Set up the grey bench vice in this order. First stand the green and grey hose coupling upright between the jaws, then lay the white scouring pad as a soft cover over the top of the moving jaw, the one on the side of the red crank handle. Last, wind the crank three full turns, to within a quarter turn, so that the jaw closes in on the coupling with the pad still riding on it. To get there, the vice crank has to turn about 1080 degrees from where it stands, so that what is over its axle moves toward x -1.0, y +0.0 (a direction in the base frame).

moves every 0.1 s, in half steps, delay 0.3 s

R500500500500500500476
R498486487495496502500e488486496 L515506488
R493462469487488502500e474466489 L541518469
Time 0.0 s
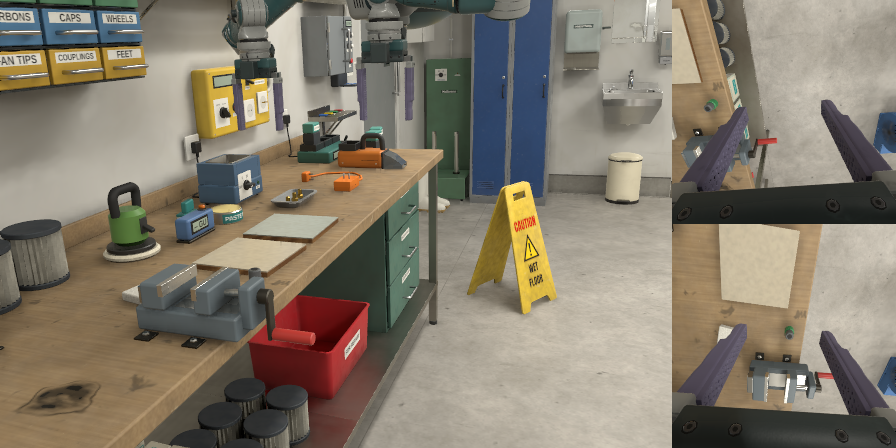C515 R458544591500600500593500464080e445494644 L523538560500600500593500464080e575483542

R490438450480482503500e464450483 L568528452
R489426443476480503500 L582532446
R489422438473478504500 L590534448
R488420435470478505500 L595536452
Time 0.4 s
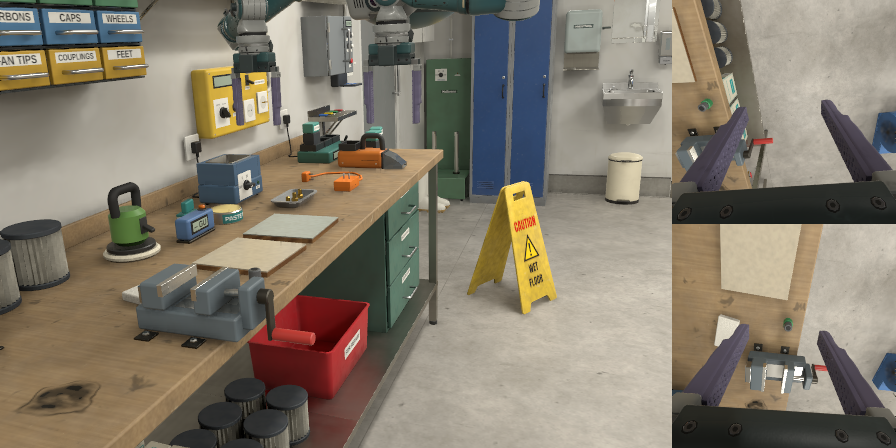C515 R457540587499600495595500469070e443491643 L528540556500600500593500464080e579483541

R488420435470478505500 L598534459
R488422437473478504500 L600532464
R489426443475478505500 L601532467
R492436451478482504500 L598530468
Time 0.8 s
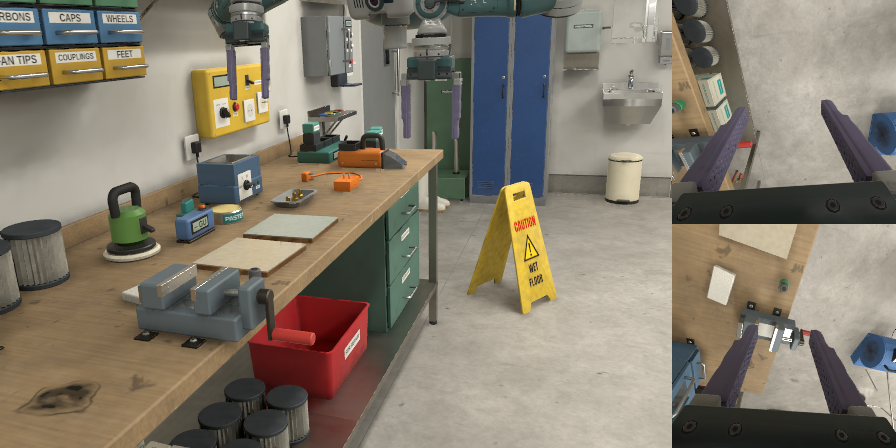C515 R455524575498597477599498483056e439484640 L545547547500600500593500464080e598483542

R493456465485488503500 L587528471
R497478480 L574522475
R498496495497498501500 L549516485
L524508492
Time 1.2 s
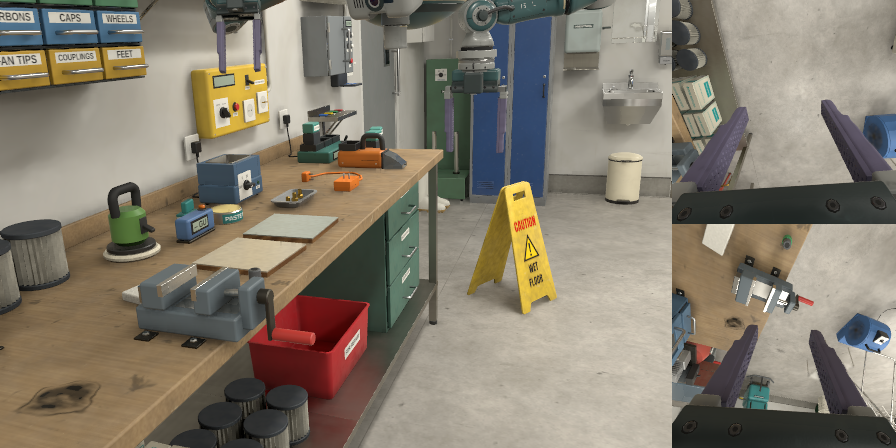C515 R453511565499592461600500497056e437482635 L565553540500600500593500464080e616480548

L505502498
hold
hold
hold
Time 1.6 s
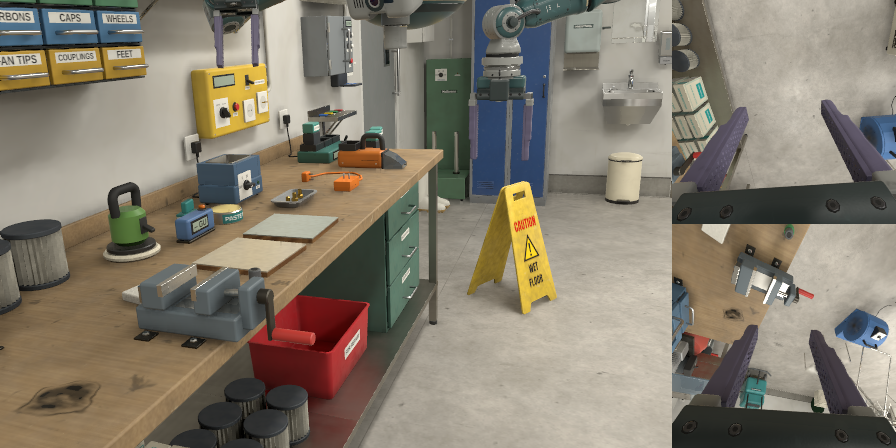C515 R452509564499591459600500499056e437481634 L573556537500600500593500464080e623477553

R502504501 L500504500
R502510501e501512498 L500510500e499506497
R500520500e501522498 L499520502e499516497
R500528500e499530497 L500528500e499526497
R500534500e500534500 L500534500e500534500
R500540500e500540500 L500542500e500540500
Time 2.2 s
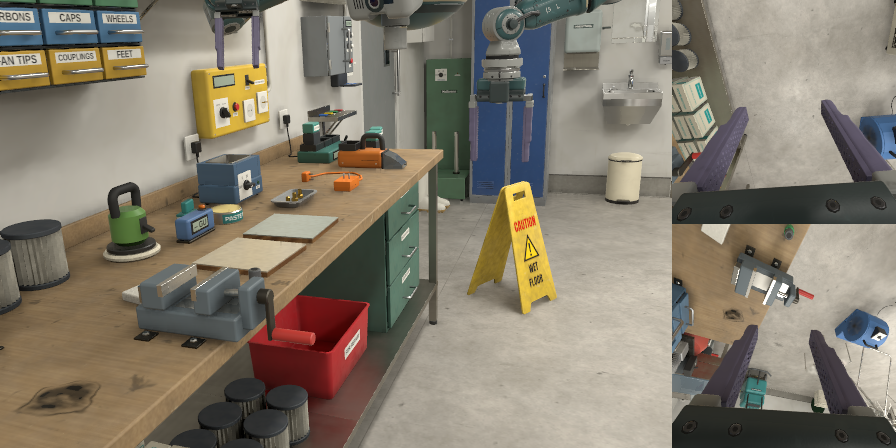C515 R453511564499591459600500499056e437482634 L573557537500600500593500464080e623478552

R500548500e502546501 L500548500e500546500
R500556500e501550503 L500554500e498550499
R500556500e501552503 L500556500e500552500
R500554500e501550503 L500556500e500552500
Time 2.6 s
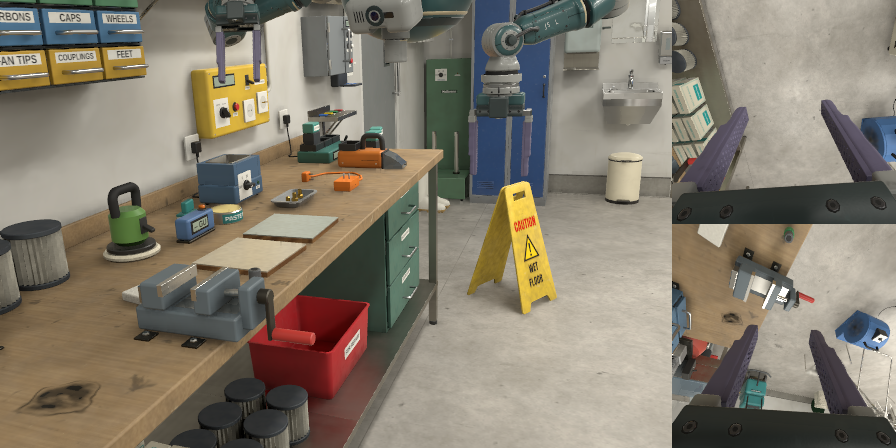C515 R452518564499591459600500499056e437489634 L573564537500600500593500464080e623484552

R500548500e500548500 L500550500e500550500
R500550500e500550500 L500550500e500550500
R500548500e500550500 L500548500e500550500
R500550500e500548500 L500548500e500548500
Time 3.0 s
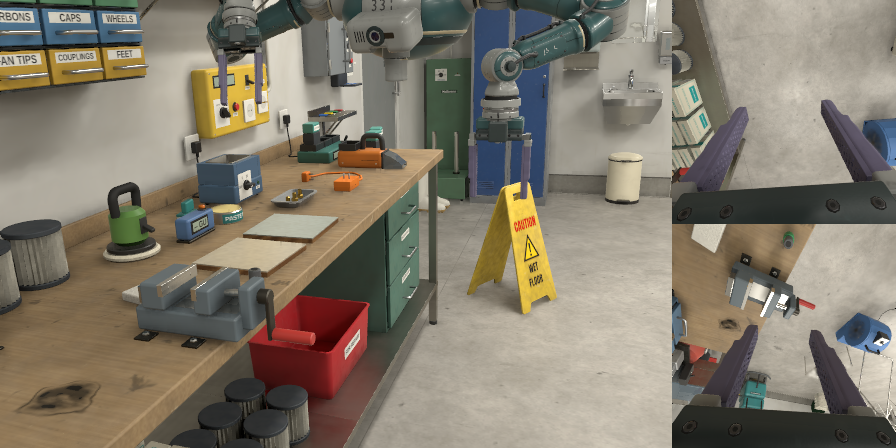C515 R453527564499591459600500499056e437498635 L573574537500600500593500464080e623494552

R500548500e500548500 L500548500e500548500
R500550500e500548500 L500548500e500548500
R500546500e500548500 L500546500e500548500
R500548500e500548500 L500548500e500548500
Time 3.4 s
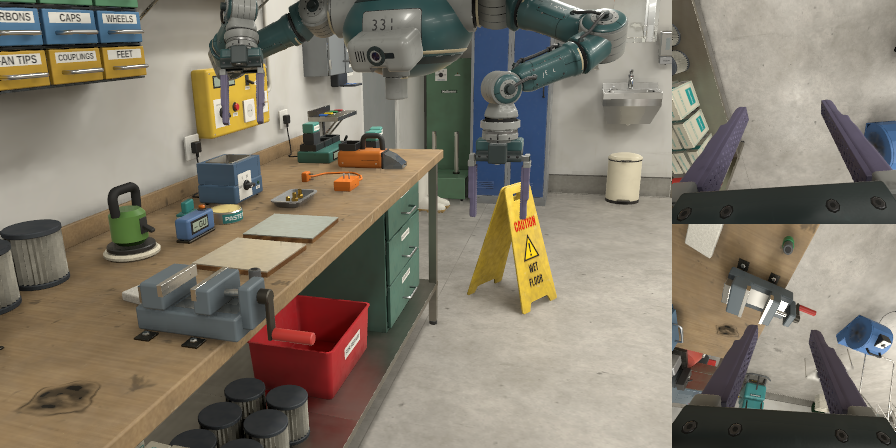C515 R453537564499591459600500499056e437508635 L573583537500600500593500464080e623503552

R500546500e500548500 L499548502e500548500
R500546500e500546500 L500546500e500546500
R500544500e500544500 L500542500e500544500
R500544500e500544500 L500542500e500544500
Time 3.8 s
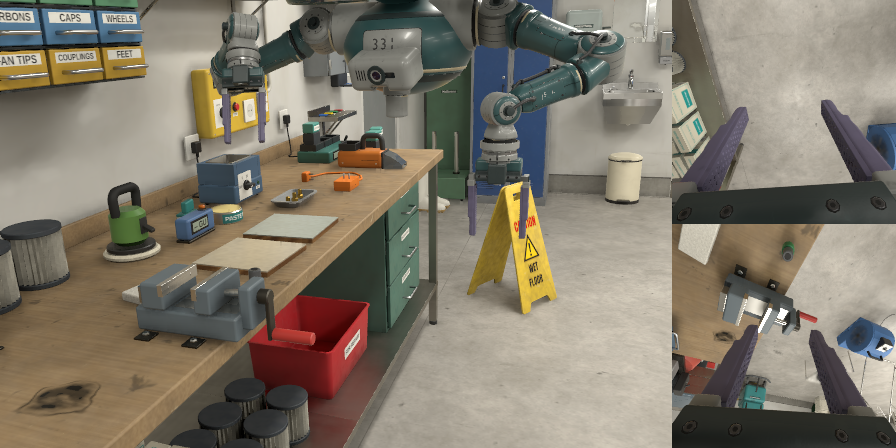C515 R453548564499591459600500498056e437517635 L573594537500600500593500464080e623513552

R500544500e500544500 L500544500e500544500
R500544500e500544500 L500544500e500544500
R500544500e500544500 L500544500e500544500
R500546500e500546500 L500546500e500546500
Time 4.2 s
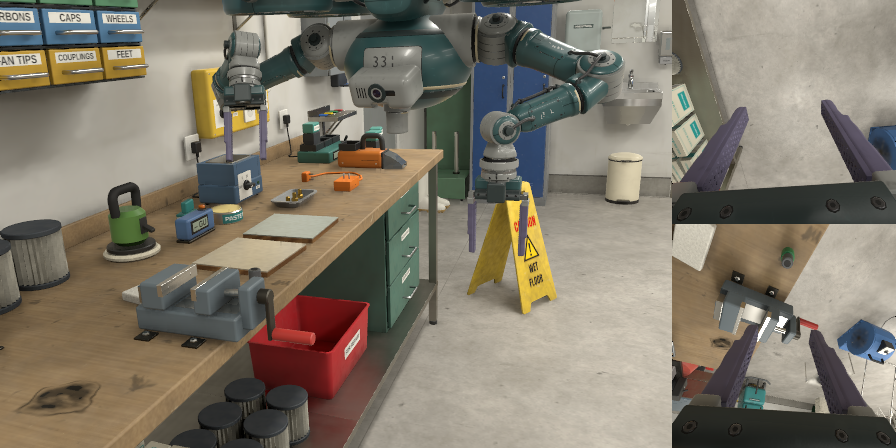C515 R453556564499591459600500499056e437526635 L573602537500600500593500464080e623522552

R500546500e500546500 L500546500e500546500
R500548500e500548500 L500548500e500548500
R500546500e500546500 L500546500e500546500
R500544500e500546500 L500544500e500546500
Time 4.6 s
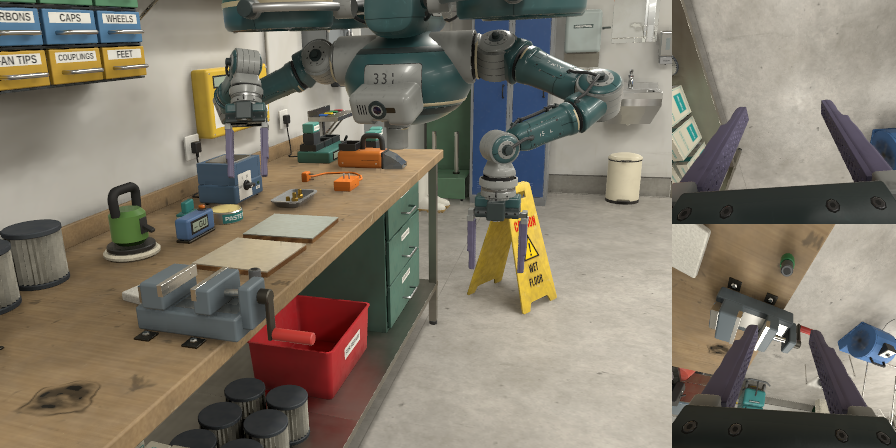C515 R453565564499591459600500498056e437535635 L573611537500600500593500464080e623530552

R500544500e500546500 L500544500e500544500
R500544500e500546500 L500544500e500544500
R500544500e500544500 L500546500e500544500
R500544500e500544500 L500544500e500544500
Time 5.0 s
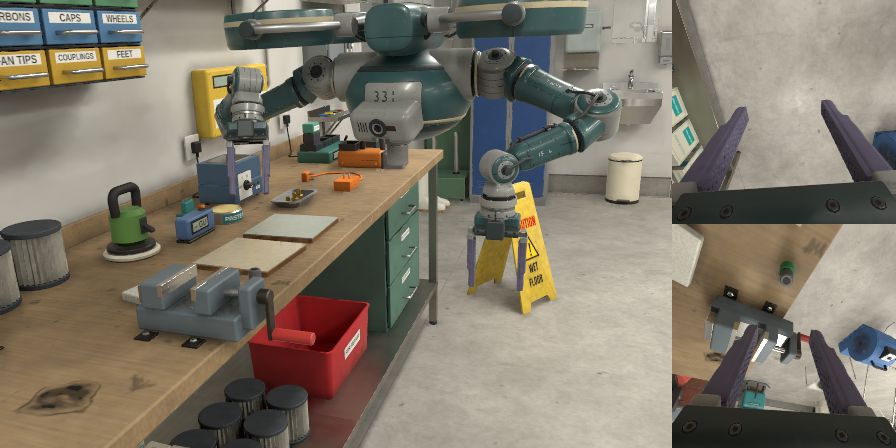C515 R453574564499591459600500498056e437544635 L573620537500600500593500464080e623539552

R500544500e500544500 L500544500e500544500
R500544500e500544500 L500544500e500544500
R500542500e500544500 L500542500e500544500
R500544500e500544500 L500544500e500544500
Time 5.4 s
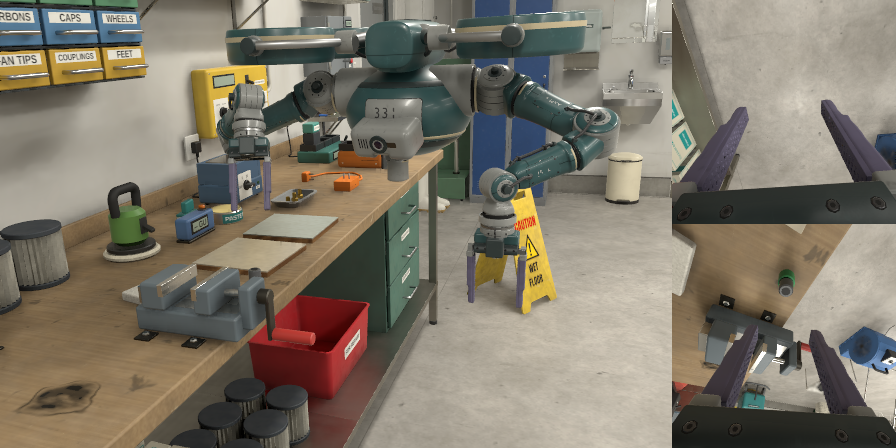C515 R453583564499591459600500499056e437553635 L573629537500600500593500464080e623548552

R500544500e500544500 L500544500e500544500
R500542500e500542500 L500542500e500544500
R500538500e499540497 L500536500e502540501
R500530500e498538495 L500530500e503538499
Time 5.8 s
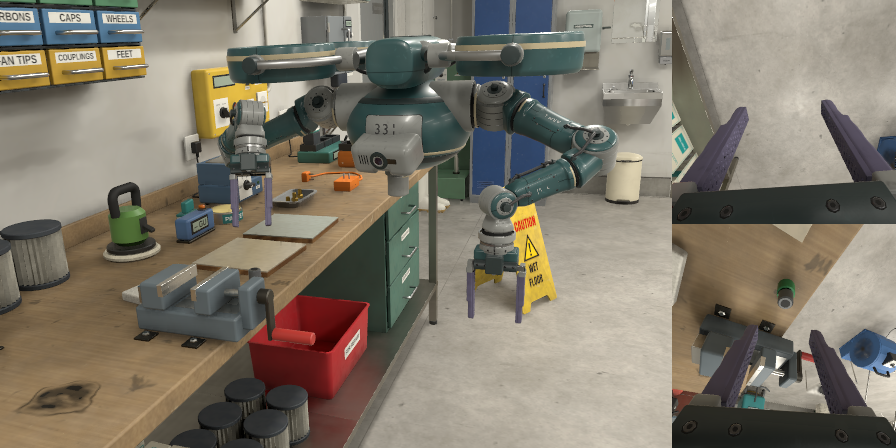C515 R453591564499591459600500499056e437561635 L573637537500600500593500464080e623557552

R500522500e498530495 L500522500e503528499
R498514499e499518497 L500514500
hold
L500504500
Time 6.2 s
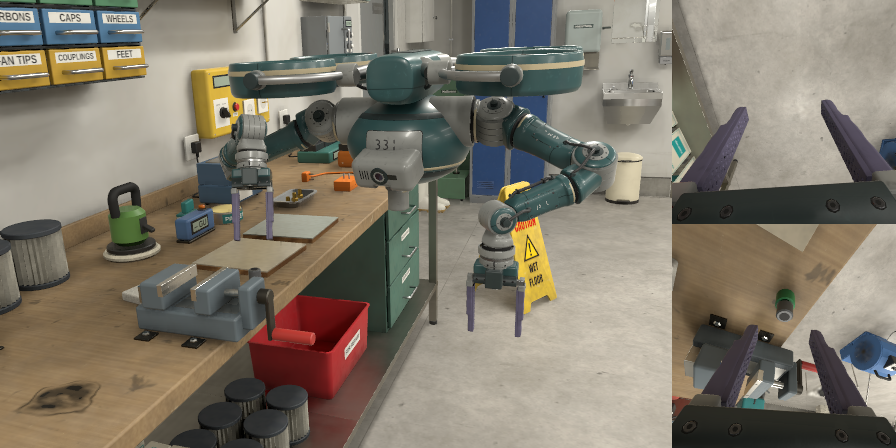C515 R453598564499591459600500499056e437569634 L573644537500600500593500464080e623564552

hold
hold
hold
R501530489
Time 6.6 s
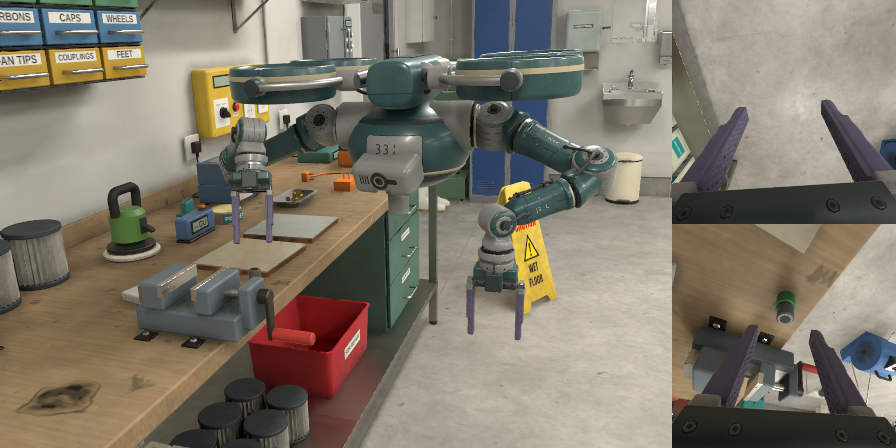C515 R452599563499591459600500498056e437571634 L573645537500600500593500464080e623567552

R501558476
R501572467
R500564469
R500550478
R500534487500502500462
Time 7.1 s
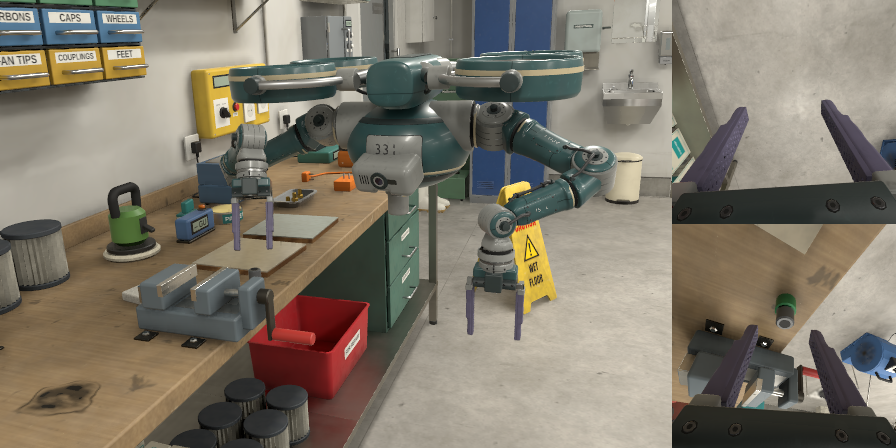C515 R452604561499591459600500499056e438574633 L573646537500600500593500464080e623567552

R500518491
R498510495
R499504497
hold
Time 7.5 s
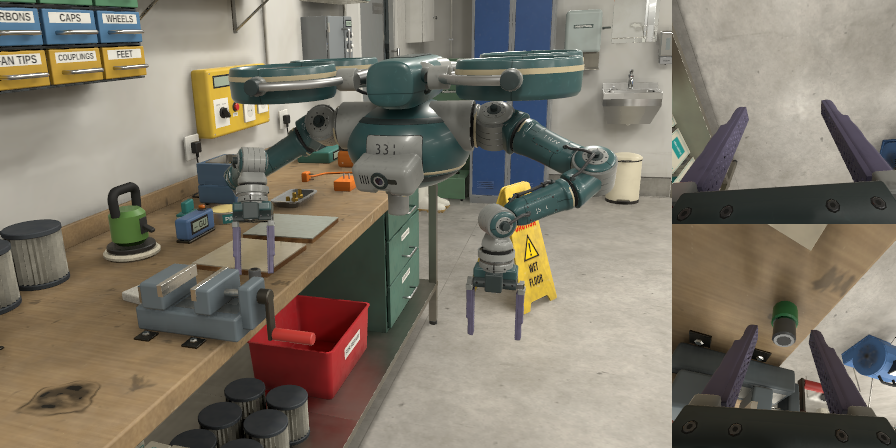C515 R453615557500591460600500498056e440579632 L573646537500600500593500464080e623567552

hold
hold
hold
hold
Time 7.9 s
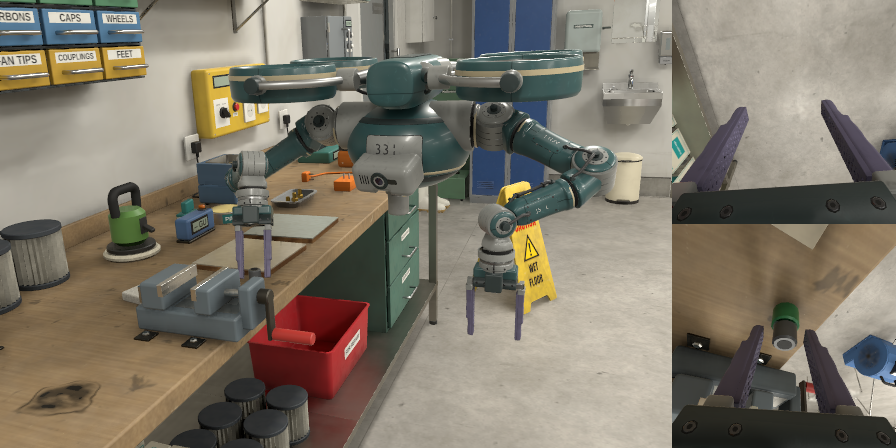C515 R453616556499591460600500498039e441579631 L573646537500600500593500464080e623567552

hold
R498468495500502500500
R493436487500504500490
R483410468500510500500
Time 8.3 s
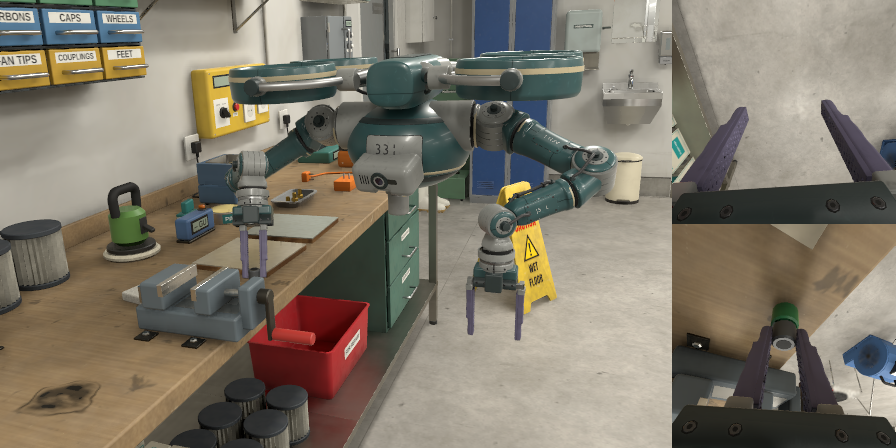C515 R453616556499591460600500498025e441579631 L573646537500600500593500464080e623567552

R473408452500516500500e490458425
R463412436500520500500e488440419
R456420428500522500500e492430424
R451436416498522499500e507444422
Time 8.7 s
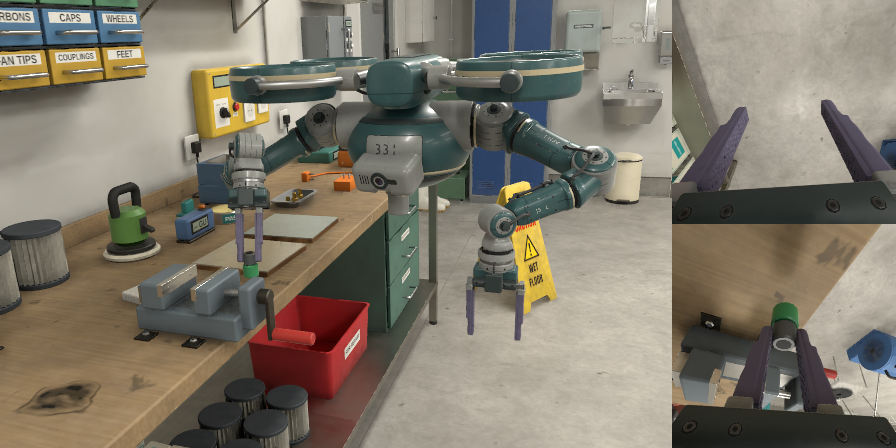C515 R450604552498592460600500493025e440577625 L573646537500600500593500464080e623567552

R447452407497522501500
R443472401496522503500
R444484403498522504500
R450492413498518504500
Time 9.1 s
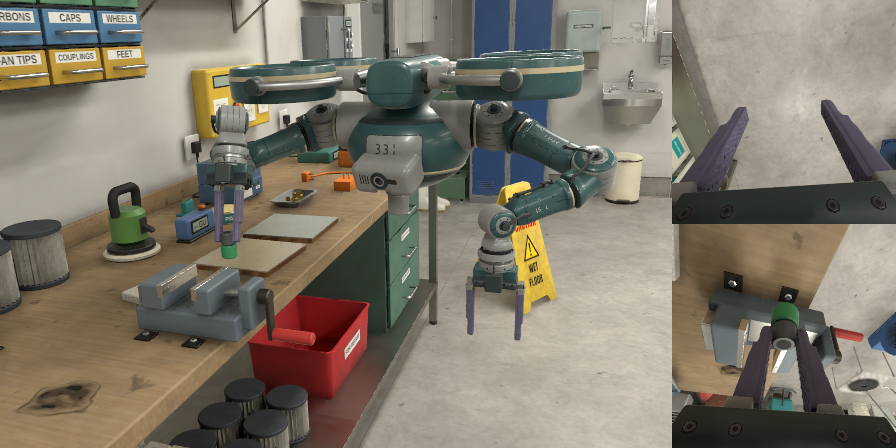C515 R443591540493592461598499481025e439565610 L573645537500600500593500464080e623567552

R460498430496514503500
R476500458496508503500
R489502483
R497502496499502502500
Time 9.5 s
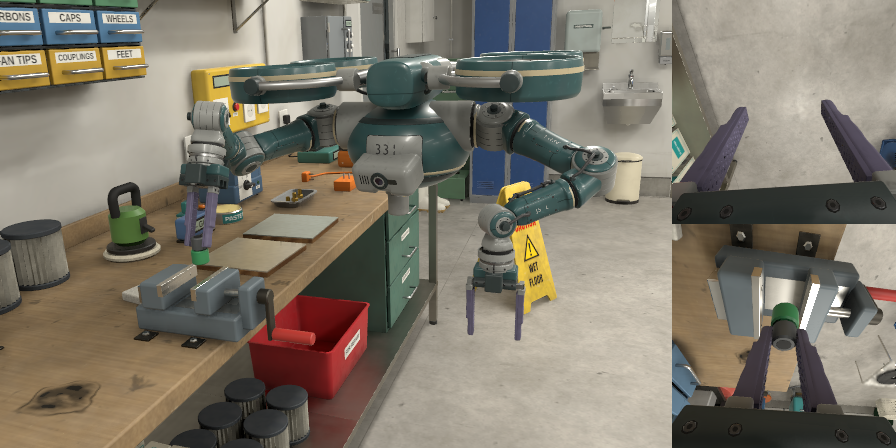C515 R432586521487592463594499467024e446557593 L573646537500600500593500464080e623567552

hold
hold
R499534502
R499566502
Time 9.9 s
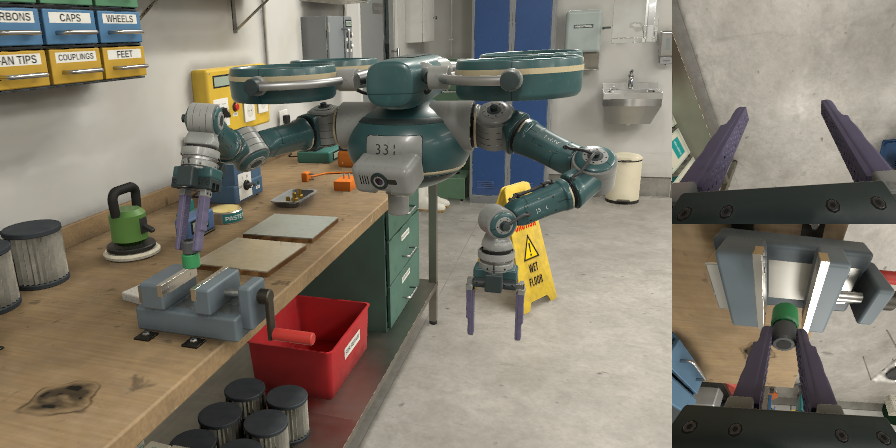C515 R430586517485591462593500464024e449554589 L573646537500600500593500464080e623567552

R501580503
R502566501
R500548500
R500532500500500500510
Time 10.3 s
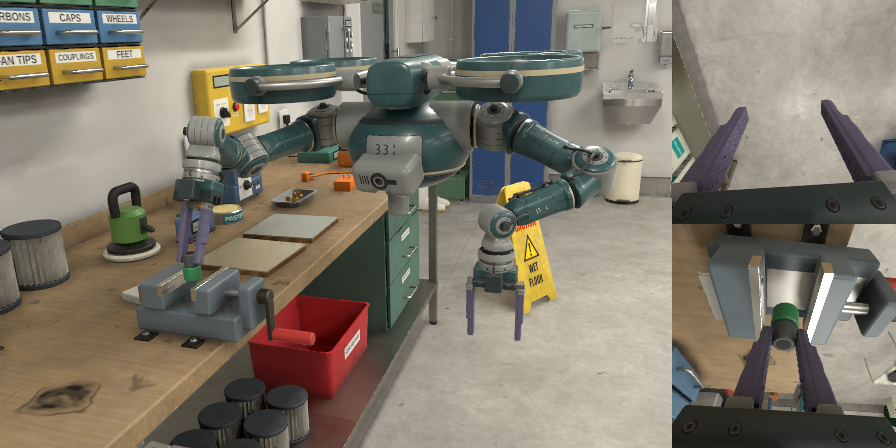C515 R430595517485592463593500464024e449558590 L573646537500600500593500464080e623567552

R500518500500500500507
R500508500
hold
hold
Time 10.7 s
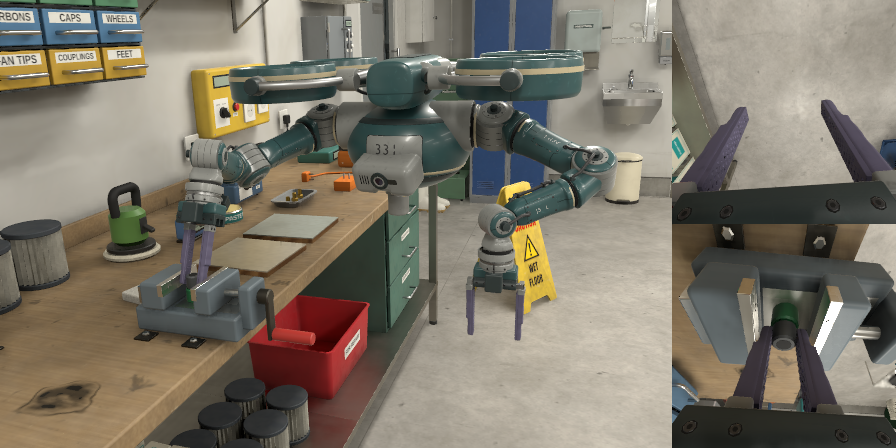C515 R430603517485592463593500464024e449563592 L573646537500600500593500464080e623567552

hold
hold
hold
hold
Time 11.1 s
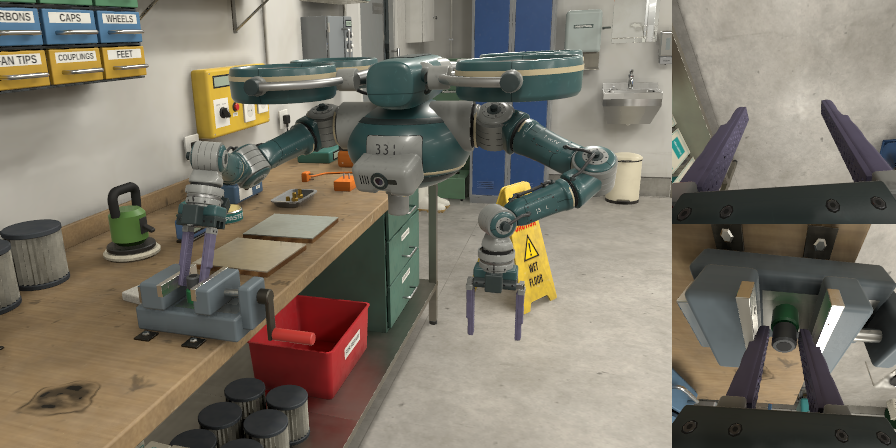C515 R430604517485592463593500464031e449564592 L573646537500600500593500464080e623567552

R500466500
R496434507
R483416527500502500500
R467428555500506500540
R454460580498510499540
R447494594497510501540e450514584
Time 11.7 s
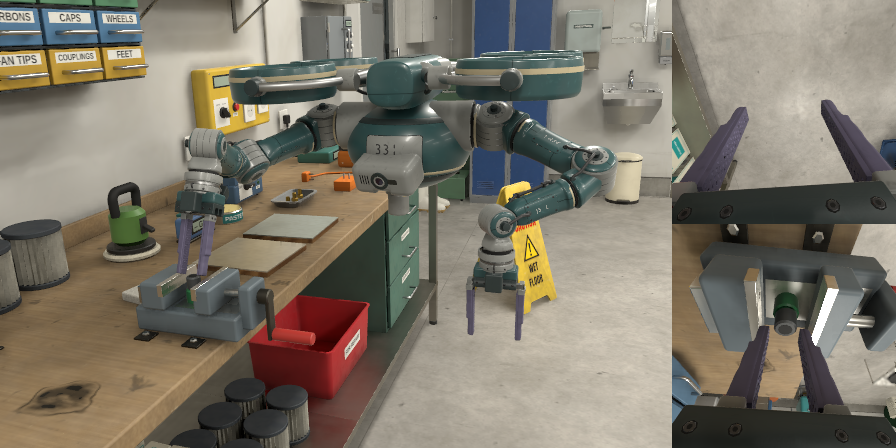C515 R430596518485591462593500464031e448561592 L573646537500600500593500464080e623567552

R444522599499512502540e454522598
R442532598500512500540
R445544598500512500537
R447548594500512500500
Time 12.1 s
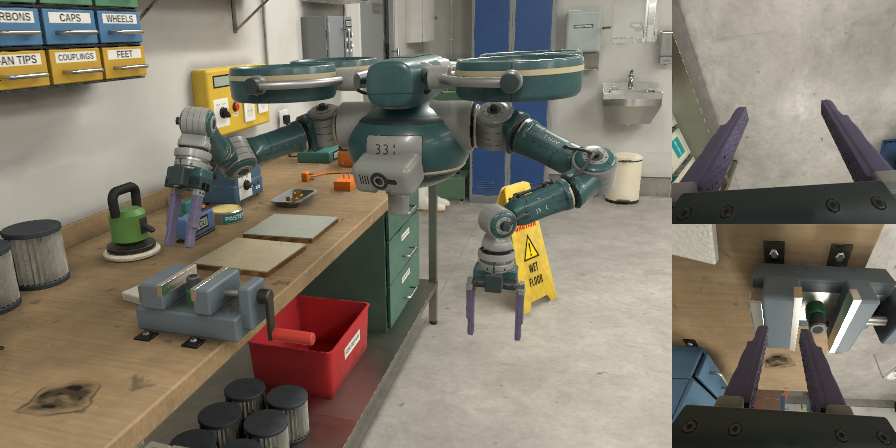C515 R421589533482591462591500458038e441560602 L573645537500600500593500464080e623567552

R449556590500512500500
R450558584500510500500
R457552574499508502500
R467542559499508502500
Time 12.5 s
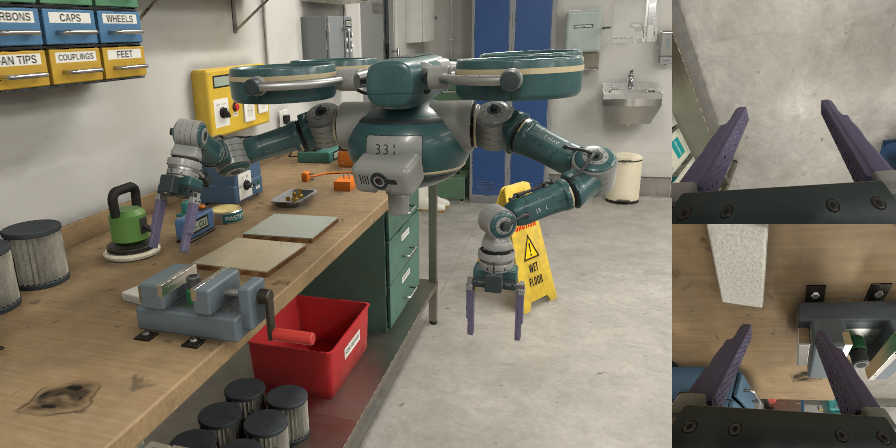C515 R410598552479590463587500451074e435563622 L573646537500600500593500464080e623567552

R482524535
R492510516
hold
R500500500
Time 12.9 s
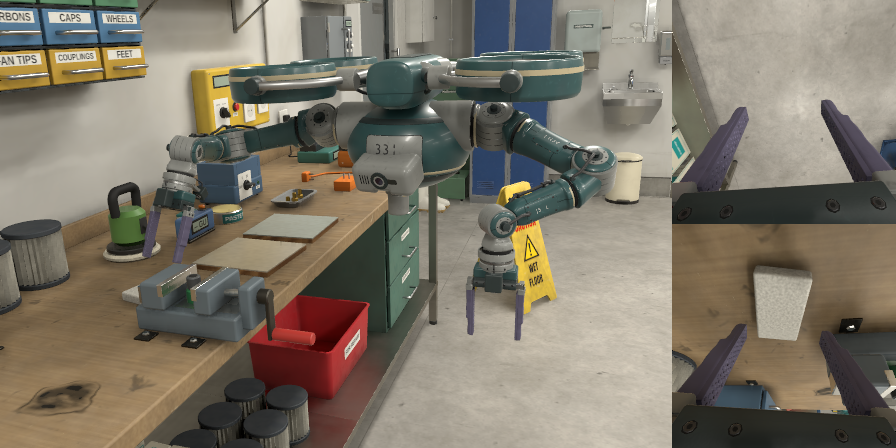C515 R402607565476590463584500446080e434559639 L573646538500600500593500464080e623567552

hold
R497514494
R489540486
R487558477
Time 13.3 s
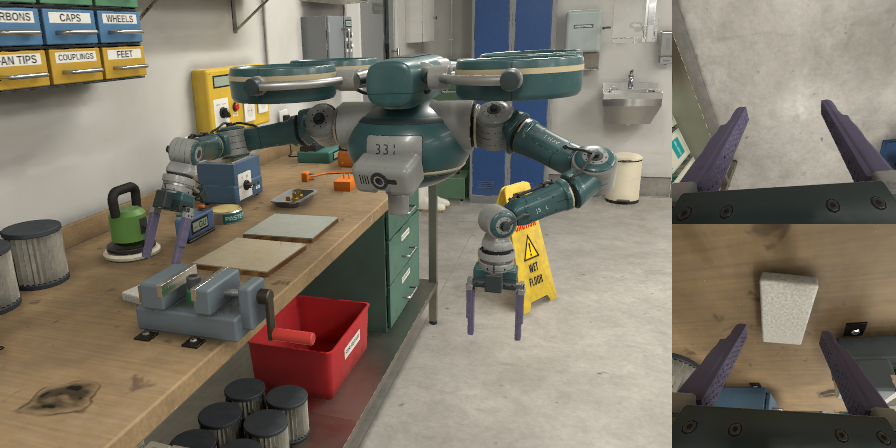C515 R402608566476590463584500446080e434558641 L573646537500600500593500464080e623567552

R485560477
R488548480
R489534486
R494522490500502500460
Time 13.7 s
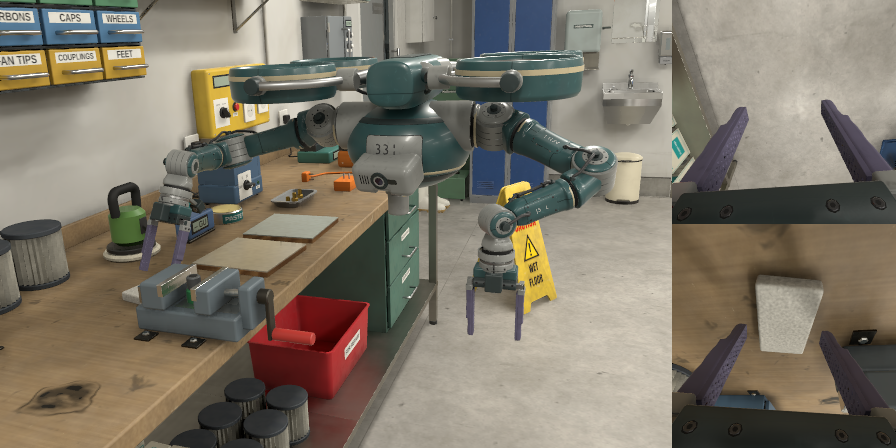C515 R400615563476590463584500446080e434563638 L573646537500600500593500464080e623567552

R496512495500502500460
R499506497500500500460
R498502499
R500502500500500500460
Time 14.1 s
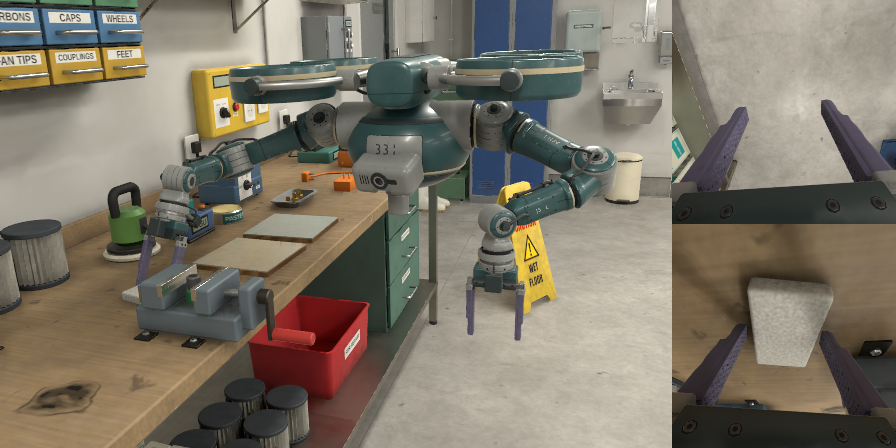C515 R398622560476590464584500445080e435568633 L573646537500600500593500464080e623567552

R500500500500500500490
R500500500500500500490
R500500500500500500490
R500500500500500500490
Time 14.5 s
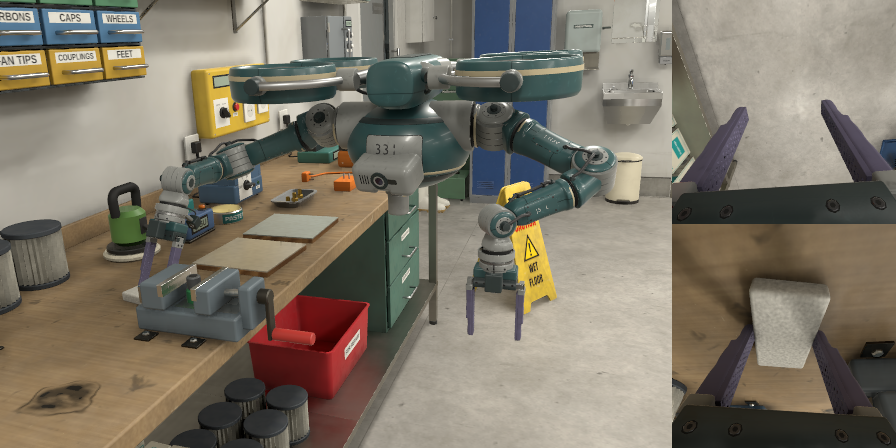C515 R398622560476590464584500445062e435568633 L573646537500600500593500464080e623567552

R500502500500500500490
R500502500500500500490
R500502500500500500490
R500502500500500500490
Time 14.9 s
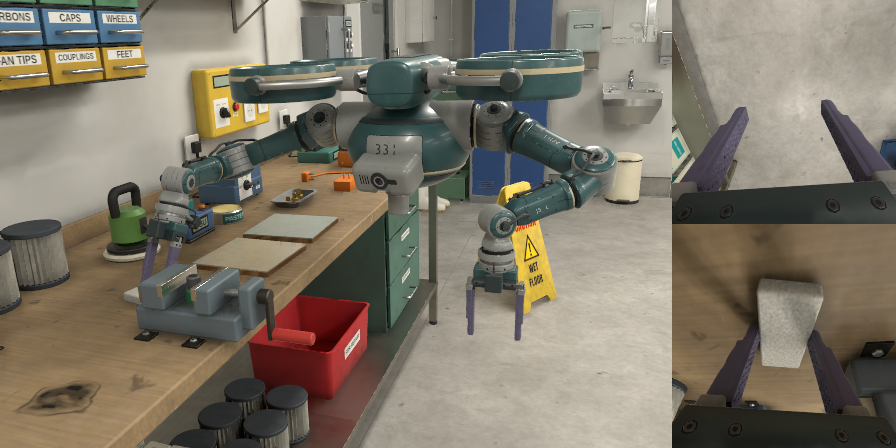C515 R398622560476590464584500445051e435568633 L573646537500600500593500464080e623567552

R500500500500500500490
R500500500500500500490
R503496499500500500490
R504468497500500500490
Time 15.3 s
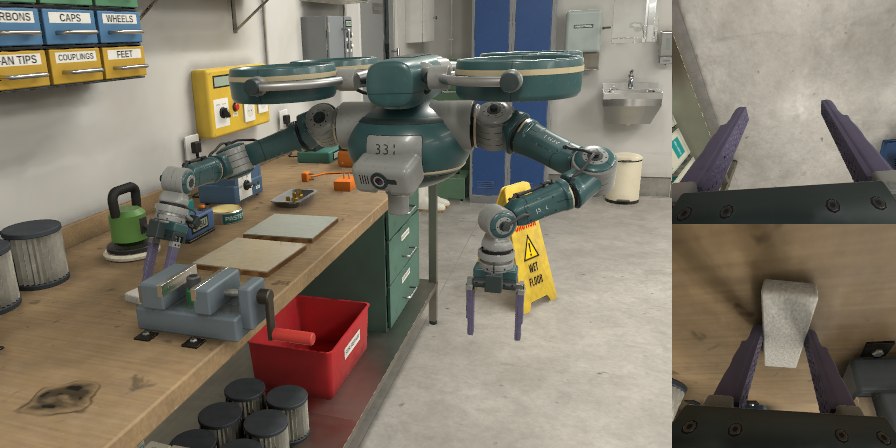C515 R398622560476590464584500445043e436568633 L573646537500600500593500464080e623567552

R506436492500498500490
R514408482500494500500
R524398472500492500500
R536400460500492500500
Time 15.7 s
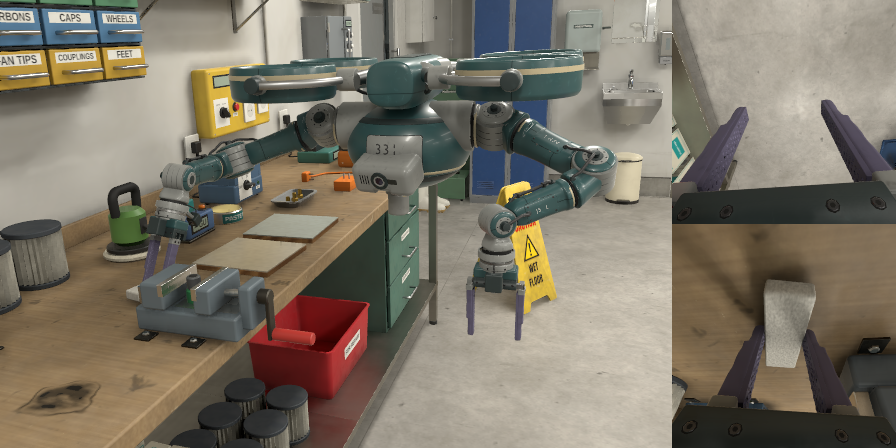C515 R399619560476590464584500445040e435568633 L573646537500600500593500464080e623567552

R545408449500492500500
R558428436500490500500
R566446424500490500500
R575468417500490500500
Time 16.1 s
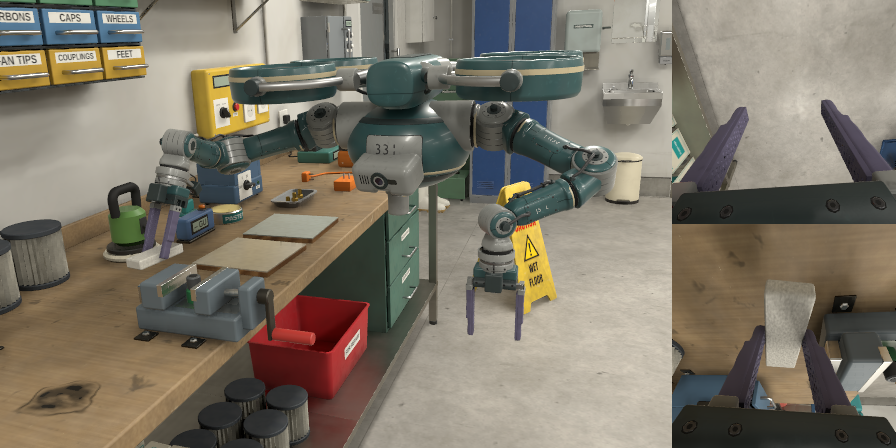C515 R404600554478590463586500449039e434564628 L573646537500600500593500464080e623567552

R578484414498492499500
R579496413498492499500
R579502413498490499500
R578504414500490500500
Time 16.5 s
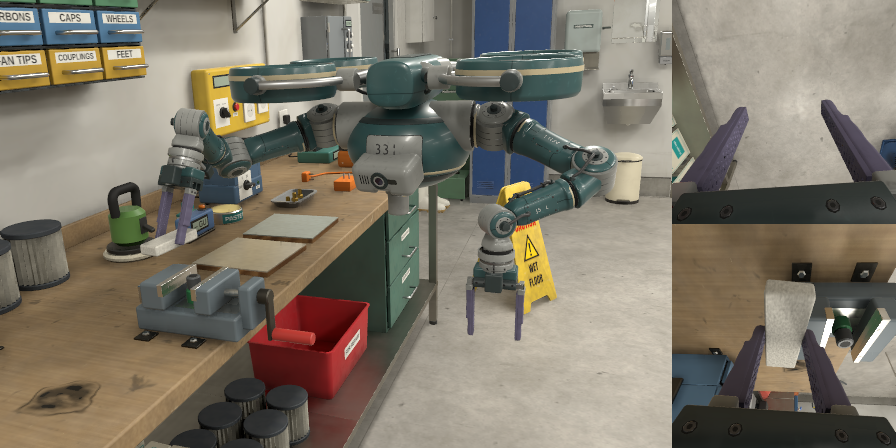C515 R415590542480590462589500454039e437562613 L573646537500600500593500464080e623567552

R576502418500492500500
R565502428500492500500
R553502442
R531502466
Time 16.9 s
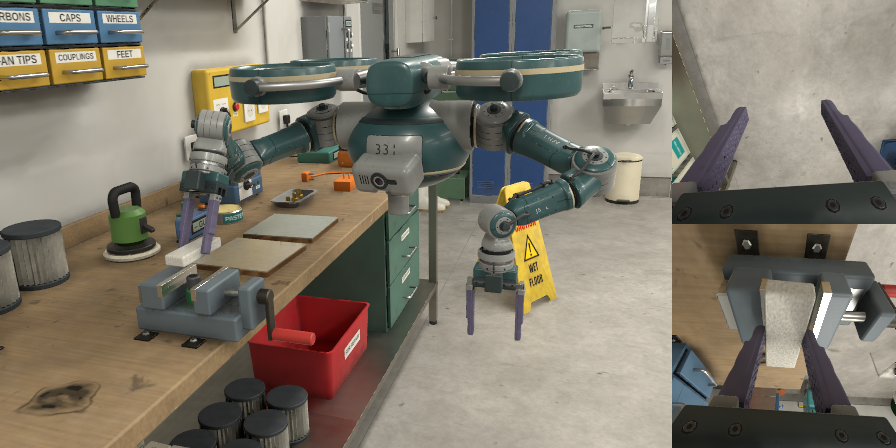C515 R432590523483590461592500461039e444562598 L573646537500600500593500464080e623567552

R514500487497498501500
R501500498
hold
hold
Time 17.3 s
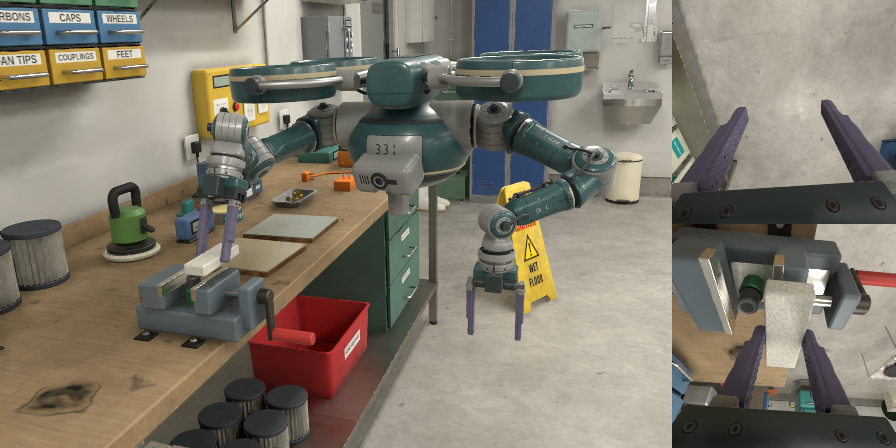C515 R441590513484590460593500463039e452559588 L573646537500600500593500464080e623567552

R499518502
R500536504
R502540505
R503528504500500500540
R502516501501500498540
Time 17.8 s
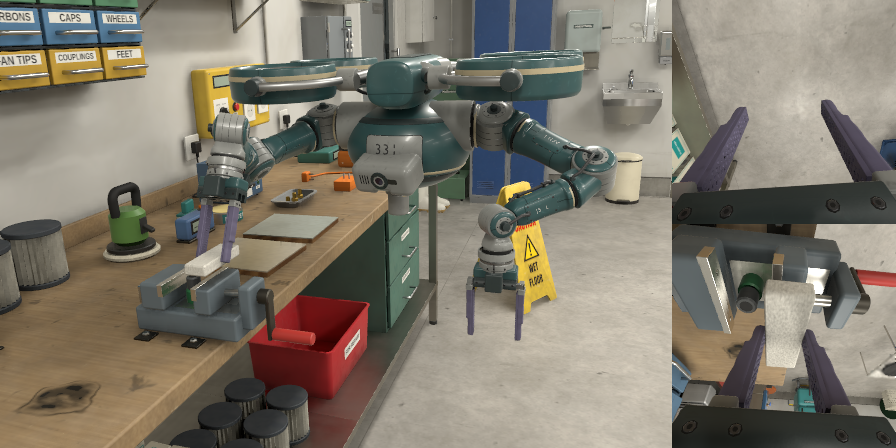C515 R441591513484590459593500464039e452560588 L573646537500600500593500464080e623567552

R500508500501500498540
R500504500500500500539
R500500500e494494503
Re494492503
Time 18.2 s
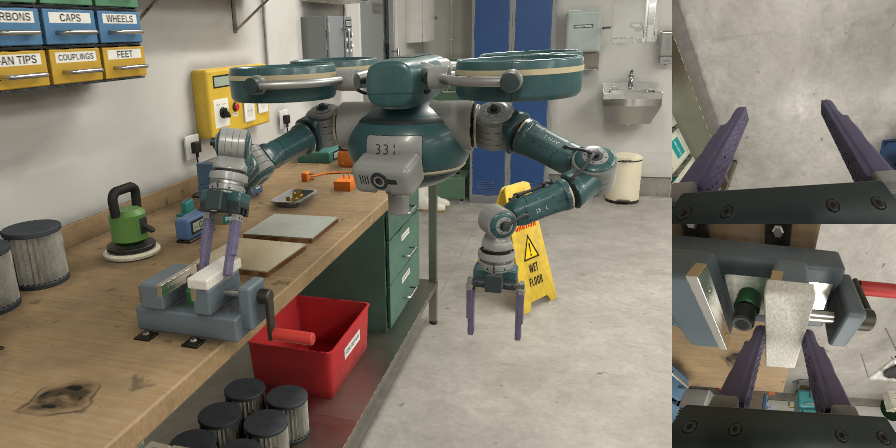C515 R441597514484590459593500464041e451564590 L573646537500600500593500464080e623567552

hold
hold
hold
hold
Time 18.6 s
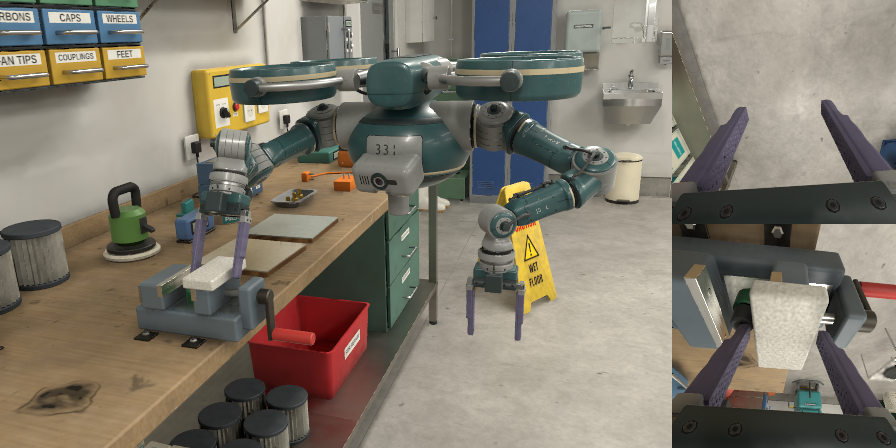C515 R441598514484590459593500464077e451563590 L573646537500600500593500464080e623567552

R507470499
R515442497499502497466
R531438493491510491500
R542464493486520484500
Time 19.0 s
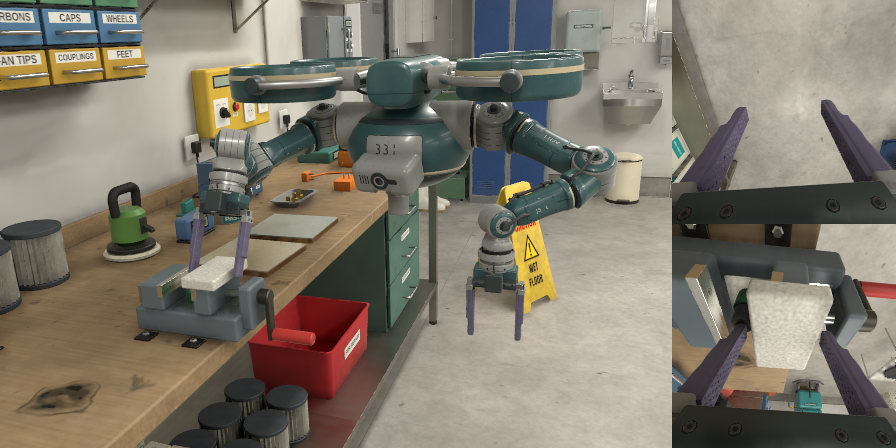C515 R441598514484590460593500464080e451563590 L573646537500600500593500464080e623567552

R552486491482526479500
R555496490480528478500
R556502488480528478500
R556506488478528477500
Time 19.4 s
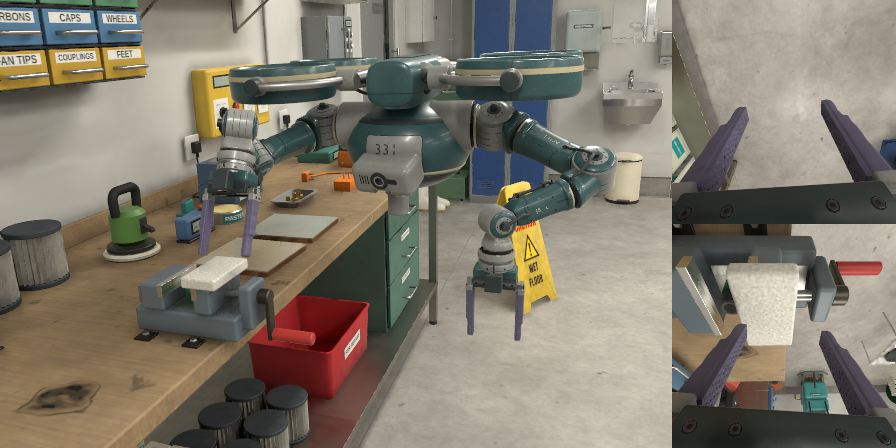C515 R446588513486589456590493458079e451560589 L573646537500600500593500464080e623567552

R555508490478526477500
R552510491480526478500
R552512491480526478500
R551518488480528478500
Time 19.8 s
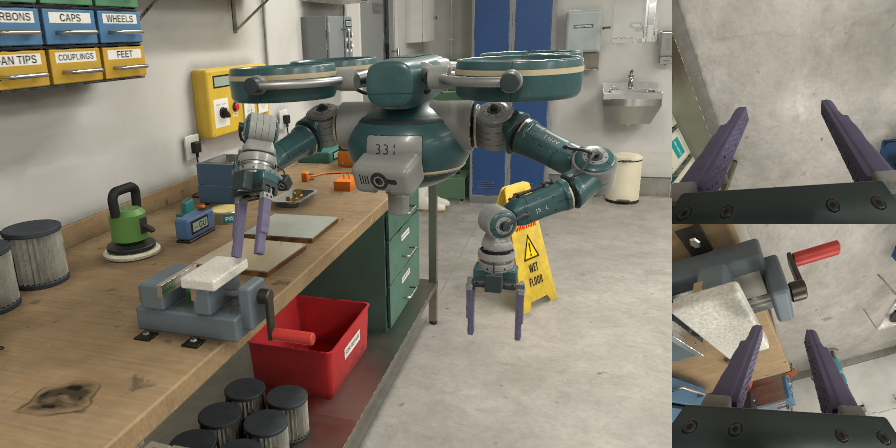C515 R458588510489583445577472443046e453566589 L573646537500600500593500464080e623567552

R546524490480528478500
R543528491482526479500
R538534493480526478500
R535538493480528478500
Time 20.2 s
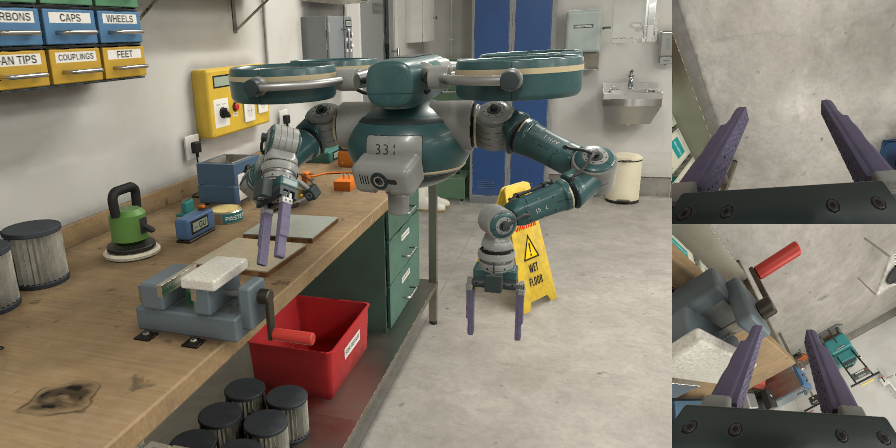C515 R468591508490576436560453435046e456574590 L573646537500600500593500464080e623567552

R528542494480528478500
R523544494480526478500
R518548496479526480500
R513548496479528480500
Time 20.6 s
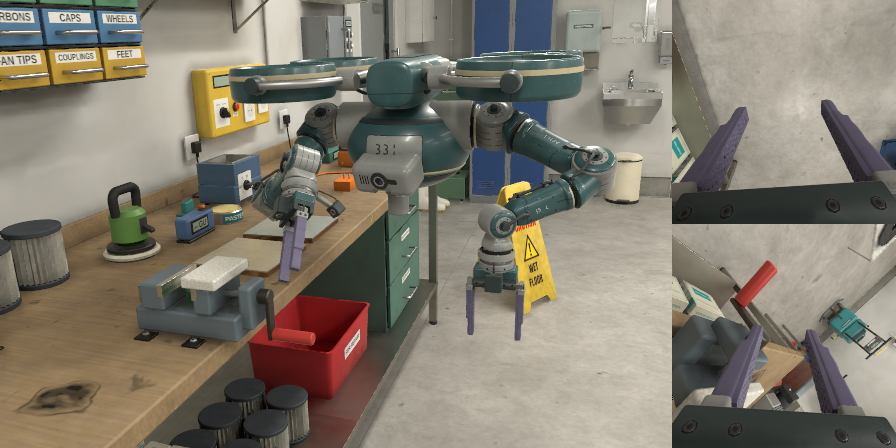C515 R476598507488568428540437433046e461583593 L573646537500600500593500464080e623567552

R512548495480528478500
R509548491480528478500e532534526
R508548488480526478500
R506550485479526480500
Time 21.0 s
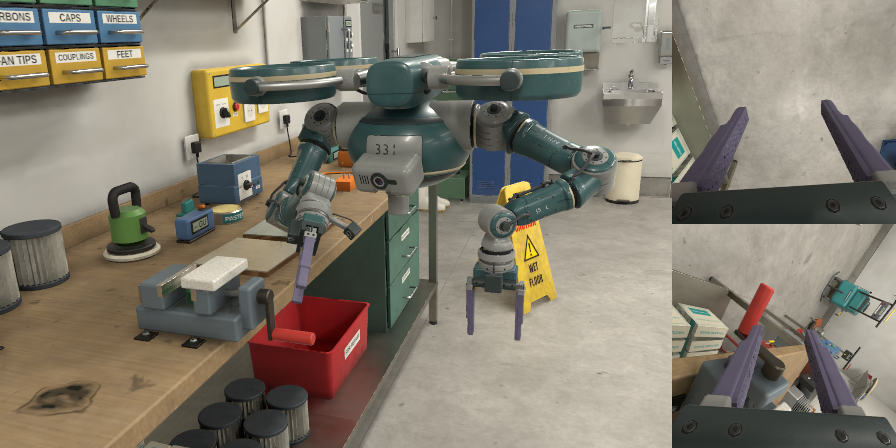C515 R479607506483560422518424438046e468593598 L573646537500600500593500464080e623567552

R501548480479528480500
R498546474481526481500
R493546462487518486500
R487544451493508492500
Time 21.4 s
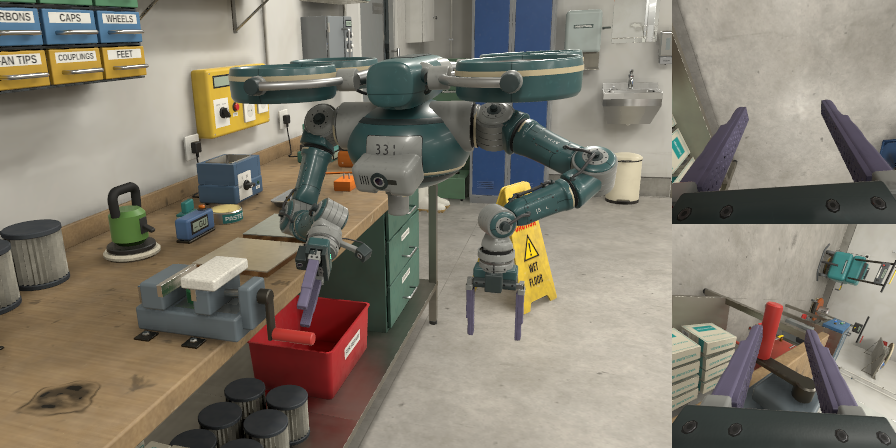C515 R480616503477552418496415448046e475599603 L573646537500600500593500464080e623567552

R485534451
R487522464500502500474
R490510479
R495506488500500500500
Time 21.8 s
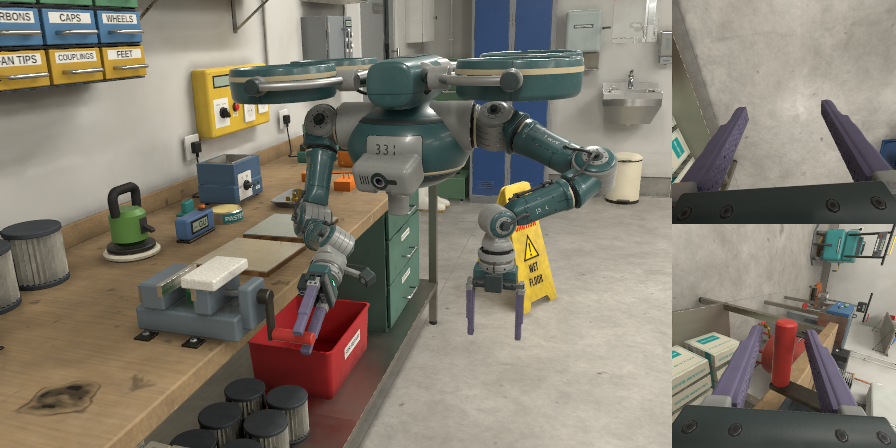C515 R479625495472547416483412456046e482600601 L573646537500600500593500464080e623567552

hold
hold
hold
R499502502500500500497
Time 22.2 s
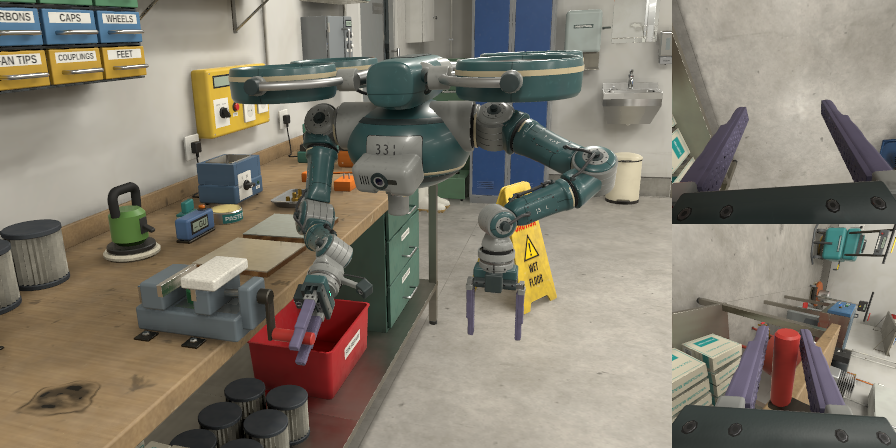C515 R477627491471547417483412456028e484597596 L573646537500600500593500464080e623567552

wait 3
R488500471500500500495
R476492438
R467466415
R466436414
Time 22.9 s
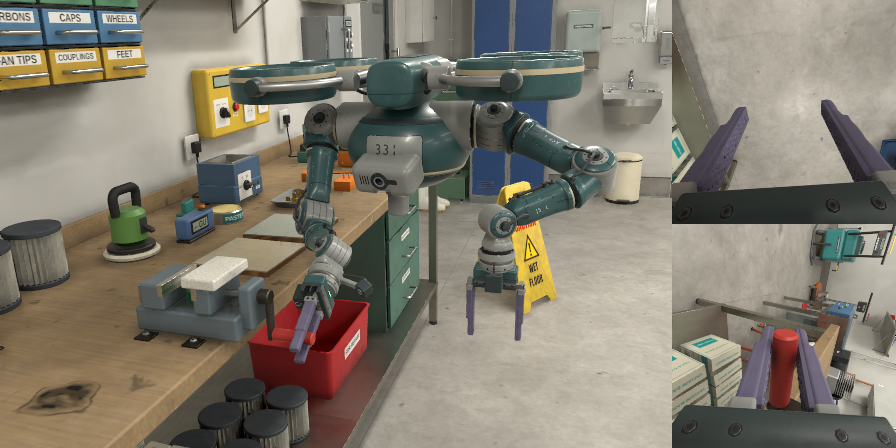C515 R477627491472547416483412456022e484597596 L573646537500600500593500464080e623567552

R476400438
R486374466e478454473
R503378506501500498500e469496504
R515394537e469520520
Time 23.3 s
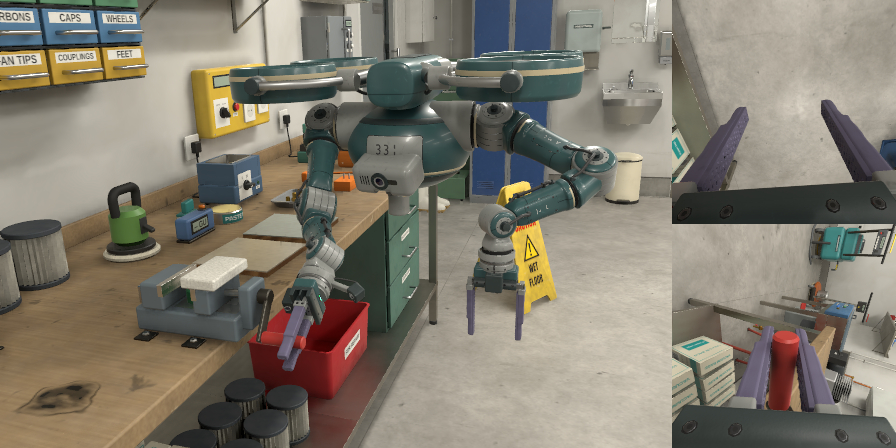C515 R472623479471547417483412456022e486585583 L573646538500600500593500464080e623567552

R526414563e475538530
R534432586e481548540
R542458605e488554550
R546490619e495560561
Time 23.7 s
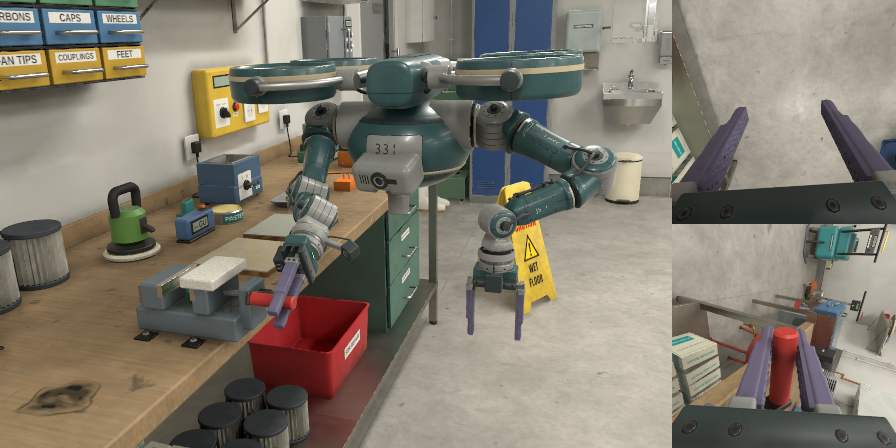C515 R472601478471547417483412456021e481581582 L573646537500600500593500464080e623567552

R545528613e502562571
R541564600e504562579
R528596571e505552577
R516622538e503540567
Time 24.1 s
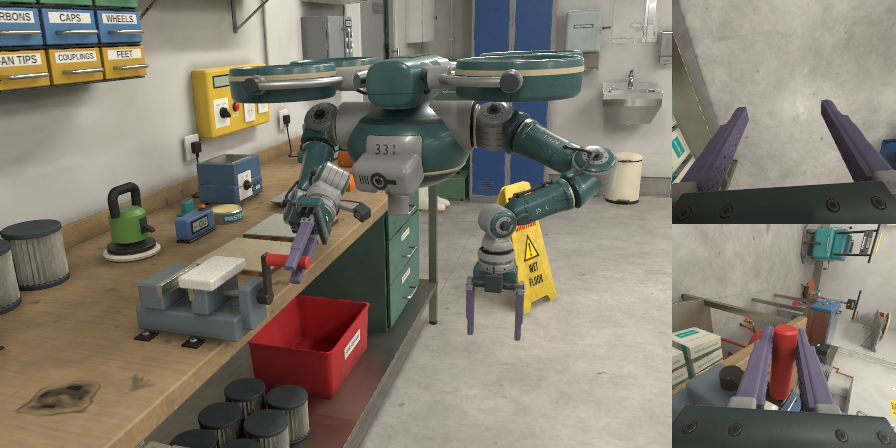C515 R479591496471546416483411457022e478591591 L573645537500600500593500464080e623567552

R498632495e505520539
R483624455e508502502
R473600425e510486467
R465570407e513470437
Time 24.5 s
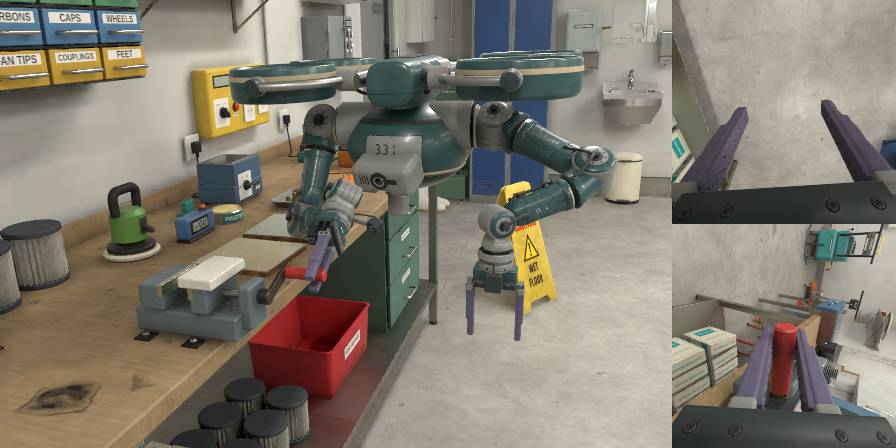C515 R484603510471546416483411457021e479602606 L573646537500600500593500464080e623567552

R461542401e512454421
R463512402
R465492407
R467462415
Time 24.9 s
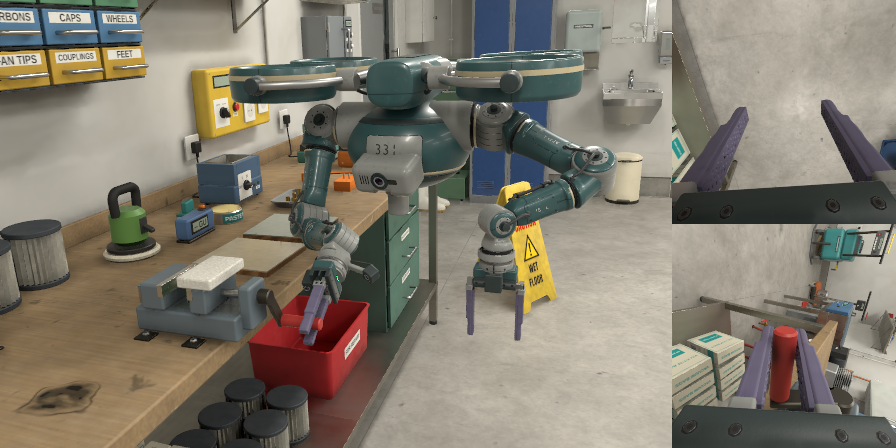C515 R480625499471547417483412456022e481600602 L573646538500600500593500464080e623567552

R470432424
R478398448
R491376478
R506382514e462506512
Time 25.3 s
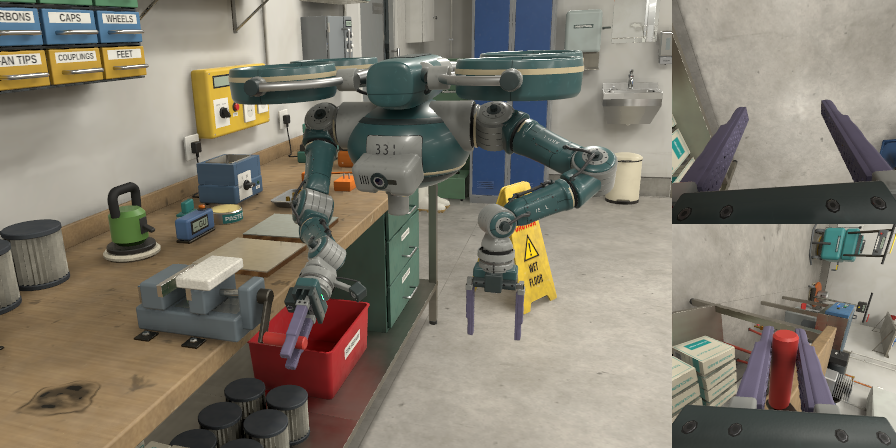C515 R473624481471548417483412455022e484587585 L573646538500600500593500464080e623567552

R519396546
R528418571
R537440594
R544466611
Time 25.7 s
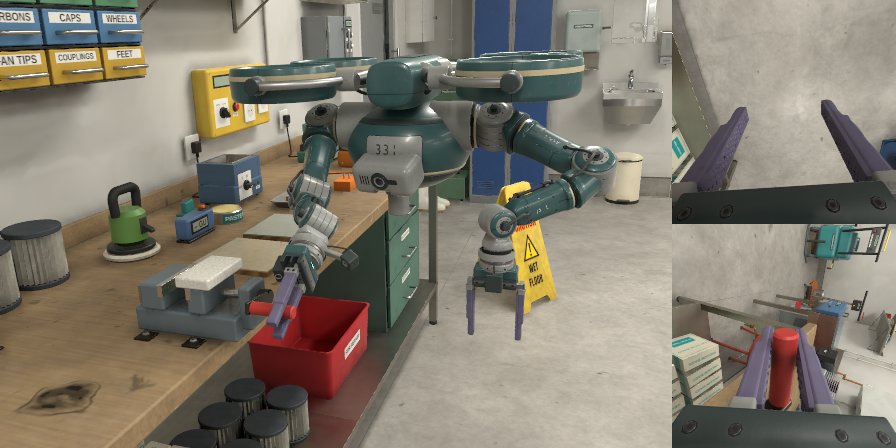C515 R471604476471547417483412456022e481580581 L573646537500600500593500464080e623567552

R546502619e490560562
R544538611e494558571
R536576591e498556578
R526608563e502548573
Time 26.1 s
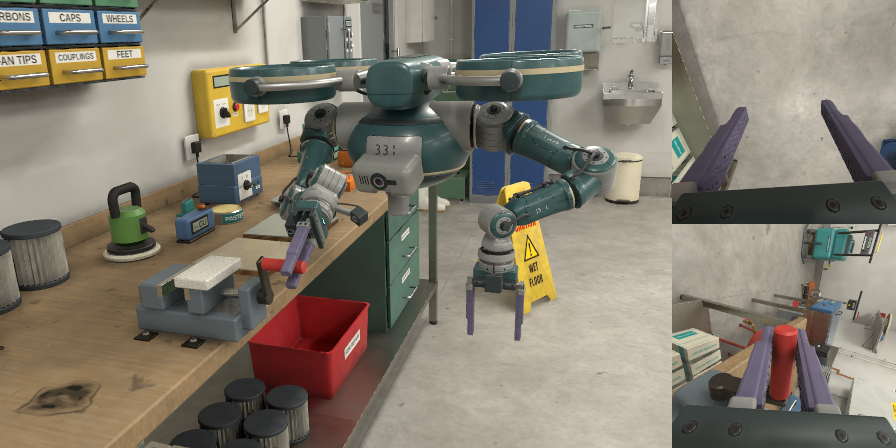C515 R477591492471546416483411457022e477588588 L573645537500600500593500464080e623567552

R511630526e504536558
R496630487e507518531
R480616447
R468594418
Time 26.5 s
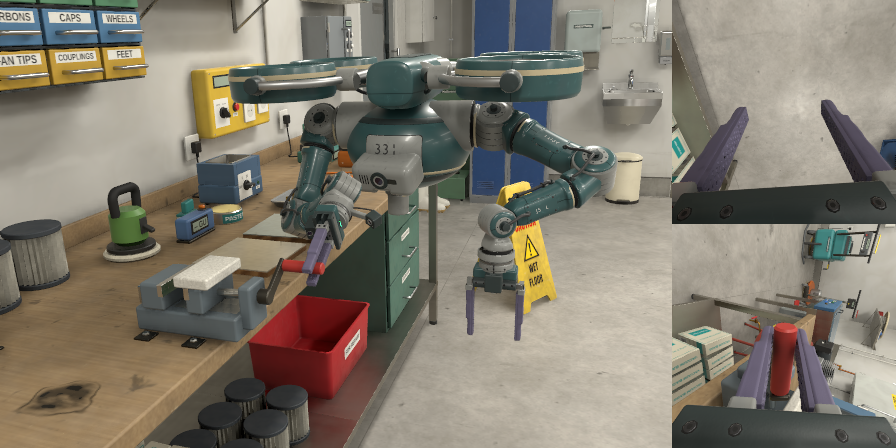C515 R484601509471546416483411458022e476599602 L573646537500600500593500464080e623567552

R463562402
R461534397
R461502401
R464478409
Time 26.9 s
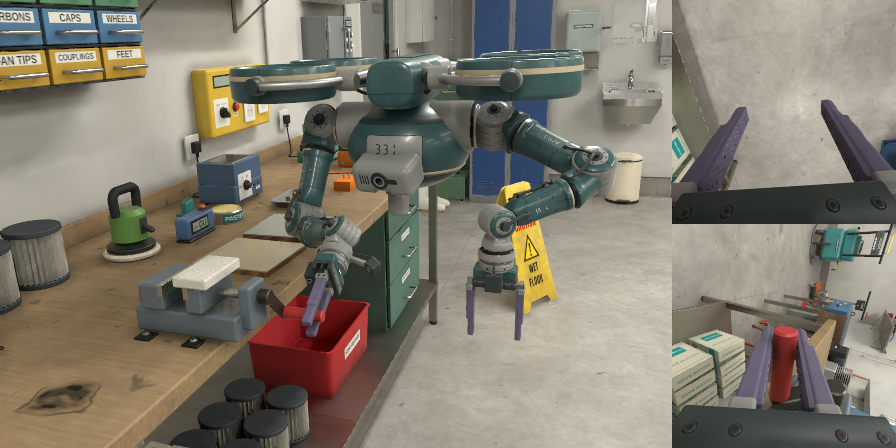C515 R482621504471547416483412456022e478600603 L573646538500600500593500464080e623567552

R470450424
R474416433
R483390455
R497382489e466480496
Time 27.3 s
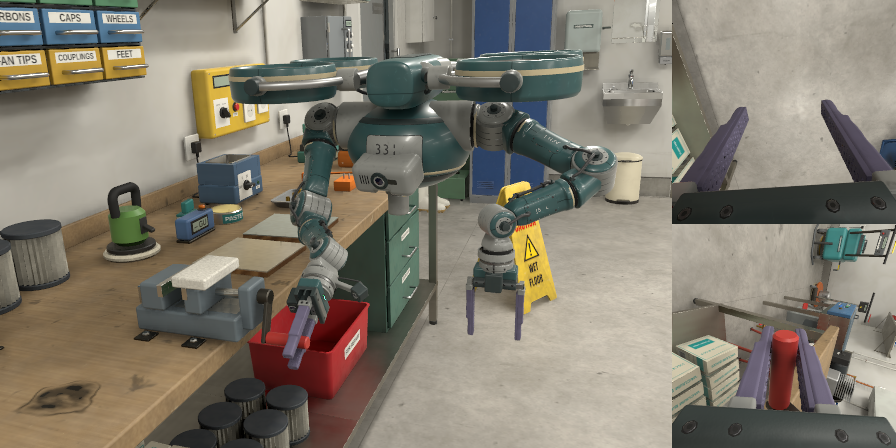C515 R474626483471547417483412456022e483589587 L573646538500600500593500464080e623567552

R509394522e456508515
R521410551e458524525
R528424571
R537444594
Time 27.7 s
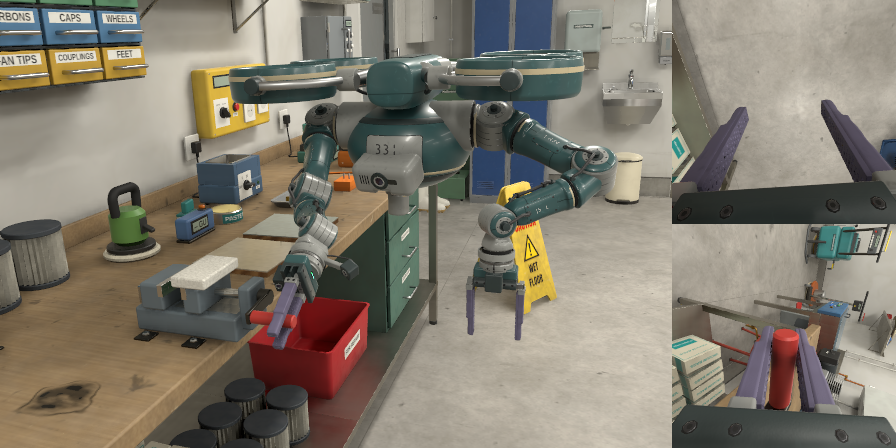C515 R471608475471547416483412457022e482579580 L573646537500600500593500464080e623567552

R543468608
R546504616e487556559
R545538613e490558567
R536574591e496554572
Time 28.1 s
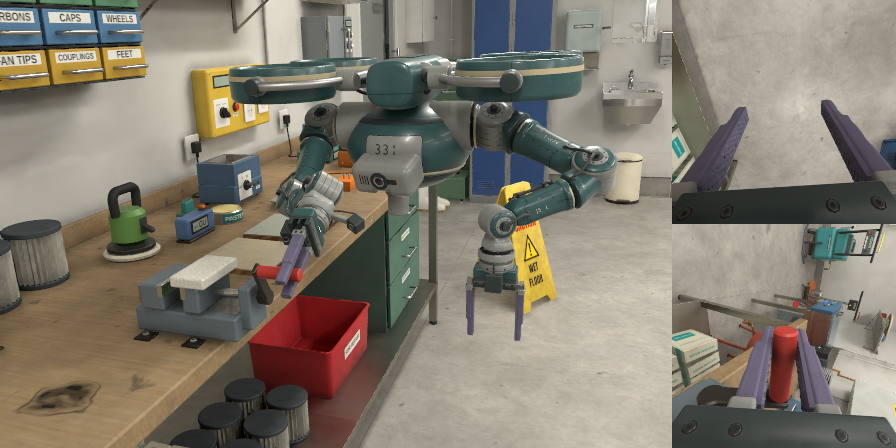C515 R475593487471547417483412456022e475584586 L573645537500600500593500464080e623567552

R526606563e503548569
R510626523e506534553
R495634484e510520528
R479616444e515502492
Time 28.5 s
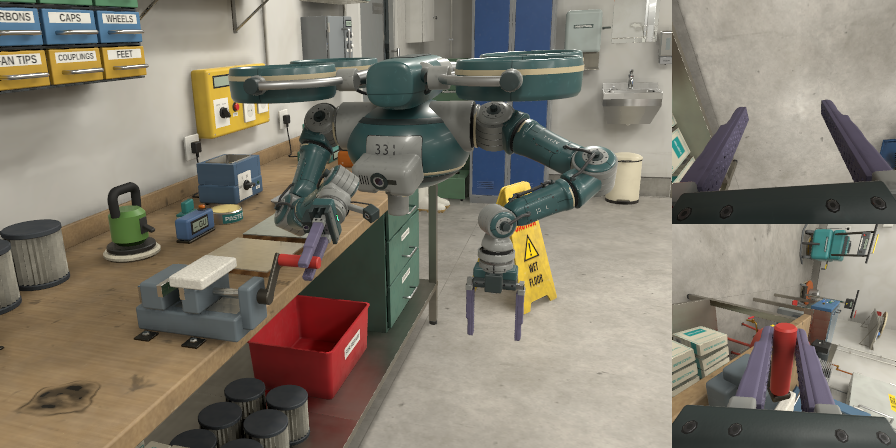C515 R483596506471545416484411458022e473595598 L573645537500600500593500464080e623567552

R471594422e520486461
R466560413e520474445
R469532421e519466442
R479514449
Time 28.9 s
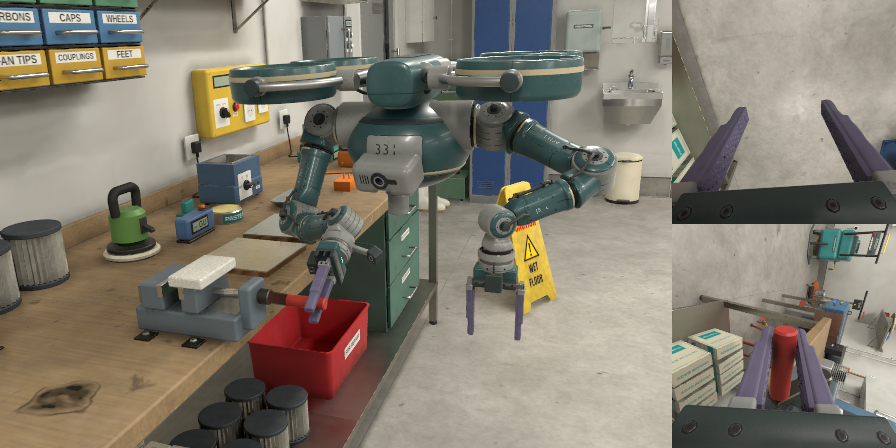C515 R483619506471546416483411457022e475600604 L573646538500600500593500464080e623567552

hold
hold
hold
R498504499500500500528
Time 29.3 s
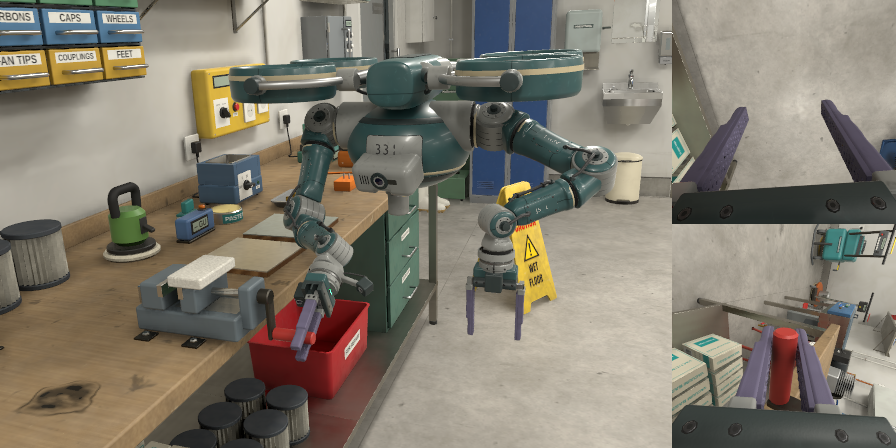C515 R477627491471547417483412456022e478594594 L573646537500600500593500464080e623567552

hold
hold
hold
hold
hold
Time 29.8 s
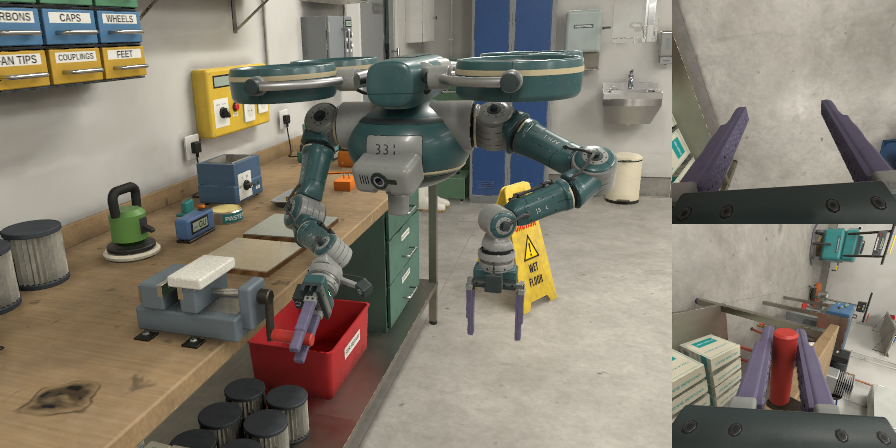C515 R477627491471547416483412456022e478594594 L573646538500600500593500464080e623567552

hold
hold
R501500503
R509488522
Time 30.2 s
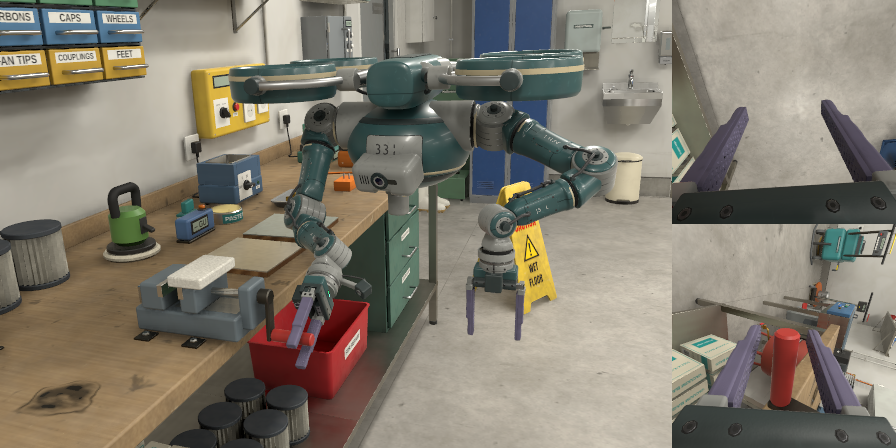C515 R477627491471547416483412456050e478594594 L573646537500600500593500464080e623567552

R517472549
R526460576
R529452587e477528558
R527454582e481520549
R521462567e488514536
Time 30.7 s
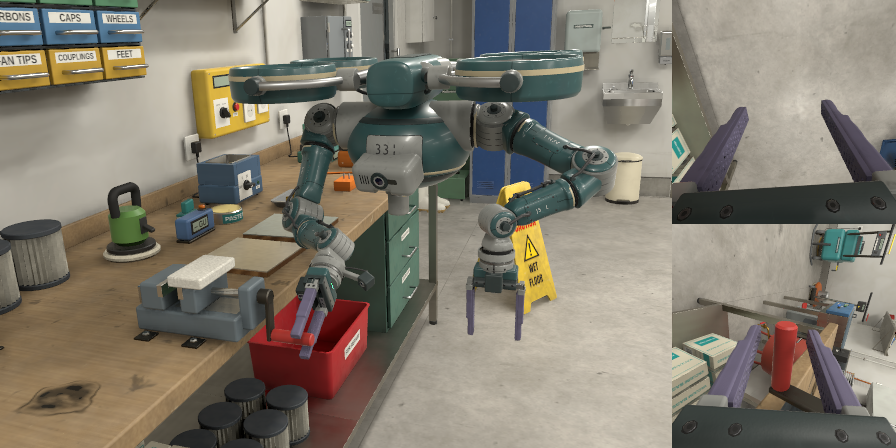C515 R479624497472547416483412456050e477596597 L573646537500600500593500464080e623567552

R514478543
R506490519
hold
hold
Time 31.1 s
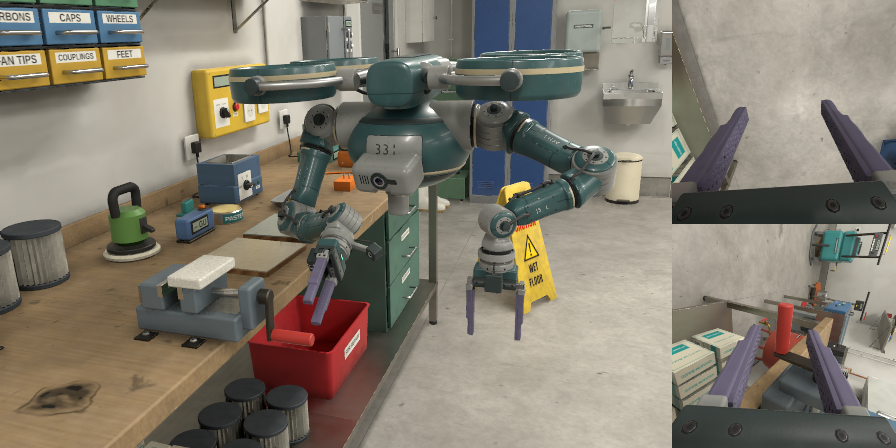C515 R484616511472547416483412456050e473600607 L573646537500600500593500464080e623567552

hold
hold
hold
hold
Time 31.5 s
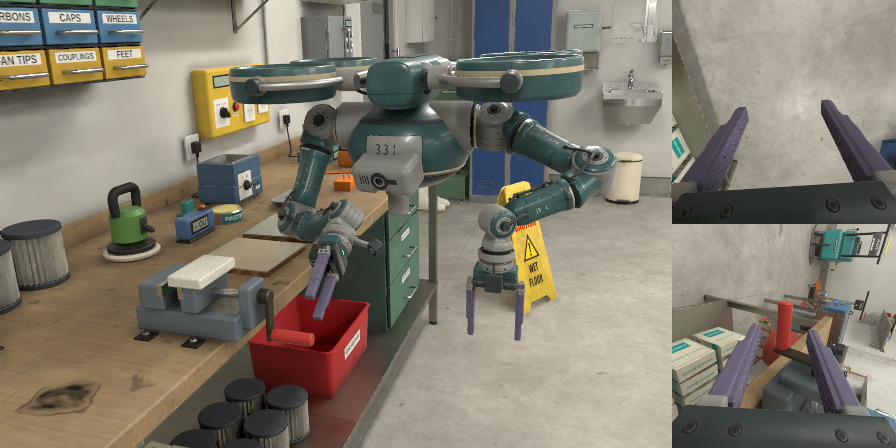C515 R484615513471547416483412456050e473601608 L573646537500600500593500464080e623567552

hold
hold
hold
hold
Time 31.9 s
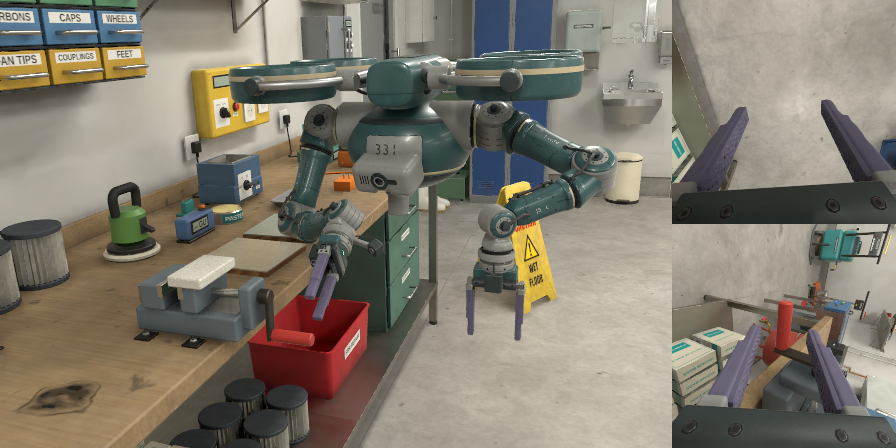C515 R484615513471547416483412456050e473601608 L573646537500600500593500464080e623567552

hold
hold
hold
hold
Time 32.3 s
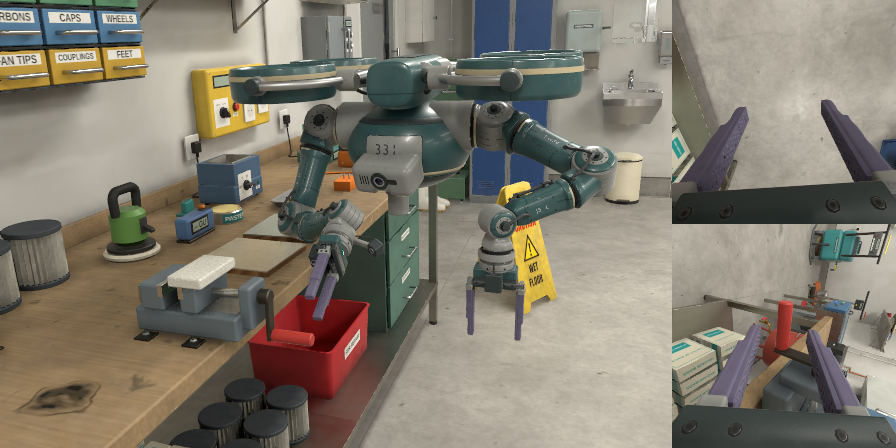C515 R484615513471547416483412456050e473601608 L573646537500600500593500464080e623567552

done
